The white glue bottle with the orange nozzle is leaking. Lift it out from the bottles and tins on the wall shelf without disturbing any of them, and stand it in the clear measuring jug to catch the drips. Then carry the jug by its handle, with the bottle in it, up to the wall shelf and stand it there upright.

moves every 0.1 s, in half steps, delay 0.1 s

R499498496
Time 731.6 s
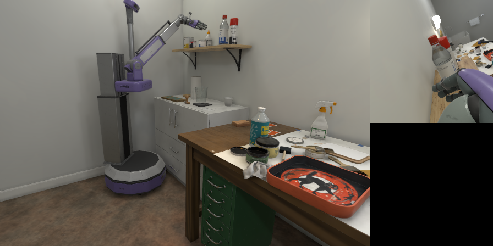C516 R546416793585545529532502405093t515490622i521603619m504605623r487605619l472601598e477412794

Rm500499500
Ri498500500m500485501r500493502l500498501
Ri496500500m500461494r500464501l501481507
Ri495500500m501442477r501442485l504457503
Rm502448466r503438464l509439482
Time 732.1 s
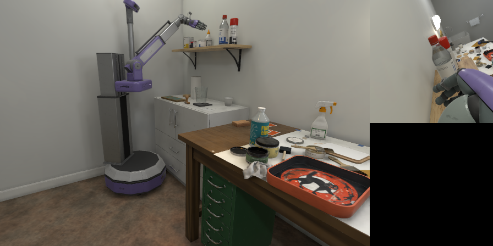C516 R546416793585545529532502405087t515490622i519603619m504579622r487584623l472591603e477412794

Rm502469470r504460461l509451468
Ri499500500r503483471l507473470
Rm501497493l503492483
hold
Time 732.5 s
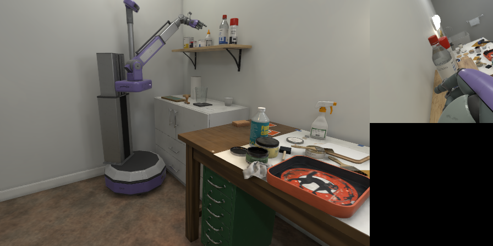C516 R546416793585545529532502405065t515490622i516603619m506537589r491532582l481534575e477412794

R500500500499498503500t500504500i500497501r500499497l501499497
R503502501497494509500t500508500i500494502
R506504504493490517500t500510500i499491503l501500499
R510506505489488525500t500511500i499490503
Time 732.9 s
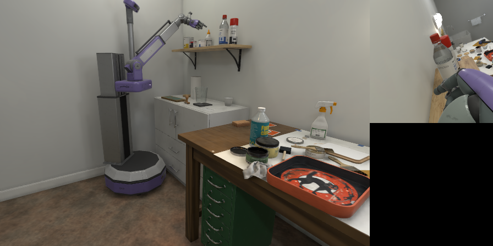C516 R547416793582549530534501406058t515496622i516599620m506537587r491531578l481532571e478412794

R511508509488486527500t500511500i500489502
R513508508486484528500t500505500i500499500
R509506508489486523500t501513500i501487502m500499498r500500498l501500498
R506504504491490518500t500498500i500496501m500499500r500501500l501500500
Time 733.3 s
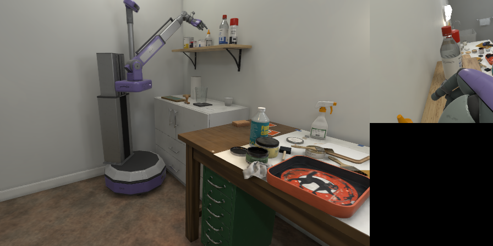C516 R549419796568565533543500410043t515506622i515590622m506537587r491531578l482532571e483406793

R503502501495494510500t499500500
Rt499498500m500500501r500500501
Rt500502500
Rt501503500i500495501r500499499
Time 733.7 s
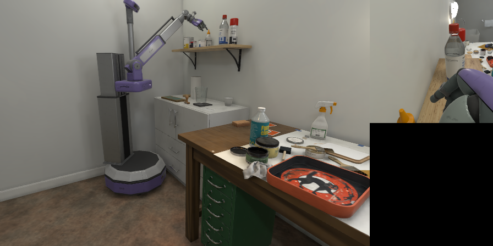C516 R549420796563571533546500411038t515508622i515585623m506536587r491532579l482532570e486404794

Rt501519498i501480500m500499497r500499496l501500498
Rt500501500i500501500m500501500r500500499l500501500
hold
Rm500501501
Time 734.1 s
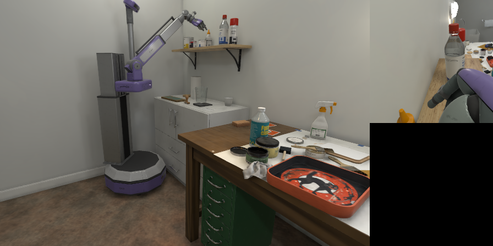C516 R549420796563571533546500411025t515517622i516577623m507536586r492531577l482532569e486404794

R496496495
hold
hold
hold
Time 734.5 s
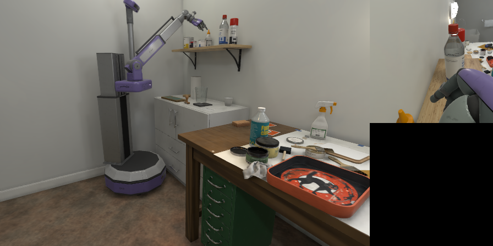C516 R549420796563571533546500411036t515510622i515585623m507537587r491532578l482533570e486403793

R509508503499500503500t500503500i500498500
R520518508t500506500i499495500
R528524514497500505500
R528524514t500503500i500495500
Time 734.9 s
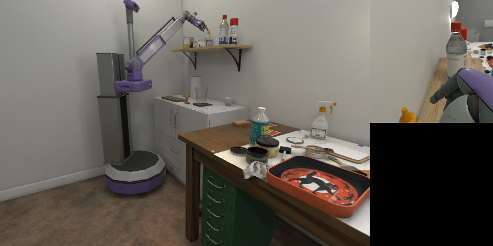C516 R552422797562572532546500411030t515514622i515582623m507537587r491532578l482533570e488404794

R525520513497500503500
R523516511499500503500
R520510508499500503500t500501500i500499500
R515506506
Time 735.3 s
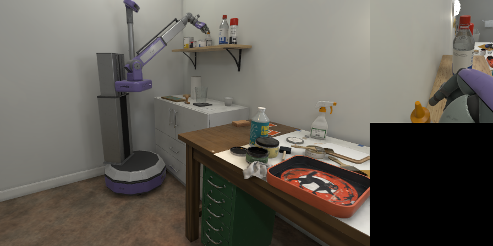C516 R557426801560574531546500411027t515516622i515578623m507537587r491532578l482533570e494407798

R507504502t500502499i500495500l501500500
R502500499t501511497i501485498m500498497r500499497l501499498
R499498498t500500499i500501500m499500500r499500500l501500501
Rt500498500m500500501r500500501l500500501
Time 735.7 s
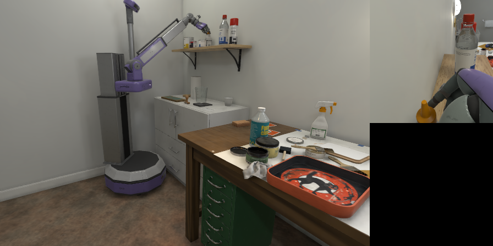C516 R559427801560574531546500411016t515522621i516569622m507536585r492531577l482532569e496408799

Rm500501502r500500501
Rt500500501i500499500
Rt500505501i500495500
hold
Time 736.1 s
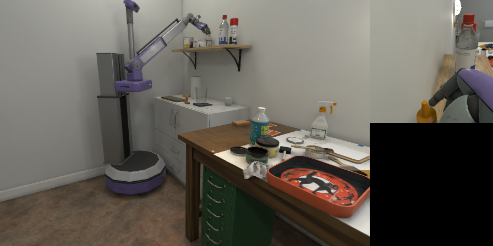C516 R559427801560574531546500411023t515519622i516576623m506536587r491531578l482532570e496408799

Rt500505500i500496500
Rt500504500i500496500
Rt500504500i500496500
Rt500504500i500496500
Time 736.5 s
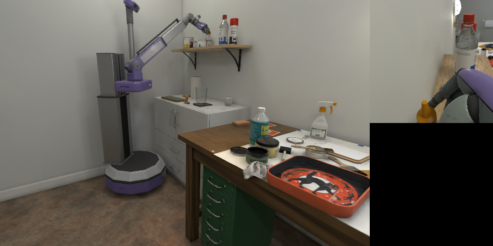C516 R559427801560574531546500411014t515525622i516570623m506536587r491531578l482532570e496408799

Rt500505500i500495500
Rt500505500i500499500
Rt500505498i500494499m500500499r500500499
Rt500510496i501488498m500498496r500499496l501500497
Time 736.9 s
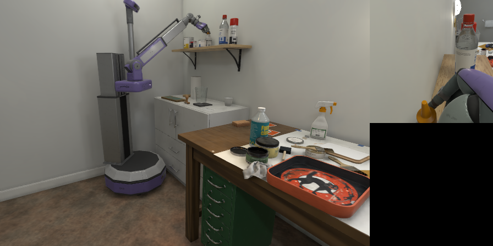C516 R559427801560574531546500411010t515527623i515568623m506536587r491531578l482532570e496408799

Rt501514494i502482496l502499496
Rt501515495m500498496r500499496
Rm500498496r500499496l502500496
Ri502485497m500498496r500499496l502500496
Rt502516495m500499496r500499496
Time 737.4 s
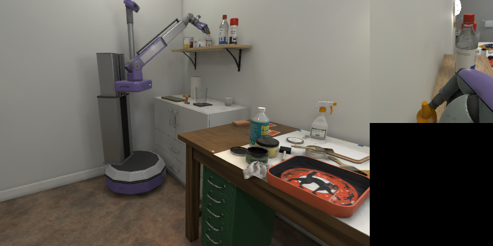C516 R559427801560574531546500411008t515527622i515566623m506534581r492530573l483531565e496408799

Rm500499496r500499496l501499496
Ri502486497m500499496r500499496l500499496
R497488497m500499496r500499496
R497472497m500499496r500499496l500500498
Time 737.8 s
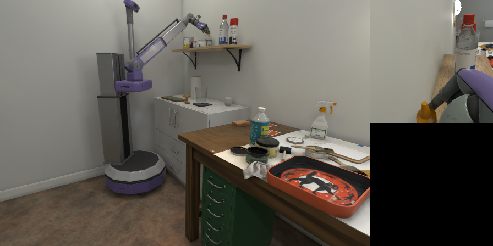C516 R559427801560574531546500411007t515527622i515565623m507532577r492529569l484530560e497408799

R497446497m500499496r500500496l500501498
R495424497
R492408496500494500500t502516495m500500497r500500497
R487404494501488502500
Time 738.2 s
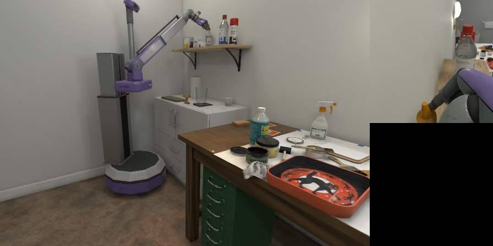C516 R559416801560574531546500411006t515527622i515565623m507532572r492528566l483531557e497400799

R482412485500482500500m500501498r500500497
R479430475500476500500
R484454457500470500500
R494472430500466500500
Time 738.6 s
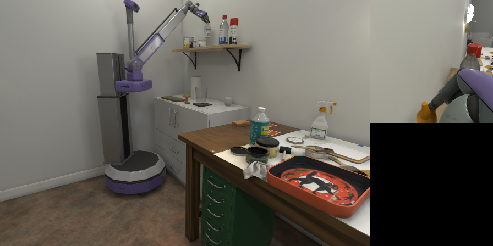C516 R556401799554575539558500419007t515527622i515565623m507532570r492528564l483531556e495385793

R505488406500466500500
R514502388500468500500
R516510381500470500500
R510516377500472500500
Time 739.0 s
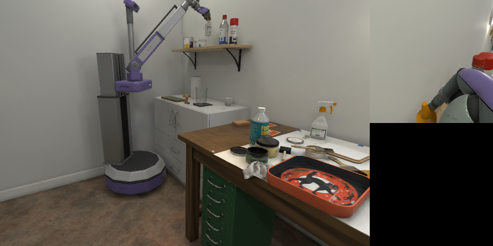C516 R557400781543575550575500434007t515527622i515565623m507533570r492528564l483531556e496382771

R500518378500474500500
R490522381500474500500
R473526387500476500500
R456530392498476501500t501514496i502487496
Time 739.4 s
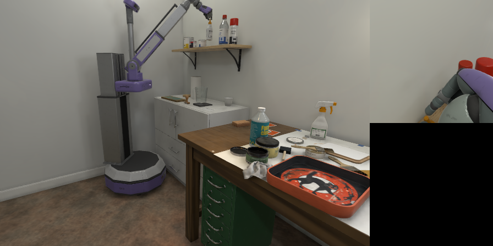C516 R557404757533575557587500450000t516538619i517555621m507533570r492528564l483531556e498386743

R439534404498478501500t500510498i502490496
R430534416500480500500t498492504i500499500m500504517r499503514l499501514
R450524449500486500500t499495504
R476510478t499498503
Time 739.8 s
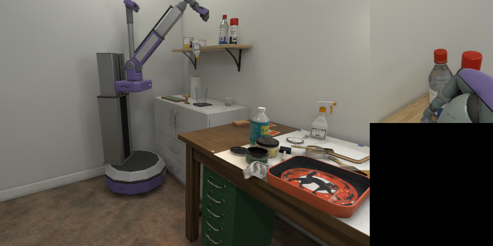C516 R545411739525575561593500463000t515539620i517552620m507534578r492529571l482531563e490393721

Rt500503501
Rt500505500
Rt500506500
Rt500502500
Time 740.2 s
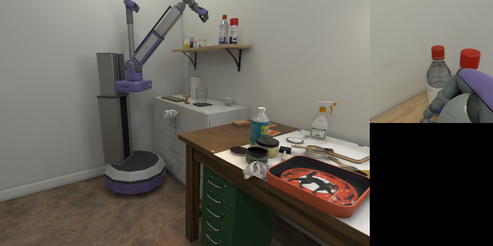C516 R544412738523576561593500464000t515539622i517552620m507537587r491531578l482532570e488395718

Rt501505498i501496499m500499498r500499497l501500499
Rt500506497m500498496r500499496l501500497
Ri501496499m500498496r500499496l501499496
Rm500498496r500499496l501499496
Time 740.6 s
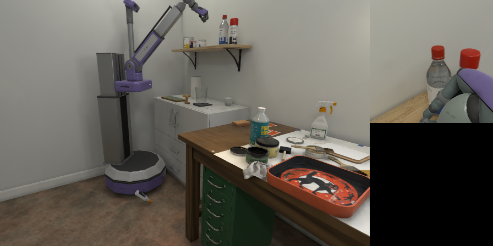C516 R544412738523576561593500464000t515540622i518551620m507536586r491531576l482532568e488394718

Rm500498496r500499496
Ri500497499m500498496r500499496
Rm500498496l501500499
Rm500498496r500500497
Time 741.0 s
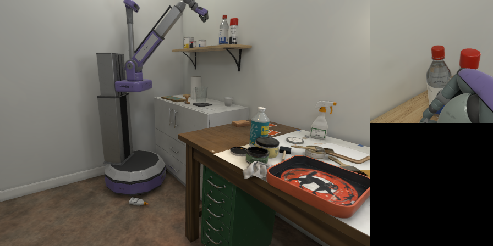C516 R544412738523576561593500464000t515540622i518551620m506535583r491530572l483531564e488394718

Rm500499496
hold
R496502495t500505498
R489514485497500503500t500497500i499506502m500500501r500500501l500500502
R482530472492500509500t500485500i498519503m500501503r500501503
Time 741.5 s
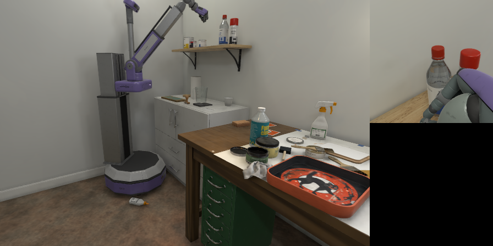C516 R544412738523576561593500464000t515540622i518551620m506534579r492530571l483531563e488395718

R473550456489502516500t500479500i498525503r500500505
R465564444485502520500t500481500i498520502m500502507r500501503l500501502
R458576436482502523500t500489500i499511500r500501504l499502506
R457580434480502523500m500501504
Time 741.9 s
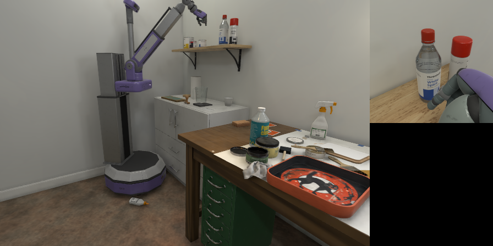C516 R539421731517581556593506463018t515522622i515573623m506535583r492530576l483531565e487399714

R457580432481502525500l500501504
R457580432481502525500
R456578430481502525500
R457576432481502525500
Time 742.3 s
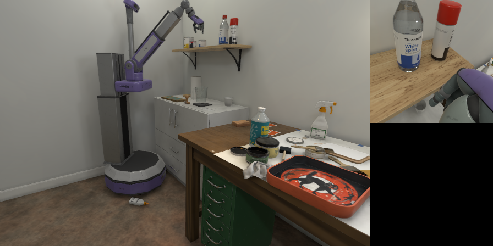C516 R530438717503589545590517461025t515517622i515577623m506536587r492531578l482532570e484408708

R455578433481502525500
R454578431479502526500
R454576431479502526500
R454578431481502525500
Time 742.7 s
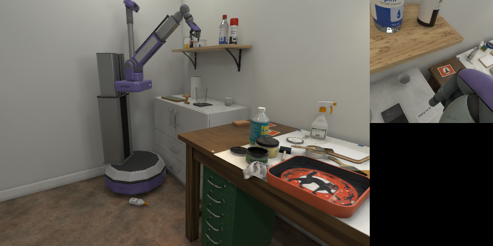C516 R521454703488594533586526457025t515517622i515577623m506537587r492531579l482532570e483417702

R452578432481502525500
R452576432481502525500
R450576430481502525500
R450576430481502525500
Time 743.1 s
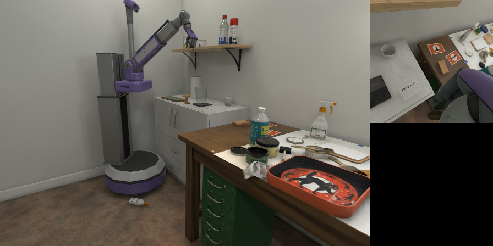C516 R511470689472593522580535452025t515517622i515577623m506537587r492531579l482532570e482429696

R450576432481502525500
R450574432479502526500
R448574431481502525500
R446572432481502525500
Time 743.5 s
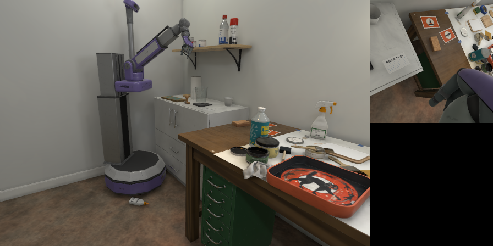C516 R500486675456589511572542445025t515517622i515577623m506537587r492531579l482532570e481442691

R450568437482500523500
R454562444482500523500
R465546457487500517500
R477530470491500511500
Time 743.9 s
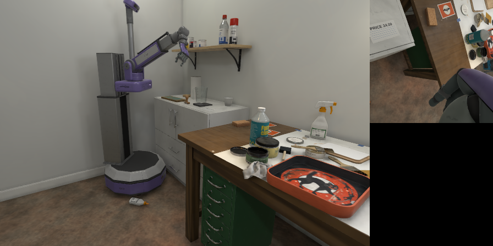C516 R489499662442581502564547440025t515517622i515577623m506537587r492531579l482532570e479455686

R488514483
R496504495496500501500
hold
hold
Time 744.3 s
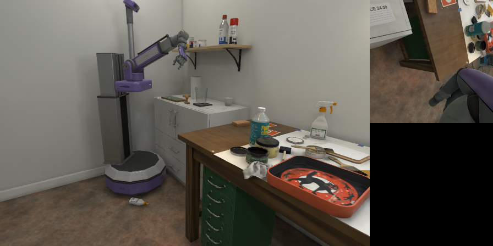C516 R486503658438578499562548438025t515517622i515577623m506537587r492531579l482532570e478459684

hold
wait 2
R499500503
hold
hold
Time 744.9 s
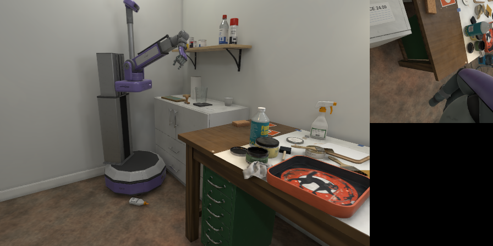C516 R486504658438578499562548437025t515517622i515577623m506537587r492531579l482532570e478459685

hold
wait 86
R496516493502494499500
R491538486506488500500
R484564478508480499500
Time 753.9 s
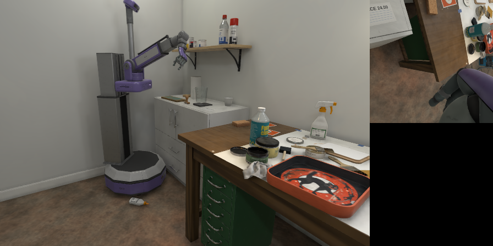C516 R486506657438578498563548439025t515517622i515577623m506537587r492531579l482532570e478460685

R480582473510472499500
R477596470512468498500
R477602468511466496500
R475602468511466496500
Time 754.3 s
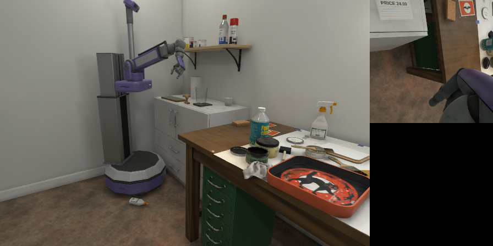C516 R482523652439579492573552456025t515517622i515577623m506537587r492531579l482532570e472473679

R471604470511464496500
R470604472511464494500
R466604473511464494500
R463602476513464494500
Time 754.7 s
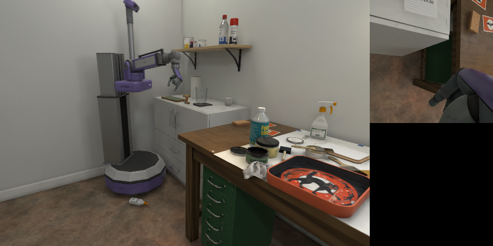C516 R477545645444581484583553480025t515517622i515577623m506537587r492531579l482532570e464489672

R461600479513464496500
R458598482513462496500
R456596487513462496500
R453594490513464496500
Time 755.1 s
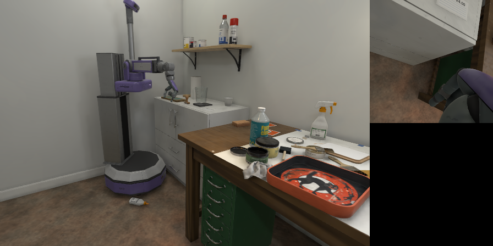C516 R469565641451584478586551507025t515517622i515577623m506537587r492531579l482532570e455505666

R451590491513466496500
R448586494516466497500
R446582497518464498500
R447576499519466500500
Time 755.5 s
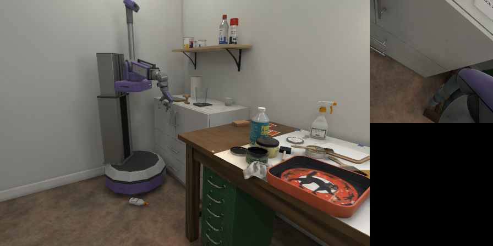C516 R459584639459588476582547533025t515517622i515577623m506537587r492531579l482532570e445520660

R448572500521466501500
R446564503522468503500
R448556502524470503500
R446550503525470505500
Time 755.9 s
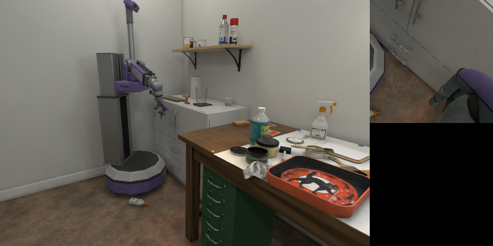C516 R449598640463591480571541557025t515517622i515577623m506537587r492531579l482532570e438533653

R447546505527470504500
R447540505527472506500
R448536502529474505500
R448534502529474505500
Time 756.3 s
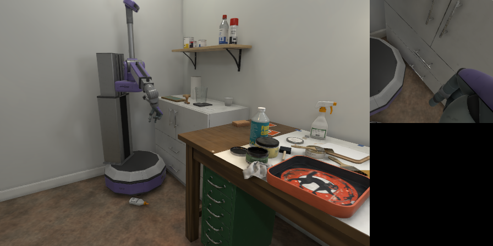C516 R438607641464593490556530577025t515517622i515577623m506537587r492531579l482532570e433543645

R446534503529472505500
R446532503527474506500
R448532502527474506500
R450530502527476506500
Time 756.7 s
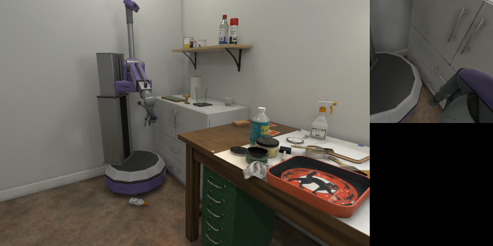C516 R427614642463593501540515590025t515517622i515577623m506537587r492531579l482532570e430554637

R454528500525478505500
R465522501518482504500
R475514500511488503500
R487506500505494503500
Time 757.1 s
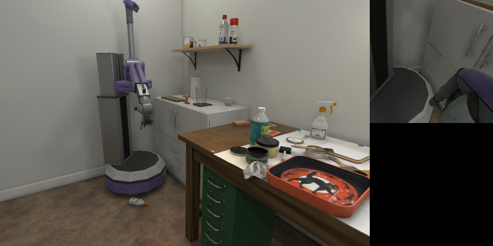C516 R419620643460591510526501596025t515517622i515577623m506537587r492531579l482532570e427563631

hold
R501500502
R501500502500500500500
hold
hold
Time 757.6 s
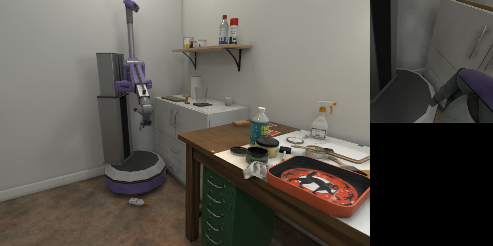C516 R418620643459591511525500597025t515517622i515577623m506537587r492531579l482532570e427565631

R500502500
R500508500e502508499
R500516500e502516499
R500522500e500524500
R500528500e502528499
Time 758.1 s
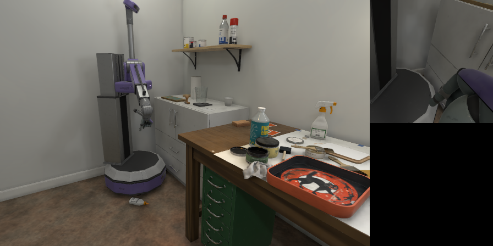C516 R418623643459591511525500597025t515517622i515577623m506537587r492531579l482532570e427567630

R500536500e502536499
R500542500e502542499
R500550500e502550499
R501554502e500554500
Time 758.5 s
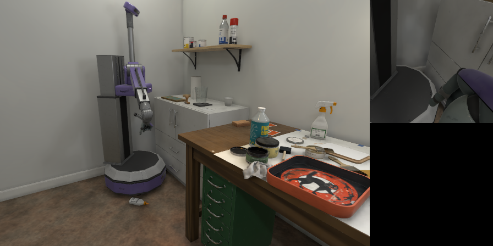C516 R418631643459591511525500597025t515517622i515577623m506537587r492531579l482532570e427574630

R501560502e500560500
R500554500e499554498
R500550500e499550498
R500548500e500550500
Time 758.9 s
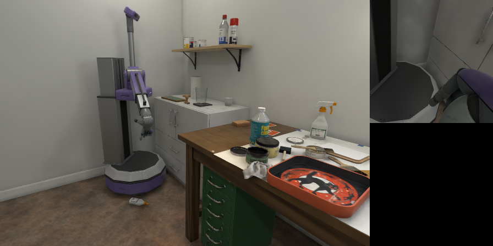C516 R418642643459591511525500597025t515517622i515577623m506537587r492531579l482532570e427586630

R500548500e500550500
R500546500e500548500
R500546500e500548500
R501550502e500550500
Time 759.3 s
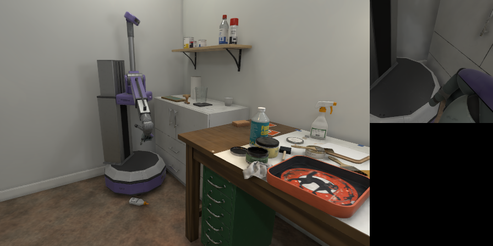C516 R418652643459591511525500597025t515517622i515577623m506537587r492531579l482532570e427595630

R500548500e500550500
R500548500e500550500
R500548500e499548498
R501548502e500550500
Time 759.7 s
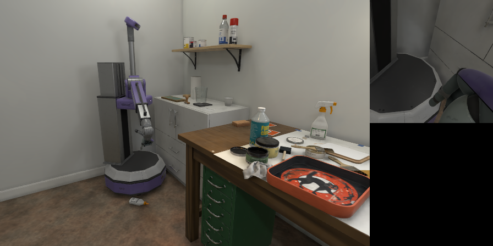C516 R418662643459591511525500597025t515517622i515577623m506537587r492531579l482532570e427605630

R500550500e500550500
R500542500e500544500
R500544500e498546501
R501540502e501542502
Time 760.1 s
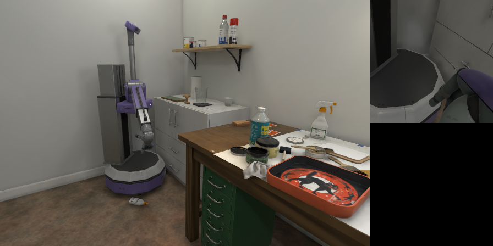C516 R418672643459591511525500597025t515517622i515577623m506537587r492531579l482532570e427615630

R500542500e500544500
R500546500e500548500
R500550500e499550498
R500548500e500550500
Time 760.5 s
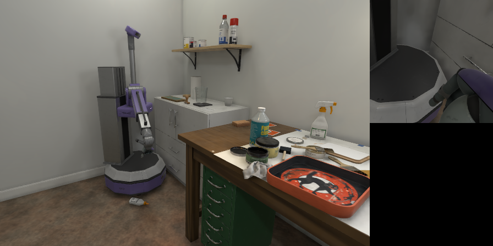C516 R418681643459591511525500597025t515517622i515577623m506537587r492531579l482532570e427624630

R500548500e500550500
R498548501e500548500
R498550501e500550500
R500548500e500550500
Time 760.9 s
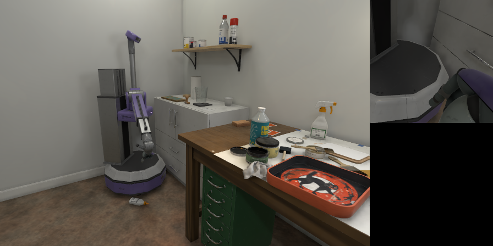C516 R417691643459591511525500597025t515517622i515577623m506537587r492531579l482532570e427634630

R500546500e500548500
R501548502e500548500
R501550502e500550500
R500550500e502550499
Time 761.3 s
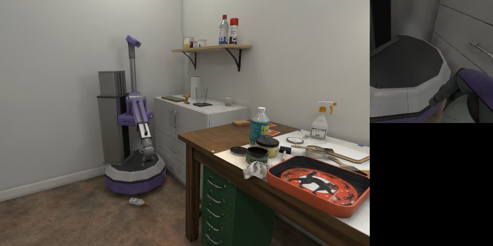C516 R417701643459591511525500597025t515517622i515577623m506537587r492531579l482532570e427644630

R500548500e499548498
R500550500e500550500
R500540500e503542501
R500538500e500540500
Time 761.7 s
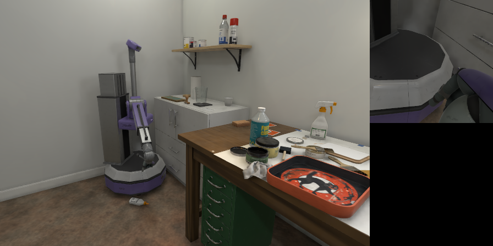C516 R418711643459591511525500597025t515517622i515577623m506537587r492531579l482532570e427654630

R500536500e500538500
R500534500e500536500
R500528500e500530500
R500520500
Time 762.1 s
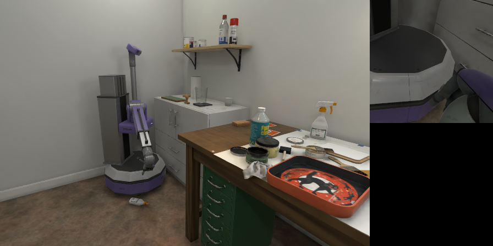C516 R418718643459591511525500597025t515517622i515577623m506537587r492531579l482532570e427662630

R500514500
hold
hold
hold
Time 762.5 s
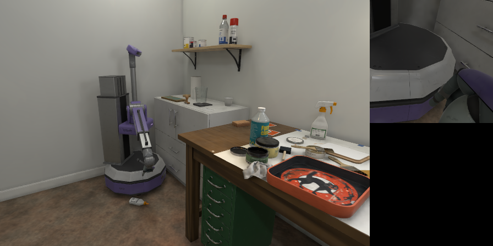C516 R418720643459591511525500597025t515517622i515577623m506537587r492531579l482532570e427665630

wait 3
R500502500e500504500
R500510500
R501520502e500522500
R501530502e503530501
R500542500e502542499
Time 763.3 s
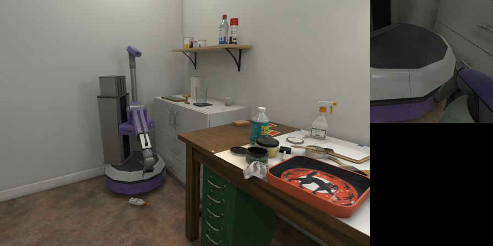C516 R418722643459591511525500597025t515517622i515577623m506537587r492531579l482532570e427667630

R500548500e499550498
R500560500e499558498
R500556500e500556500
R500550500e500550500
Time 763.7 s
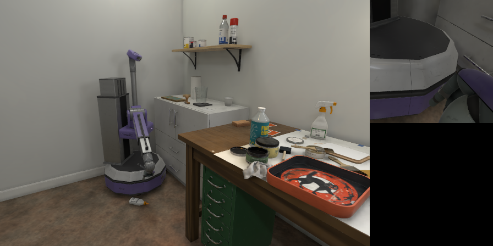C516 R418732643459591511525500597025t515517622i515577623m506537587r492531579l482532570e427677630

R500538500e500540500
R500538500e500540500
R500546500e500546500
R500544500e500546500
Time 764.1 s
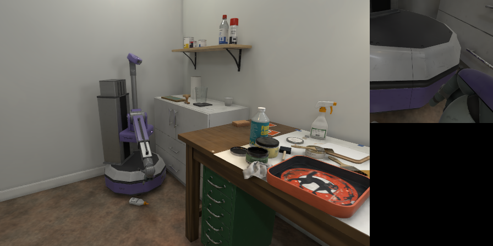C516 R418741643459591511525500597025t515517622i515577623m506537587r492531579l482532570e427686630

R500542500e500544500
R500546500e500546500
R500544500e500544500
R500530500e500532500
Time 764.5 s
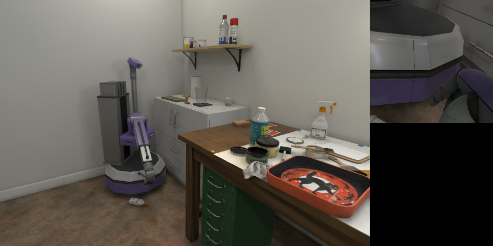C516 R418751643459591511525500597025t515517622i515577623m506537587r492531579l482532570e427695630

R500532500e501534502
R500536500e500538500
R500542500e500544500
R500544500e500546500
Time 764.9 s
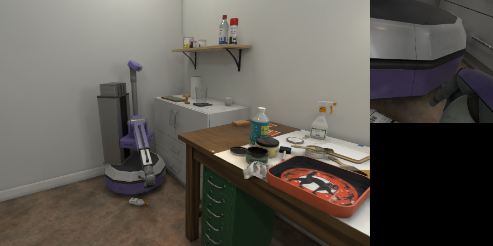C516 R418758643459591511525500597025t515517622i515577623m506537587r492531579l482532570e427702630

R500548500e498550501
R500544500e500546500
R500546500e500546500
R500538500e500540500
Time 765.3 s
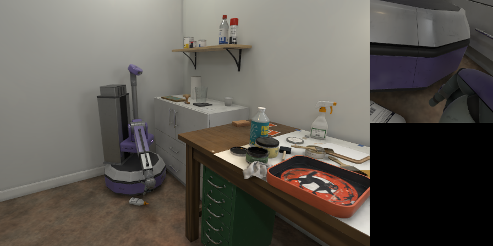C516 R418767643459591511525500597025t515517622i515577623m506537587r492531579l482532570e427712630

R500534500e500536500
R501526502e501528502
R500516500
R500506500
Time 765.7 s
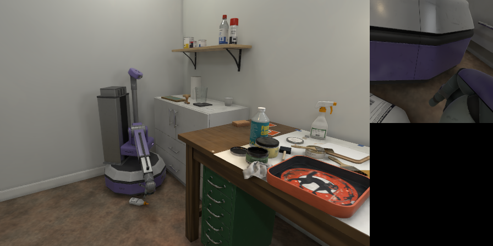C516 R418774643459591511525500597025t515517622i515577623m506537587r492531579l482532570e427719630

hold
hold
hold
hold
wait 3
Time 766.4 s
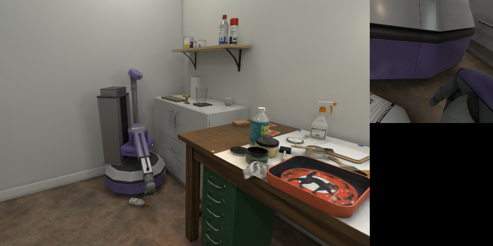C516 R418775643459591511525500597025t515517622i515577623m506537587r492531579l482532570e427720630

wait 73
R500502500496506501500t500501500i500506500
R502504499491512503500t500503500i500503500
R504506501484520503500
R506506500478526505500i500499500
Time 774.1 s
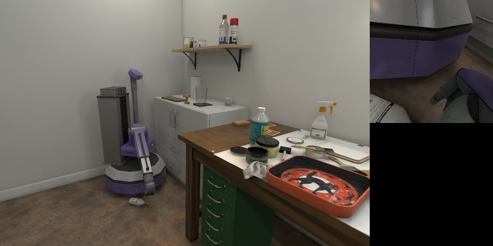C516 R418776643458590509530504595025t515519622i515581623m506537587r492531579l482532570e426720631

R506508500477530506500
R508510497477532506500
R508510497477532508500i500499500
R508508497477532508500
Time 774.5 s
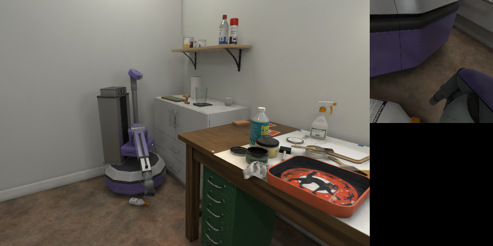C516 R419778642456590504549520585023t515520622i515580623m506537587r492531579l482532570e424718635

R508506497477534508500i500499500
R505506496477534508500i500499500
R503506497477534508500i500499500
R503506497478534509500i500499500
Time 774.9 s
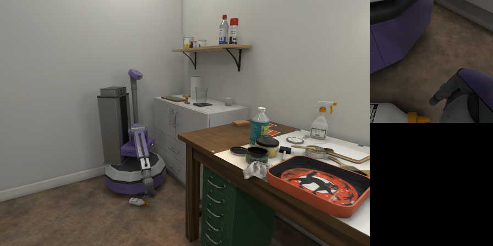C516 R420780641451587501565535567022t515520622i515579623m506537587r492531579l482532570e422716639

R505504496480534509500
R504504494480534509500t500502499i500501500r500500499
R503502495482534510500t500508498i500496500m500499497r500499497l501499498
R503502495482536510500t500499500i500501500m500499500r500500499l500500501
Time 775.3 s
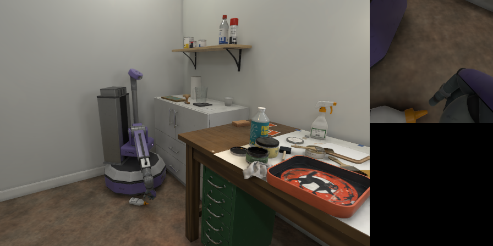C516 R421780640446584502576548544021t515521622i515578623m506536587r492531578l482532570e421714644

R503502495482536510500i500500499m500500501l500500501
R501500496482536510500i500499500m500501501
R501500496483536512500t500503500i500493500
R501500496485536511500t501510498i501487499m500499496r500499496l501500497
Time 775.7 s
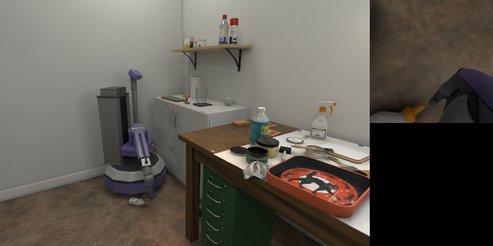C516 R421781639441580507580558518021t515520622i515577623m506536587r492531578l482532570e421713648

R503500495485536511500t500499500i500499500m500500501r499500500l500501500
R503498495484536509500i500504500m500500501
R503498495484536509500
R501500497485536511500
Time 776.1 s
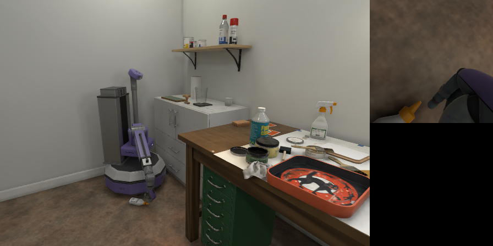C516 R421781639437577514576564491018t515522622i515573623m506536587r491531578l482533570e423712650

R501500496485536511500l501500501
R501498496485536511500
R501498496484536509500
R501500497484538509500
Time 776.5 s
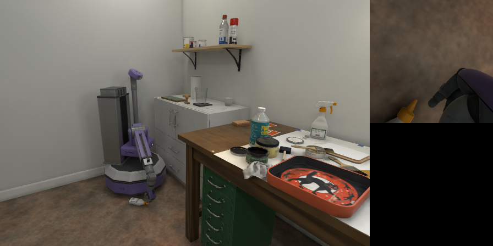C516 R421780638436573523565567466021t515520622i515575623m506536587r491531578l482533570e424712652

R501500496484536509500
R501498496484536509500
R499498496484536509500
R499500498484538509500
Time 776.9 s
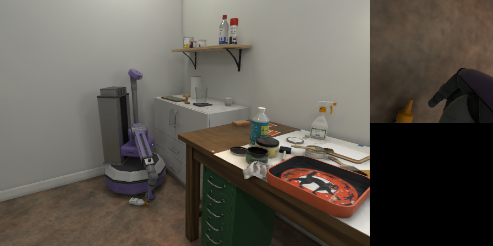C516 R421780638438572531550566444021t515520622i515575623m506536587r491531579l482532570e427713654

R497500499484538509500
R497500499484536509500
R497500499484536509500
R497500499484536509500
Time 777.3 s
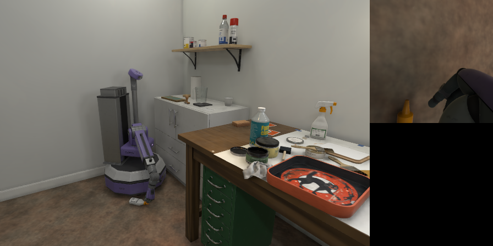C516 R421780638443572539528562426021t515520622i515575623m506536587r491531579l482532570e429713656

R497500499482536510500
R496500499482536510500
R496500499482536508500
R496500499484536508500
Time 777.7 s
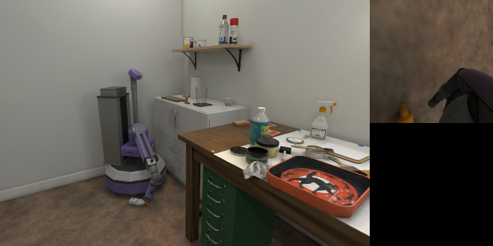C516 R420781638449574544504553415021t515520622i515575623m506536587r491531579l482532570e431714657

R497500499484534508500
R498500501486530509500
R498500501488522508500
R498500501491516505500
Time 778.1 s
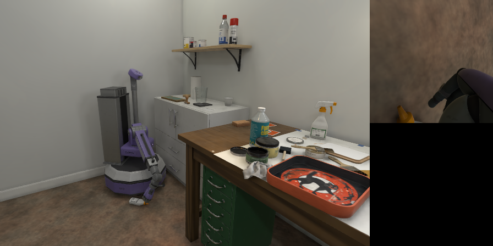C516 R420781638455576547481543412021t515520622i515575623m506536587r491531579l482532570e434716657

hold
hold
hold
R494516508500502500500t500502500i500498500
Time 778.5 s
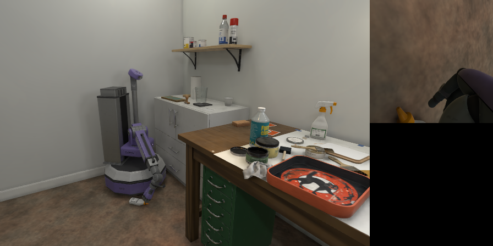C516 R420781638456577547476540412021t515520622i515575623m506536587r491531579l482532570e434716657

R489532516t500506499i500493499m500499499r501499498l501500499
R486542521t500501500i500499500m499500500r500500499l500500501
R485542520t500501500m499500500l500500501
R487536517500502500500m500500501
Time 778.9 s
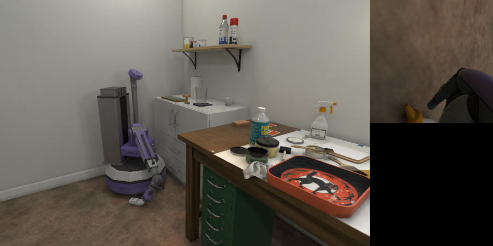C516 R418787641457577547475540412016t515523621i516571623m506536586r491531578l482532570e433721659

R488530515t500499500
R491522511
R492518509l501500500
R495510504
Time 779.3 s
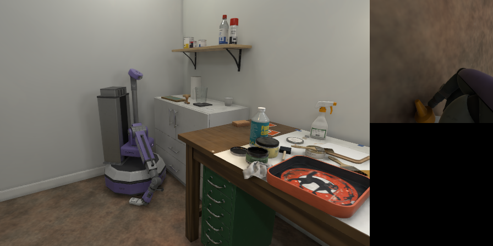C516 R416793644457577548475540412018t515522622i516573623m506536587r491531578l481532571e431726662

hold
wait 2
Rt500503501i499496500
Rt500504501i499494500
Rt500505500i500493499
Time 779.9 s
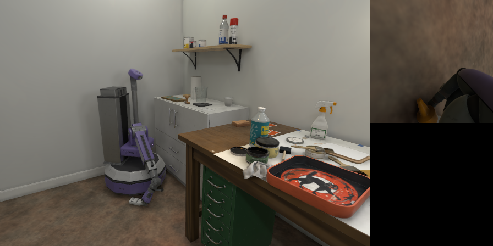C516 R415794644457577547475540412017t515522622i515573623m506536587r491531578l482532570e431727662

Rt500505499i501493499
Rt500505500
Rt500504499i500498500m500500499
Rt501512496i501490498m500499497r500499496l501500498
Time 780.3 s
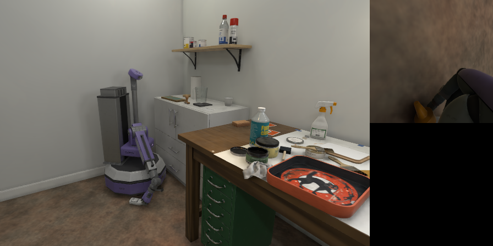C516 R415794644457577547475540412011t515526622i515567623m506536587r491531578l482532570e431727662

Rt502519493i503481496m500498496l502499496
Rt502520493i503479495m500498496r501499496
Ri503478494m500498496r501499496l502500496
Ri503478494m500498496r500499496l501499496
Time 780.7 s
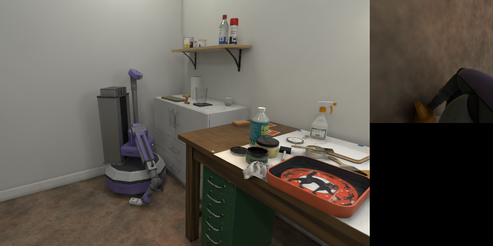C516 R415794644457577547475540412007t515528621i515566623m506534583r492531575l483531566e431727662

Rt503520493m500498496r500499496
Rm500499496r500499496l501499496
R502498499m500499496r500499496l501500496
R506490498499500498500m500499496r500499496
R512480498499502496500m500499496r500499496l501500498
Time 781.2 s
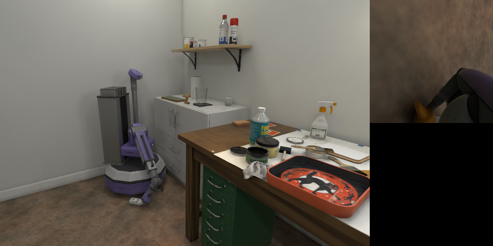C516 R415794644457577547475540412006t515528622i515566623m506532577r492529569l483530560e431727662

R523472494496504493500m500499496r500500496l500500498
R535466491492506490500
R552460485488508483500m500500497r500500497l500501499
R563456481484510478500
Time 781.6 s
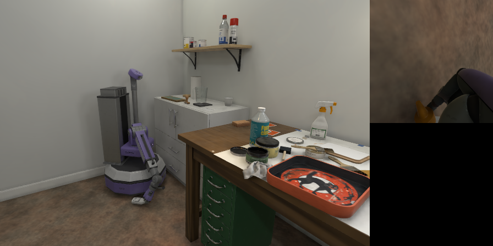C516 R421789642463581546474538411006t515528622i515566623m507531573r492529566l483530557e432722662

R571456479481510475500m500501498r500500497
R573458478479510473500
R572462481480510473500m500501498
R569462479480510473500
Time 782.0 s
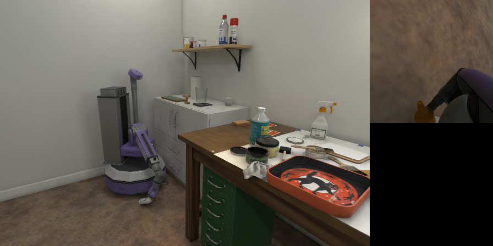C516 R436781638481591536474531408006t515528622i515566623m507532571r492528564l483531557e437713664

R567464480480510473500
R567464480480510473500
R566466483480508471500
R565466481480506471500
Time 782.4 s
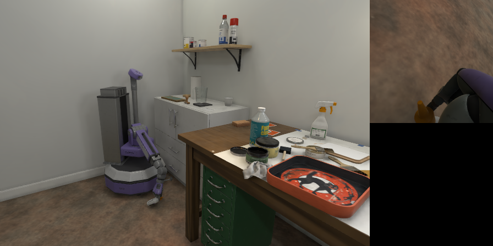C516 R450774633500597524473523407007t515528622i515566623m507533570r492528564l483531557e440707666

R563466481480506471500
R561468482482506470500
R561468482482506470500
R560468482480506471500
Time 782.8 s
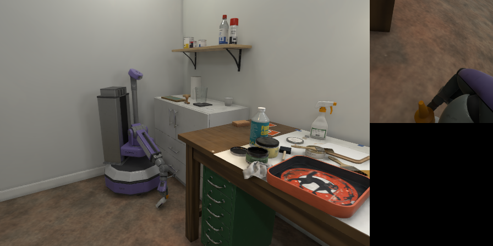C516 R464767629521597510473516405007t515528622i515566623m507533570r492528564l483531557e443704669

R560466482480504471500
R558466483480504471500
R555468482482502470500
R556468484481502468500
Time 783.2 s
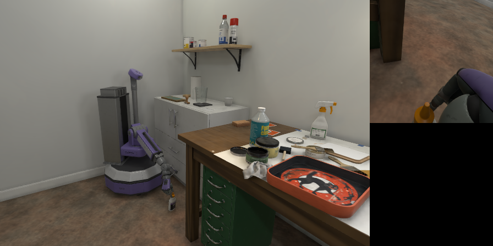C516 R476761625540592496472508404006t515528622i515565623m507533570r492528564l483531557e446703671

R553468482481502468500
R551468483482502470500
R542474486486500477500
R530482490490500482500
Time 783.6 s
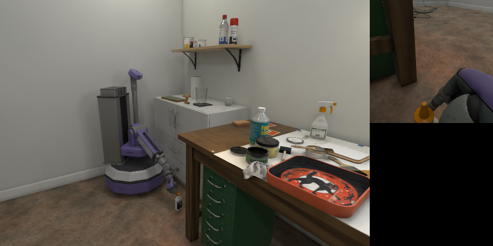C516 R488755621557581485472502404006t515528622i515565623m507533570r492528564l483531557e448704672

R515490495
R504496499497500497500
hold
hold
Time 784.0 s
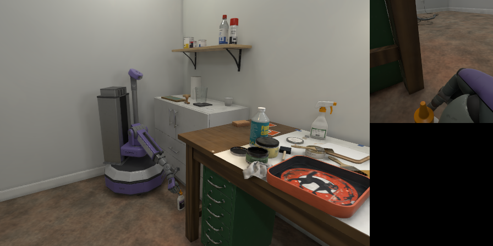C516 R491753620562577482472500404006t515528622i515565623m507533570r492528564l483531557e450706673

hold
hold
hold
hold
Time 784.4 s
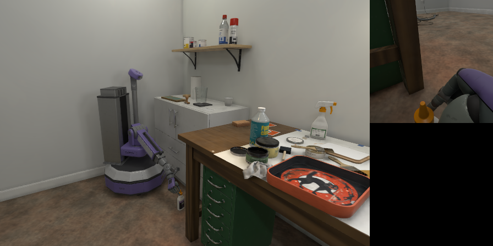C516 R491753620561577482472500404006t515528622i515565623m507533570r492528564l483531557e449706673

hold
hold
hold
R500496500
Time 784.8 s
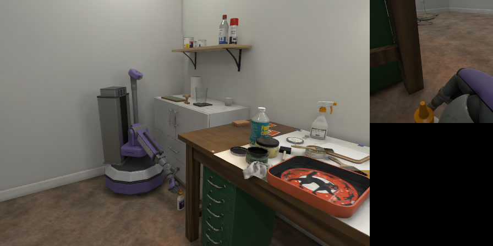C516 R491753620561577482472500404006t515528622i515565623m507533570r492528564l483531557e449706673

hold
hold
hold
R500496500
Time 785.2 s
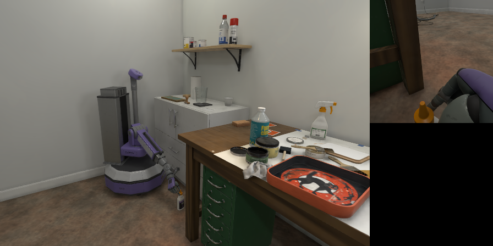C516 R491753620561577482472500404006t515528622i515565623m507533570r492528564l483531557e450705673

R500488500e498492501
R500478500e498480501
R500466500e500468500
R500456500e498458501
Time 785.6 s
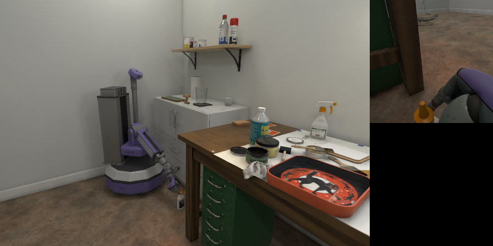C516 R491750620561577482472500404006t515528622i515565623m507533570r492528564l483531557e450704673

R498448501e498450501
R498436501e499440503
R500444500e498446501
R500448500e500450500
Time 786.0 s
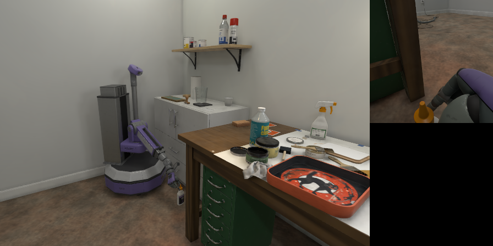C516 R491740620561577482472500404006t515528622i515565623m507533570r492528564l483531557e449694673

R500452500e500454500
R500456500e498458501
R500456500e498458501
R500450500499500498500e498452501
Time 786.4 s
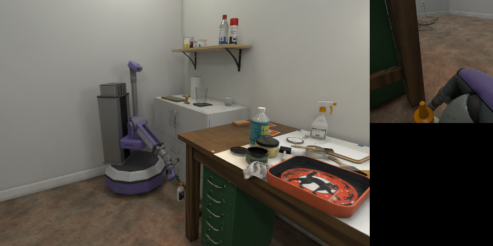C516 R491731620561577482472500404006t515528622i515565623m507533570r492528564l483531557e449685673

R498448501e498450501
R498448501e498450501
R500454500e500454500
R500450500e500452500
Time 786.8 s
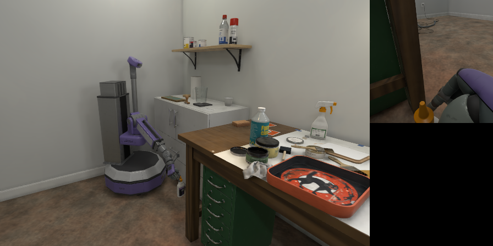C516 R491721620562576482472500404006t515528622i515565623m507533570r492528564l483531557e449675673

R500452500e500452500
R498448501e498450501
R500450500t504520493e500452500
R500454500e500456500
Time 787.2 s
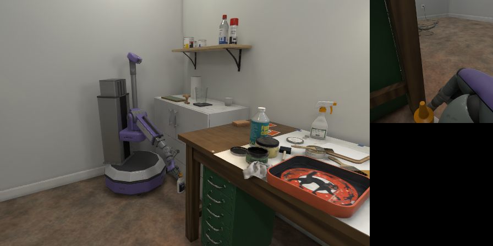C516 R491711620562576482472500404006t515528622i515565623m507533570r492528564l483531557e449666673

R500458500e500460500
R498458501e500458500
R498458501e500458500
R498462501e500462500
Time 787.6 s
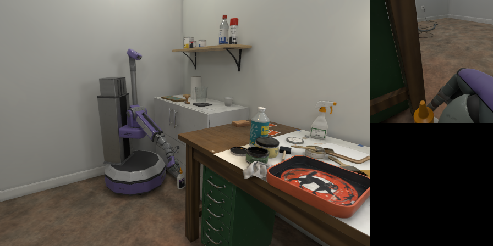C516 R491703620562577482472500404006t516528622i515565623m507533570r492528564l483531557e449657673

R500470500e502468499
R500480500e502478499
hold
hold
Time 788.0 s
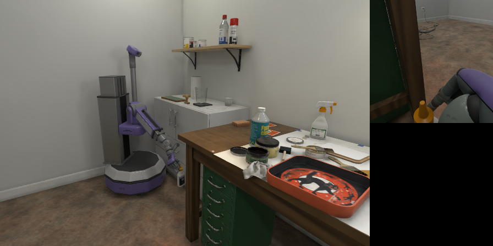C516 R491698620562576482473500404006t516528622i515565623m507533570r492528564l483531557e449651673

hold
hold
hold
hold
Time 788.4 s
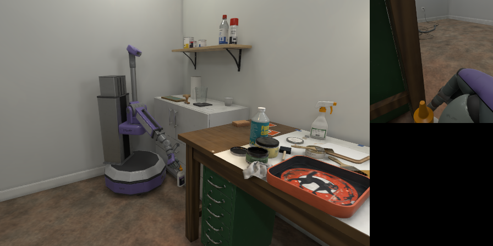C516 R491698620562576482472500404006t516528622i515565623m507533570r492528564l483531557e449651673

R500492500
R500486500e500488500
R498478501e498480501
R498472501e500472500
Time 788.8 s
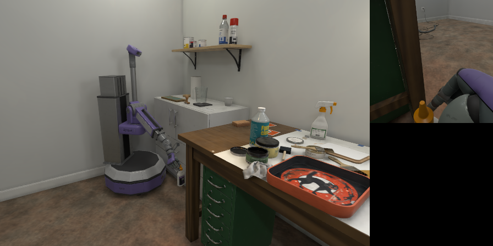C516 R491697620562576482472500404006t516528622i515565623m507533570r492528564l483531557e449650673

R498466501e500466500
R500458500e500460500
R500452500e500454500
R500448500e500450500
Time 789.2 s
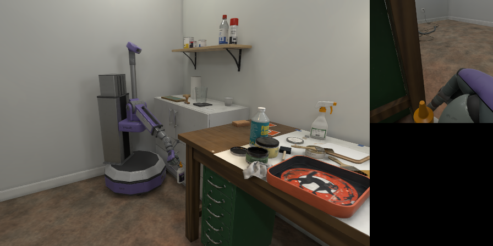C516 R491690620562576482472500404006t516528622i515565623m507533570r492528564l483531557e449644673

R498442501e501444502
R498438501e499442503
R500446500e500448500
R500448500e500450500
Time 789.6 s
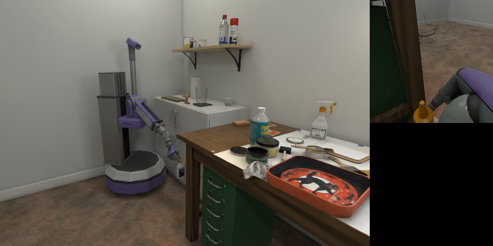C516 R491678620562577482472500404006t516528622i515565623m507533570r492528564l483531557e449633673

R500448500e500450500
R498450501e498452501
R500454500e500456500
R500456500e500456500
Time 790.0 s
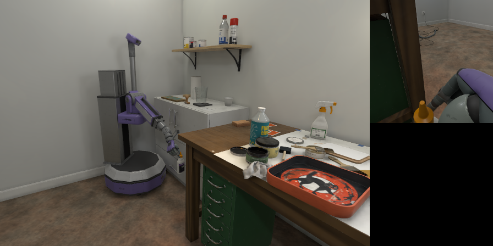C516 R491669620562577482472500404006t516528622i515565623m507533570r492528564l483531557e449623673

R500454500t502520493e500454500
R498450501e498452501
R498452501e500452500
R498450501e503450501
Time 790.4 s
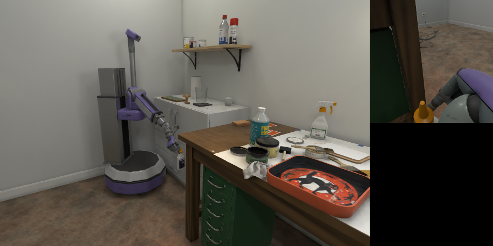C516 R491660620562576482472500404006t515528622i515565623m507533570r492528564l483531557e449614673

R500452500e500454500
R500456500e500456500
R500456500e500456500
R498450501e500450500
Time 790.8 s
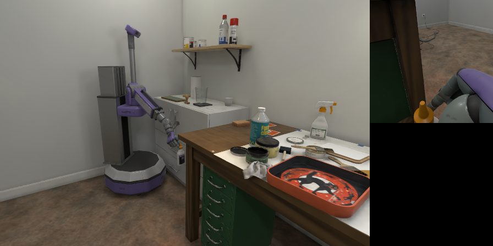C516 R491651620562577482472500404006t515528622i515565623m507533570r492528564l483531557e449605673

R498446501e498446501
R498450501e500450500
R500450500e500452500
R500448500e500450500
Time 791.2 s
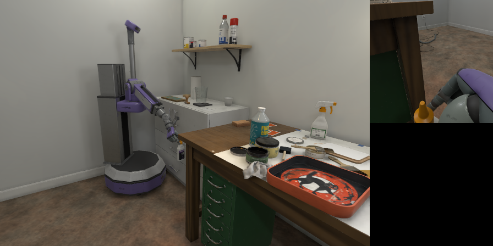C516 R491641620562577482472500404006t515528622i515565623m507533570r492528564l483531557e449595673

R500448500e500450500
R498450501e500450500
R498452501e500452500
R498448501e501450502
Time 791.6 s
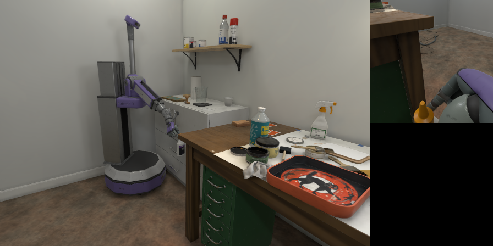C516 R491631620562577482472500404006t515528622i515565623m507533570r492528564l483531557e449586673

R500452500e500452500
R500452500e500454500
R500452500e500454500
R498452501e500452500
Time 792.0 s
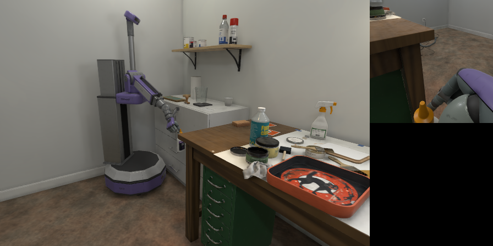C516 R491622620562577482472500404006t515528622i515565623m507533570r492528564l483531557e449576673

R498452501e498454501
R498450501e503450501
R500452500e500452500
R500452500e500452500
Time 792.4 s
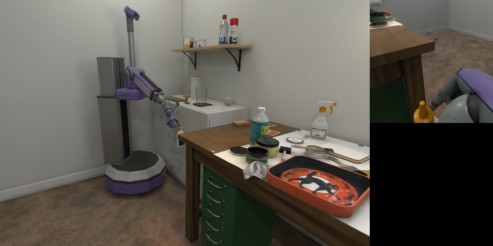C516 R491613620562577482472500404006t515528622i515565623m507533570r492528564l483531557e449567673

R500450500e500452500
R498452501e500452500
R498456501e500456500
R498462501e500462500
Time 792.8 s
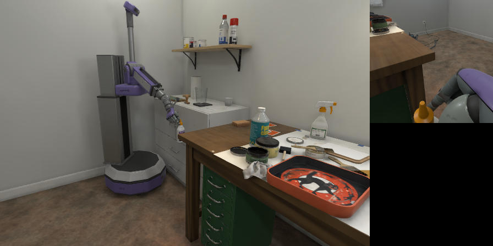C516 R491604620562577482472500404006t515528622i515565623m507533570r492528564l483531557e449558673

R498470501e500470500
R498478501e500478500
R500484500e502484499
hold
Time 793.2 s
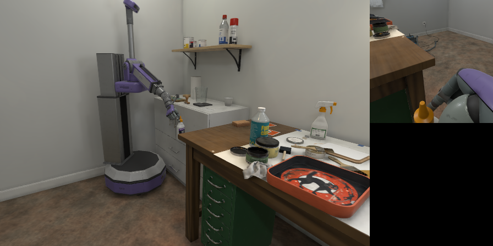C516 R491599620562576482472500404006t515528622i515565623m507533570r492528564l483531557e449552673

hold
hold
hold
R500480500
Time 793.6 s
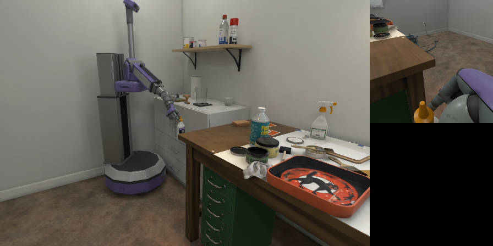C516 R491598620562577482472500404006t515528622i515565623m507533570r492528564l483531557e449551673

R503462501500498500500
R510442499500492500500
R520430498500488500500
R530424496500482500500
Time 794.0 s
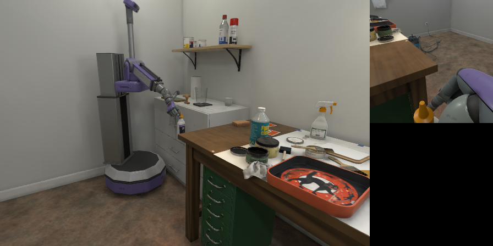C516 R492590620562577484476500403006t515528622i515565623m507533570r492528564l483531557e449546672

R537426498499478498500
R540430500499474498500
R541432503499472498500
R541434510500470500500
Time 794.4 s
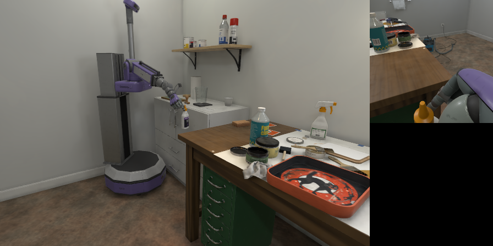C516 R500576620564577494491500400006t515528622i515565623m507533570r492528564l483531557e451535669

R540436514500468500500
R536436520499466498500
R532436525499466498500
R528434533499466498500
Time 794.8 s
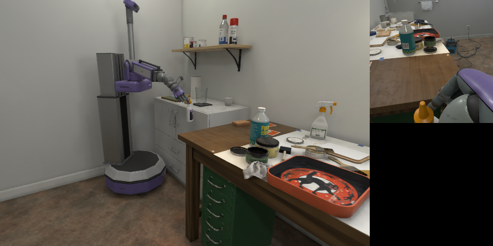C516 R508564623563577508513500401006t515528622i515565623m507533570r492528564l483531557e453524665

R524434541499468498500
R522434548501468497500
R519436553502466499500
R519438559500466500500
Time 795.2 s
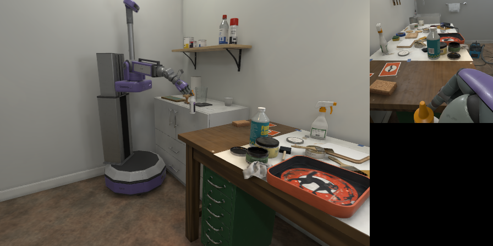C516 R513551632560577522534500406006t515528622i515565623m507533570r492528564l483531557e454514665

R519442563500466500500
R521446569502468499500
R524450572502466499500
R525454576502466499500
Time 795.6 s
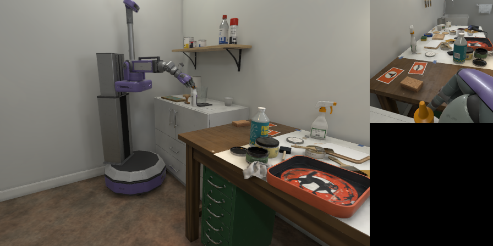C516 R518540646554577535555500416006t515528622i515565623m507533570r492528564l483531557e455505667

R526458580502466499500
R528460584502468499500
R526462586502468499500
R525464589502468499500
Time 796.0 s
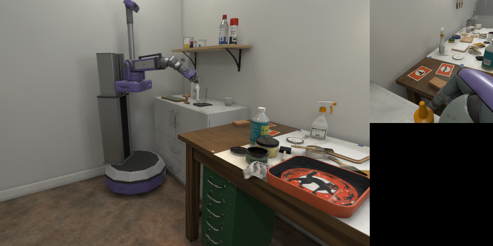C516 R523532662545577546572500431006t515528622i515565623m507533570r492528564l483531557e459498672

R524466591500468500500
R522466592500468500500
R520466592502468499500
R518468593503470501500
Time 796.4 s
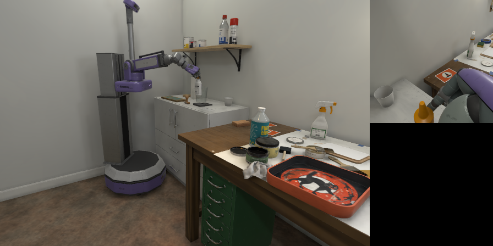C516 R528525681533577554586499448006t515528622i515565623m507533570r492528564l483531557e465493679

R517466596503470501500
R517468596503470501500
R514468594502470499500
R514470594500470500500
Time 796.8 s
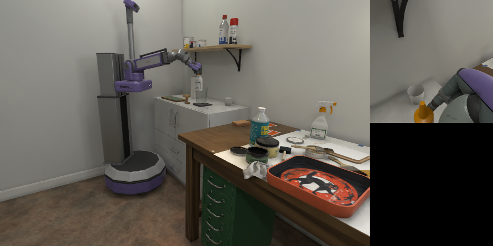C516 R531518700521577560594500467006t515528622i515565623m507533570r492528564l483531557e471487687

R512470595500472500500
R513470597503472501500
R513472597503472501500
R513472597502472499500
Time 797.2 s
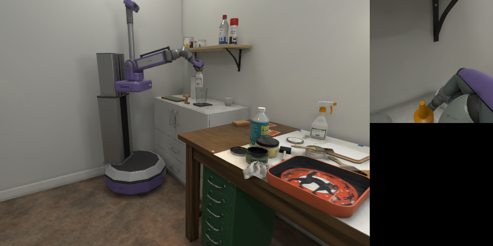C516 R533513720509577563599500487006t515528622i515565623m507533570r492528564l483531557e478483697

R512474593502472499500
R510478583503474501500
R511482570501478502500
R507486554500484500500
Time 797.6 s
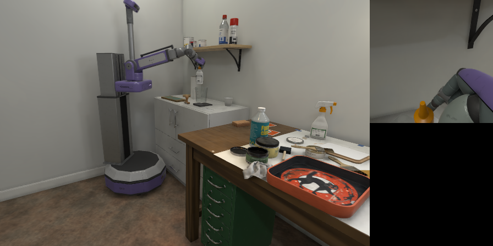C516 R536508738496577564600500506006t515528622i515565623m507533570r492528564l483531557e485479707

R504488539502488499500
R502492518502494499500
hold
Rt503519494
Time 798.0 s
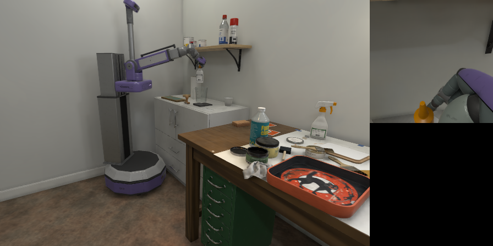C516 R537506745492577564599500513006t515528622i515565623m507533570r492528564l483531557e490477712

hold
hold
hold
hold
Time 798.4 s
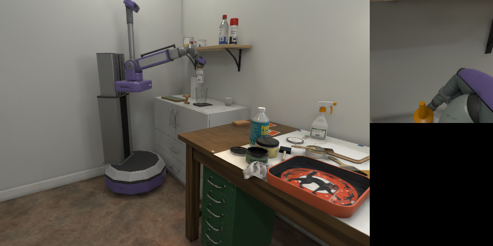C516 R537507745492577564599500513006t515528622i515565623m507533570r492528564l483531557e490477712

hold
R497496497
hold
hold
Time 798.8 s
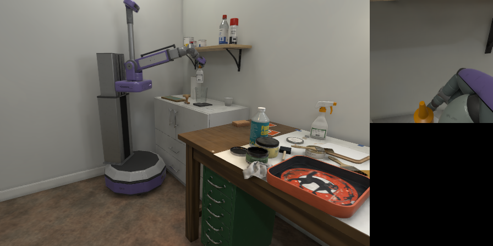C516 R537506745492577564599500512006t515528622i515565623m507533570r492528564l483531557e490477712

hold
R503500516
R509506535497500499500
R516512554496500499500
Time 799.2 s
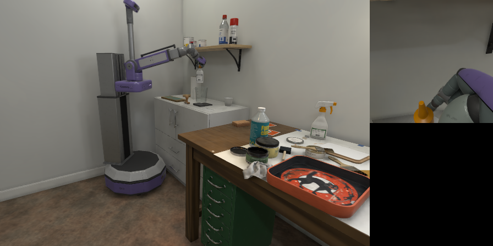C516 R537507747492577564599500513006t515528622i515565623m507533570r492528564l483531557e490477713

R519520563494500500500
R518530560494500500500
R512542544
R508562525497500499500
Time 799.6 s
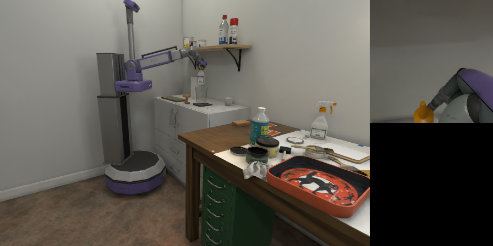C516 R541512758492579560599501513006t515528622i515565623m507533570r492528564l483531557e493480723

R504580511
R499590503
R497594499
R497588499
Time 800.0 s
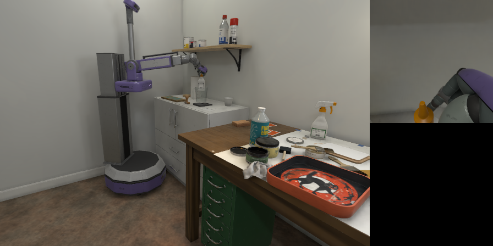C516 R542529761492580560599500513006t515528622i515565623m507533570r492528564l483531557e494492727

R497578499
R497564497
R497552497
R497540497
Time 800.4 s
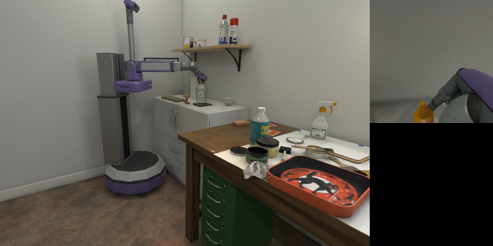C516 R542545761492580560599500513006t516528622i515565623m507533570r492528564l483531557e494506727

R497532499
R497524499
R499518498
hold
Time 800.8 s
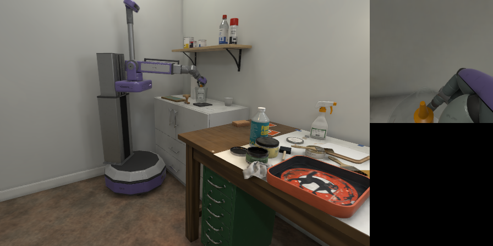C516 R542552761492580560599500513006t515528622i515565623m507533570r492528564l483531557e494512727

hold
hold
hold
R497498499
hold
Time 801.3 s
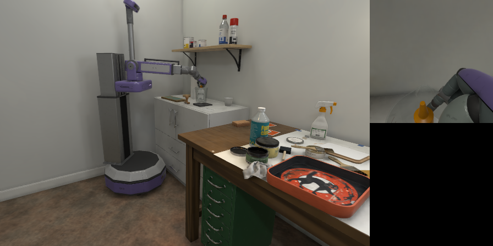C516 R542553761492580560599500513006t516528622i515565623m507533570r492528564l483531557e494513727

R497502499
hold
hold
hold
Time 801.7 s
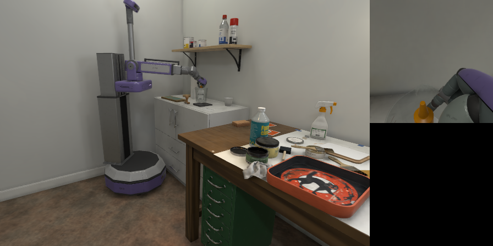C516 R542553761492580560599500513006t516528622i515565623m507533570r492528564l483531557e494514727

Rt501510497i501489498r500500499
Rt501500500i500501500r500500501
Rt500499500r499500500
R497496499t500499500r500500499
R499490496t500499500i501500500r500500499
R498482494t500499500i500501500
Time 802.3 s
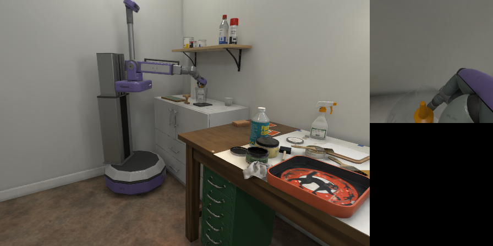C516 R542553761492580560599500513009t516526622i515567623m507533570r492528565l483531557e494513727

R499470492t500495500i500505500m500500501r500500501l500500501
R500464487502502499500t500492500i500510500m500502505r499501505l500500502
R501462472501508497500t500490500i500513500m500501510r499501506l500500509
R501468453501516497500t500490500i500511500m500502512l500500506
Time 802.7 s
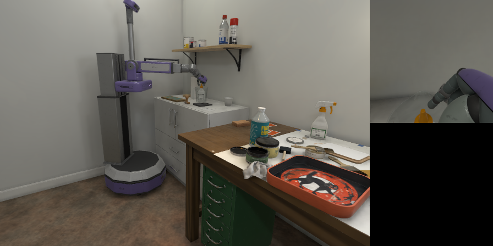C516 R543547759493580560599500512019t515520622i516574623m507534573r492529567l483531558e494509726

R503482434503524497500i500506500m500501507r500502508l500501509
R506498422506530494500m500502507r500502506l500501505
R507510420508536491500r500501503
R510514427508538487500m499501504r500501502l500501502
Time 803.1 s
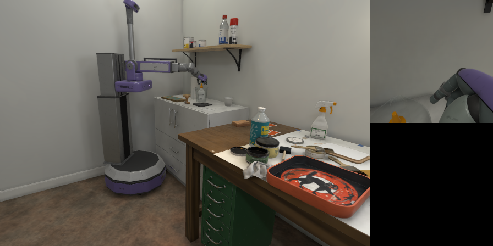C516 R544545746506578562600497494032t515512622i516583623m507535584r492531576l483531567e490508719

R517512448511536484500l500501502
R524508465513536481500l500501502
R531502486514534479500l500500502
R534496501515532476500
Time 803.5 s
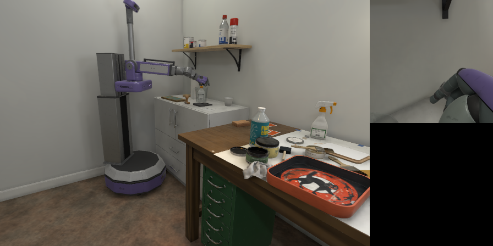C516 R549547736530571564594487469033t515512622i516583623m506536586r492532578l482532569e483514715

R536494513515532476500
R535494518516532478500l500500501
R530494522517532480500
R526494521517534482500
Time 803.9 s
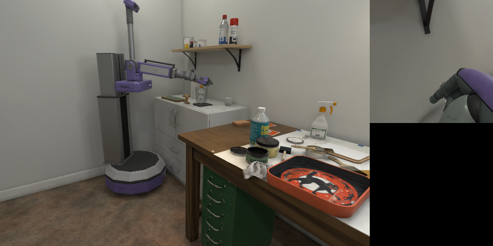C516 R558545739554557562583478448033t515512622i516583623m506536586r492532578l482532570e482521722

R521494518518536484500
R516494518516536486500
R509494516515538489500
R504492513513538489500
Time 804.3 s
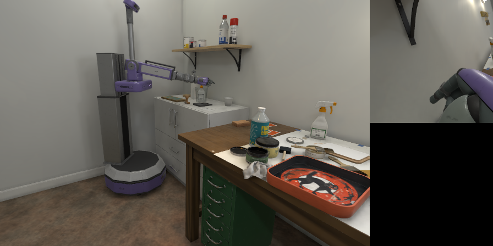C516 R563544742573544552565477427033t515512622i516583623m506536586r492532578l482532570e482526734

R497492511513540494500
R491488511513540494500
R482488510513540496500
R477488508513540496500
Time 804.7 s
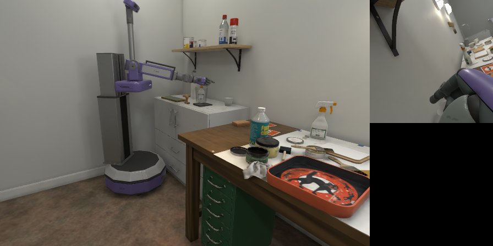C516 R562542744587536533542482411033t515512622i516583623m506536586r492532578l482532570e482527747

R470488506514540498500
R466488505514538498500
R460488505514538498500
R454488502514540498500
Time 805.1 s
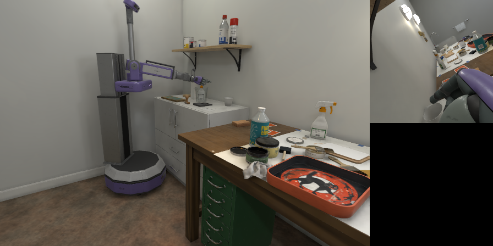C516 R556540745594532512516491402033t515512622i516583623m506536586r492532578l482532570e480525758

R450490502514540498500
R446492503515540499500
R441496505515538499500
R436500504516538497500
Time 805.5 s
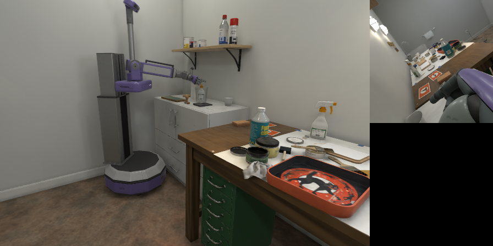C516 R546539745594531489489501401033t515512622i516583623m506536586r492532578l482532570e478523769

R434504505516538497500
R433510507516540497500
R431518508518538498500
R432526510518538498500
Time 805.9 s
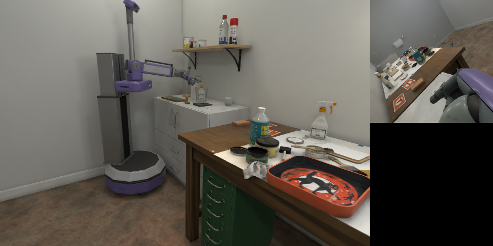C516 R532541746589532468463512408033t515512622i516583623m506536586r492532578l482532570e475521777

R435534509518534496500
R442542509518532496500
R456542506516524497500
R472534503512516498500
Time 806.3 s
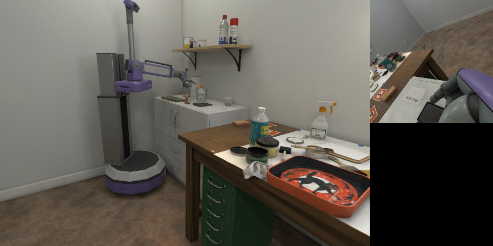C516 R519549748581535453444523420033t515512622i516583623m506536586r492532578l482532570e472523783

R487518500506508500500
R496506499
hold
hold
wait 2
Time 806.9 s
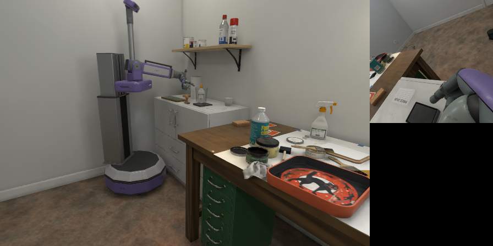C516 R517552749579537451440526424033t515512622i516583623m506536586r492532578l482532570e472525784

hold
R501498497
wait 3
Rt504503500i500503500m500501502
Rt529518499i501516497m499508514r499501506l500501502
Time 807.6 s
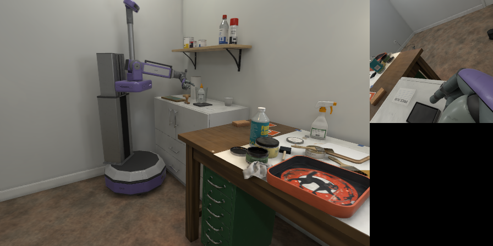C516 R517552749579537451440526424033t515512622i516583623m506536586r492532578l482532570e472525784

Rt550541488i502535488m498548536r496523531l497506514
Rt549561471i505549474m498586527r490569538l487536532
Rt522570457i506540473m499597500r492597514l480572521
Rt490559460i507521483r495586486l481579497
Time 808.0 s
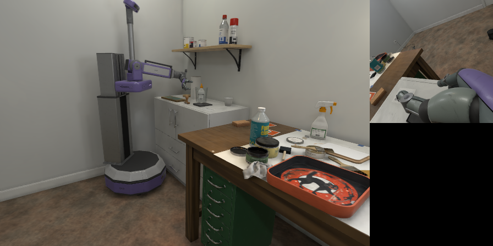C516 R517552749579537451440526424038t571558606i519625607m504596624r485571616l477550595e472525784

Rt482534476i506506494l486554481
Rt487513492i504498502
Rt497501500i501487510m501495504r500502499l498504495
Rt503496503i499469515m501477512r501486511l501497503
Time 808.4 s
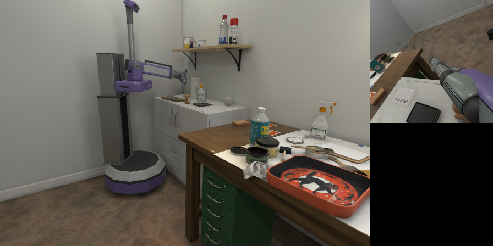C516 R517552749579537451440526424021t558603574i526636597m504643604r483639595l458618584e472525784

Rt506495504i498460512m501460513r502467516l505480512
Rt508493504i498465504m500461507r503459513l507468512
Rt503497503m500474501r503465506l507468508
Rt501498502m500488499l504479502
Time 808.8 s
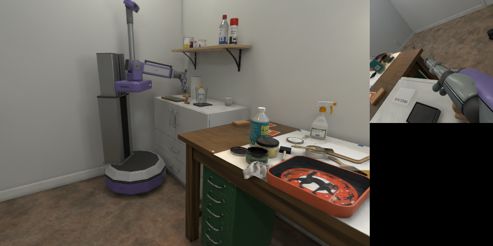C516 R517552749579537451440526424000t565597578i524594611m505602618r485603612l464594596e472525784

Rt499499501i500497499m500493499r501489499
Rt499499501m500496499l501494499
R501498497499500498500t500499500
R505498496496498493500
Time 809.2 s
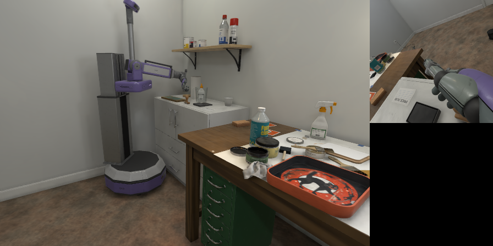C516 R517552749579537451440526424000t564596580i523589609m505593616r487588611l467578597e472525784

R513496494492496488500
R519492494488492483500
R521490493486490482500
R523490494483486480500
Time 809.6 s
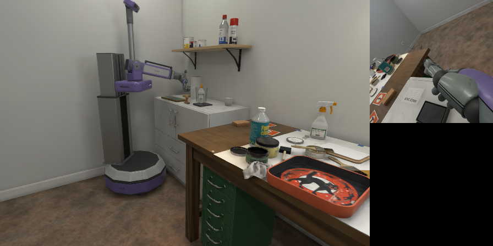C516 R520551748583526452445526420000t564596580i523589609m505593616r487587611l467577596e472527784

R523490494482484478500
R522492495482482478500
R520496496485480480500
R520502496487480479500
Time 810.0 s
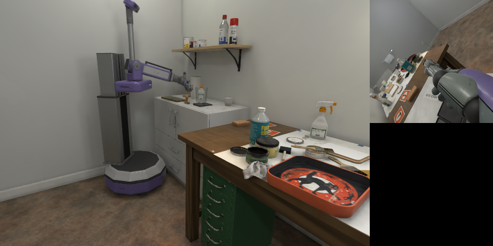C516 R525549747591508459458523412000t564596580i523589609m505593616r487587611l467577596e471533782

R518510498491478478500
R517524501498478480500
R513532502503478482500
R509538503506482485500
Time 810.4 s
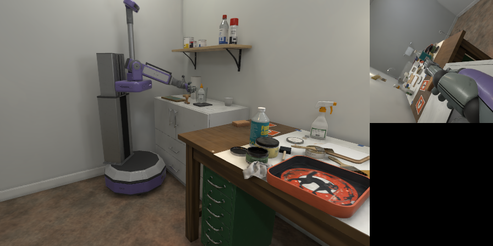C516 R530551748596493473476523406000t564596580i523589609m505593616r487587611l467577596e468541778

R507538502505484490500
R509538501506486492500
R513534500504490494500
R517526501501494497500
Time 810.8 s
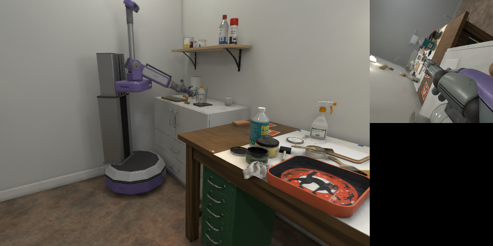C516 R532559749598486484488528405000t564596580i523589609m505593616r487587611l467577596e466549775

R515516499500496500500
hold
R501500497
hold
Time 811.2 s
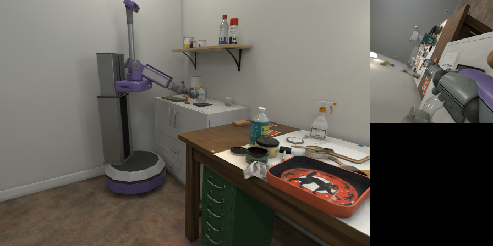C516 R534562749598486486490528405000t564596580i523589609m505593616r487587611l467577596e468553775

hold
Ri499489499m500488498r500488498l501491499
Ri499485497m500483497r501484496l502487498
Ri499485497m500483496r501485496l502487497
Ri499486495m500484495r501485495l502488496
Ri499486494m500485493r501486494l501489495
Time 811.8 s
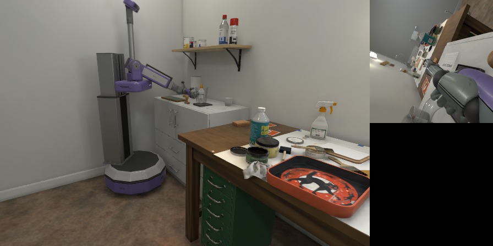C516 R534562749598486486490528405000t564596580i523575607m505577613r487573608l469565594e468553775

Ri500487493m500486492r501486493l499502501
Ri500488492m500487491r500488492l499506502
Ri500489491m500488490r500489491
Ri499488490m500487489r500488490
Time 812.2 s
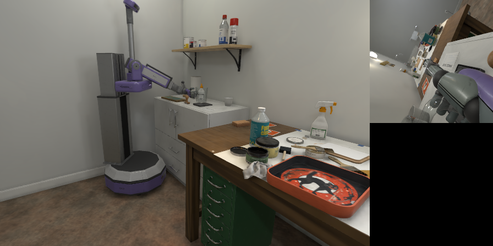C516 R534562749598486486490528405000t564596580i522559599m505560604r488556600l469562593e468553774

Ri499488489m500487488r501488488
Ri500488488m500487486r501488487
Ri500493493m500493492r500493491l500498499
Ri501500500m500500499r500500499l500497499
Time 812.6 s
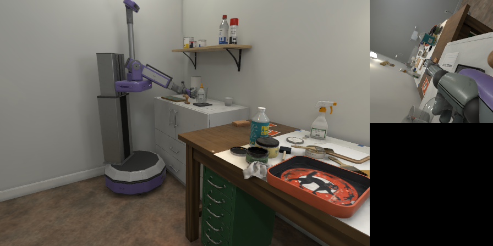C516 R534562749598486486490528405000t564596580i521544586m505544590r489541586l469564594e468553775

Rt498501500i500500499m500500498r500500499l501497499
Rt496502499i500499497m500499497r500499498l501496498
Rt495503499m500498495r500499496l501496498
Rt494503499i500498495m500498495r500499496l501495498
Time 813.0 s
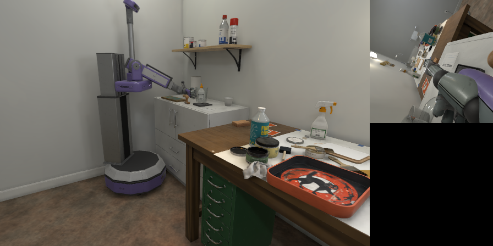C516 R534562749598486486490528405000t563596579i522541583m505541585r489539583l470561592e468553775

Rt495502499i500499495m500499495r500499496l500496498
Rt496502499i500498495m500498494r500499496
Rt496501499i500499496l500498499
Rm500499497r500499497
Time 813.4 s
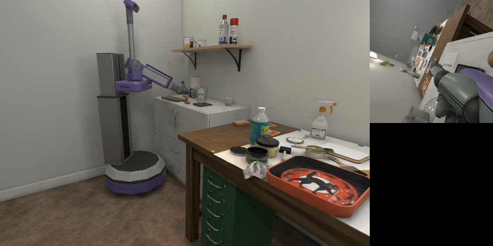C516 R534562749598486486490528405000t556599578i522539578m505539579r489538578l470556590e468553775

Ri500499497m500499497
Rr500499498l500499499
Ri500499497m500499497r500499498
R497498499m500500497r500499498
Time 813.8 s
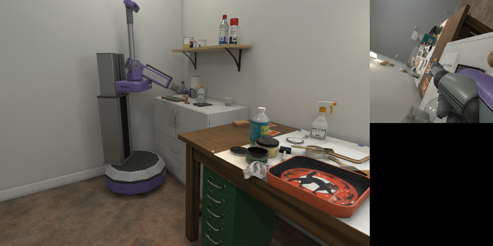C516 R534562749598486486490528405000t554600577i521538575m505537576r489537575l470555589e468553775

R497496499i500499497m500500497r500499497l500499499
R497492499m500500497
R499488498i500500497r500500497
R499484498i500500499m500500499r500500499l501498498
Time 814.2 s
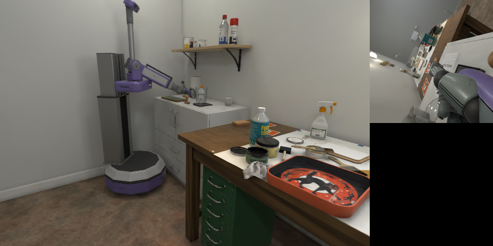C516 R534562749598486486490528405000t554600577i521537573m505536575r489535573l470554588e468553775

R501478497i500500498m500500498
R502472493501502497500m500500497r500500498l501497498
R504464488501506497500l500497498
R510450478502508499500i501500496m500500496r500500497l500497498
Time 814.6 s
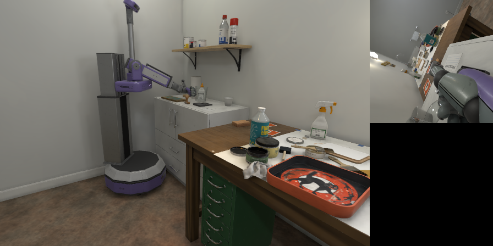C516 R535558749598486485490528405000t554600577i521537573m505536574r489535573l471552586e468550774

R517436467502512499500m500500496r500500497l500497498
R522424451501518497500i501500493m500500493r500499495l500498498
R526416437501522497500m500500493r500499495l500498498
R524412425501524497500i500500494m500500493r500500495l500498498
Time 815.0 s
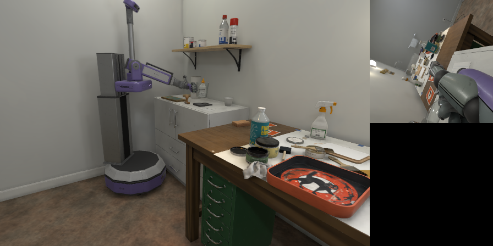C516 R538546743596486477482528406000t554600577i521536572m505534572r489534571l471549584e473540772

R517414418501524497500i500500494m500500493r500500495l500498498
R510416415501524497500m500500493r500500495l501498498
R505418412501524497500i501500494m500500493r500500495l501498498
R495422409501522497500i501500494m500500493r500500495l501498498
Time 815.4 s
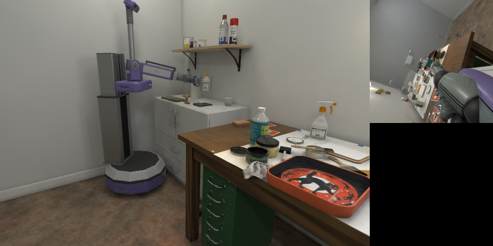C516 R542530726591486462467528410000t554600577i521534569m505532568r489532569l471547582e482527764

R488424407501520497500i501500494m500501493r499500495l500498498
R485424408501518497500i501500494m500501493r499500495l500498498
R481424409501516497500i501500494m500501493r500500495l500498498
R477422411501514497500i501500494r500500495l500498498
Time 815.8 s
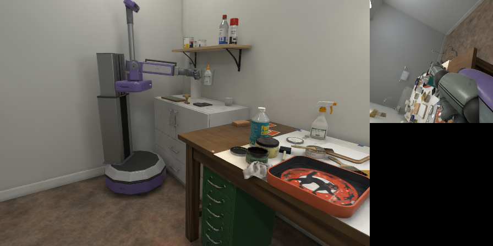C516 R540514707585486450454528415000t554600577i521533566m505530564r489530566l472545579e486515753

R476418413501514497500i501500494m500501493r500500495l500498498
R475412418499512498500i501501494m500501493r500500495l500499498
R475408424499510498500r500501495l500499498
R474398433i501501495r500501495l500499498
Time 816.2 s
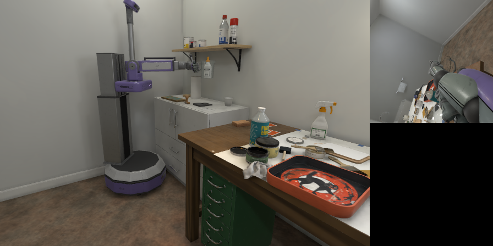C516 R536499690580486442447528420000t554600577i521531564m505528559r489529563l472543577e486502741

R477392444501504497500r500501495l500499498
R478388459501500497500r500501495l500499498
R480382471501496497500r500501495l500499498
R479380486501492496500r499501495l500499498
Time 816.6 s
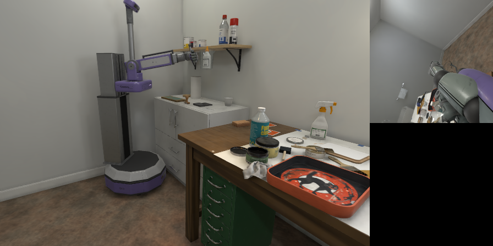C516 R532478678579486440445528421000t554600577i521531563m505527557r489528560l472542575e484485732

R480380502501490496500r499501495l501499498
R481382519499484496500r499501495l501499498
R482388535499482498500r500501495l500499498
R483392552499478498500r500501495l500499498
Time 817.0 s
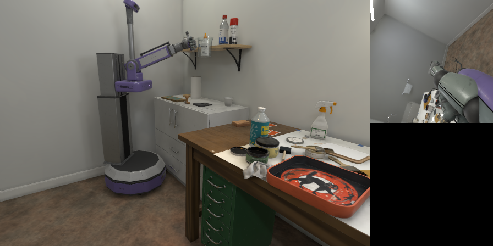C516 R528454679583486446451528417000t554600577i521531563m505527557r489526557l472541573e478467731

R488400565501476497500r500501495l500499498
R493412576501474496500r500501495l500499498
R499422587501472497500r500502495
R507438597499470498500r500502495l500499497
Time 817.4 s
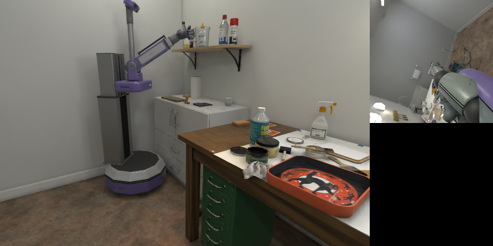C516 R527435692591486460465528411000t554600577i521531562m505527557r489525553l472540572e471451737

R512450601499472498500r500502495
R521468601501474497500r500502495
R524482593501476497500
R522496573501482497500l500499497
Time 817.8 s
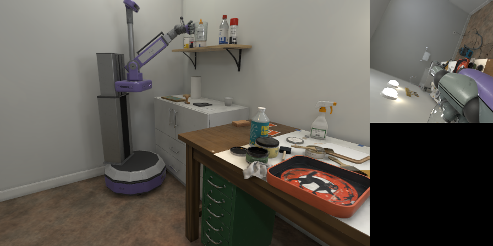C516 R529424712596486477482528406000t554600577i521531562m505527557r489525550l472540571e467443748

R516500549502488499500
R508502523502492499500
R502500506502496499500
hold
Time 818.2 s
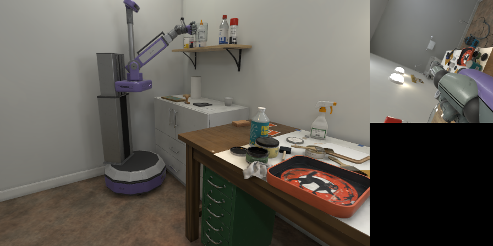C516 R533424724598486486491528404000t554600577i521531562m505527557r489525550l472539570e468442754

Rl500499497
hold
R497498499504500499500
R500498500
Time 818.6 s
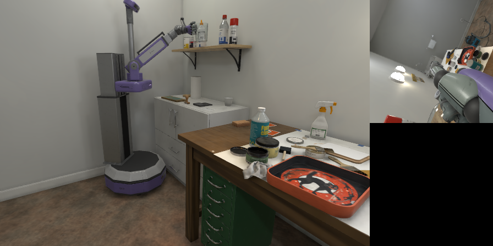C516 R533424724598485487491527404000t554600577i521531562m505527557r489525550l472538569e467442754

R513498506
R530500515
R547506527
R557510532
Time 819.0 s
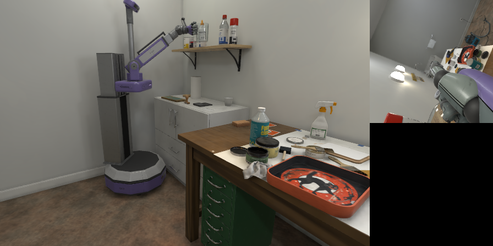C516 R536424726598485487491528404000t554600577i521531562m505527557r489525550l472538569e470442756

R554516529
R543520522
R528524516
R519524513l500499497
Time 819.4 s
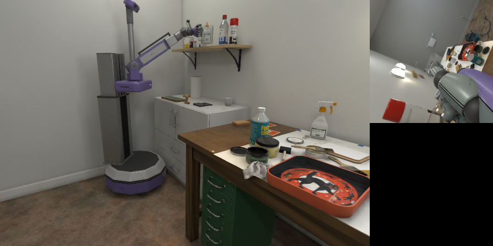C516 R547428732598485486491528404000t554600577i521531562m505527557r489525550l472538569e480444761

R511522507
R505520503
R502518499
R499514498
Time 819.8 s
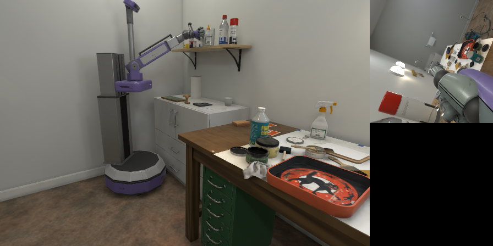C516 R550433734598485487491528404000t554600577i521531562m505527557r489525550l472537568e483449763

Rl500499497
R499504498t501500501
Rt503499501
Rt504499501l500500497
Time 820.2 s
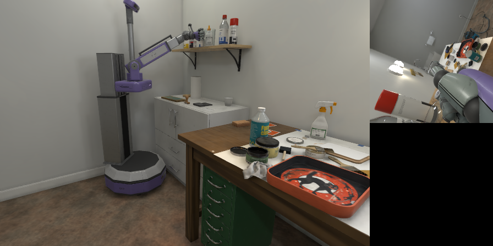C516 R550435734598486487491529405000t555600578i522530562m505527557r489525550l473536567e483450763

Rt506498501l500500497
R497502499499500498500i500501501m501501501r500501503l500501502
Ri500511526m500510531r500507531l499510516
R496500499t503498501i501540545m500538553r499532554l496527527
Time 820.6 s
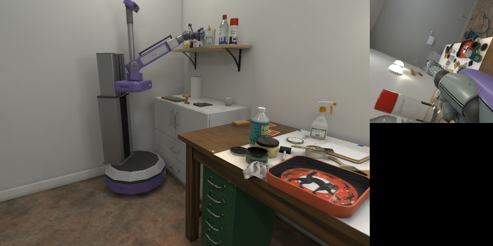C516 R550435734598486487492528404000t561598579i522531563m505528558r489525552l473536567e483450763

Rt503498501i502555542m500563552r497560554l495538526
R495498497i502544523m500552530r497552532
R495498497i502526505m500533509r498533509
R495498497i500510500m500513501r499514501l499507500
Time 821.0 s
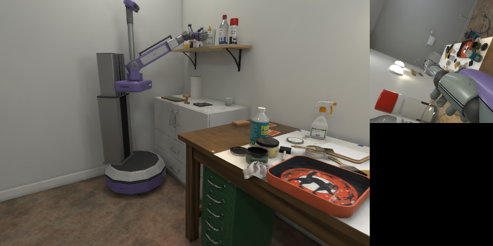C516 R550436735598485487492528404000t564596580i523582610m505584615r487578610l468572596e483451763

R495498497i500505500
R488498496
R475496495
R461492496
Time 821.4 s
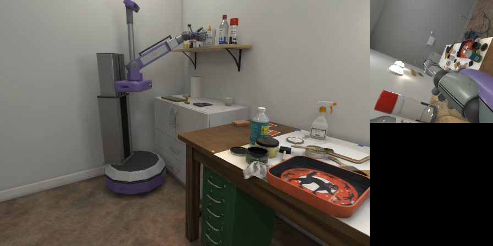C516 R548435735598485487492528404000t564596580i523588610m505593616r486587611l467577596e482451763

R448484496
R434474497
R420462499
R414456501
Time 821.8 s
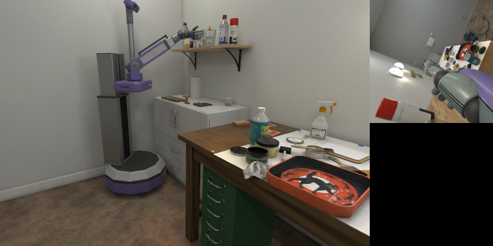C516 R537432735598485487492529405000t564596580i523589610m505593616r486587611l467577596e473449762

R420454501
R435460500
R454468500
R472478499
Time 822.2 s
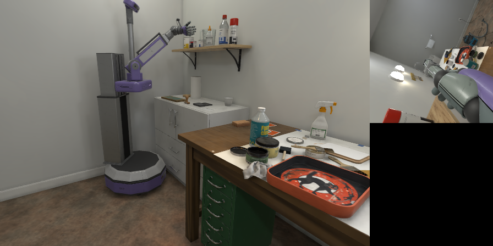C516 R523424735598486487492529405000t564596580i523589610m505593616r486587611l467577596e459443763

hold
hold
hold
hold
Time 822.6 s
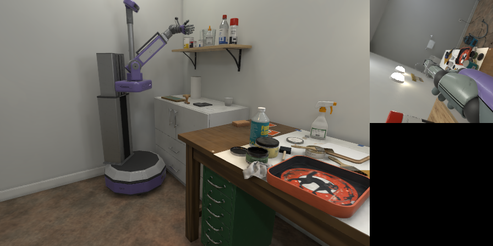C516 R520422735598485487492529405000t564596580i523589610m505593616r486587611l467577596e456441763

hold
hold
hold
hold
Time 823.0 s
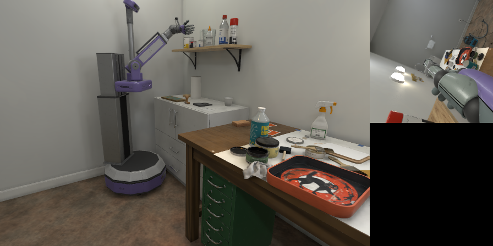C516 R520422735598485487492528405000t564596580i523589610m505593616r486587611l467577596e457441763

hold
hold
hold
hold
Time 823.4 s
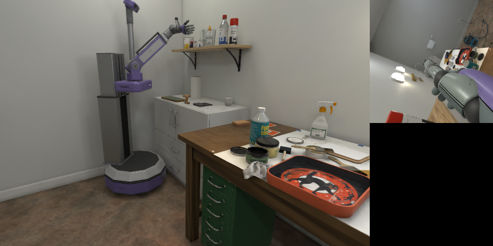C516 R520422735598485487492528405000t564596580i523589610m505593616r486587611l467577596e457441763

done
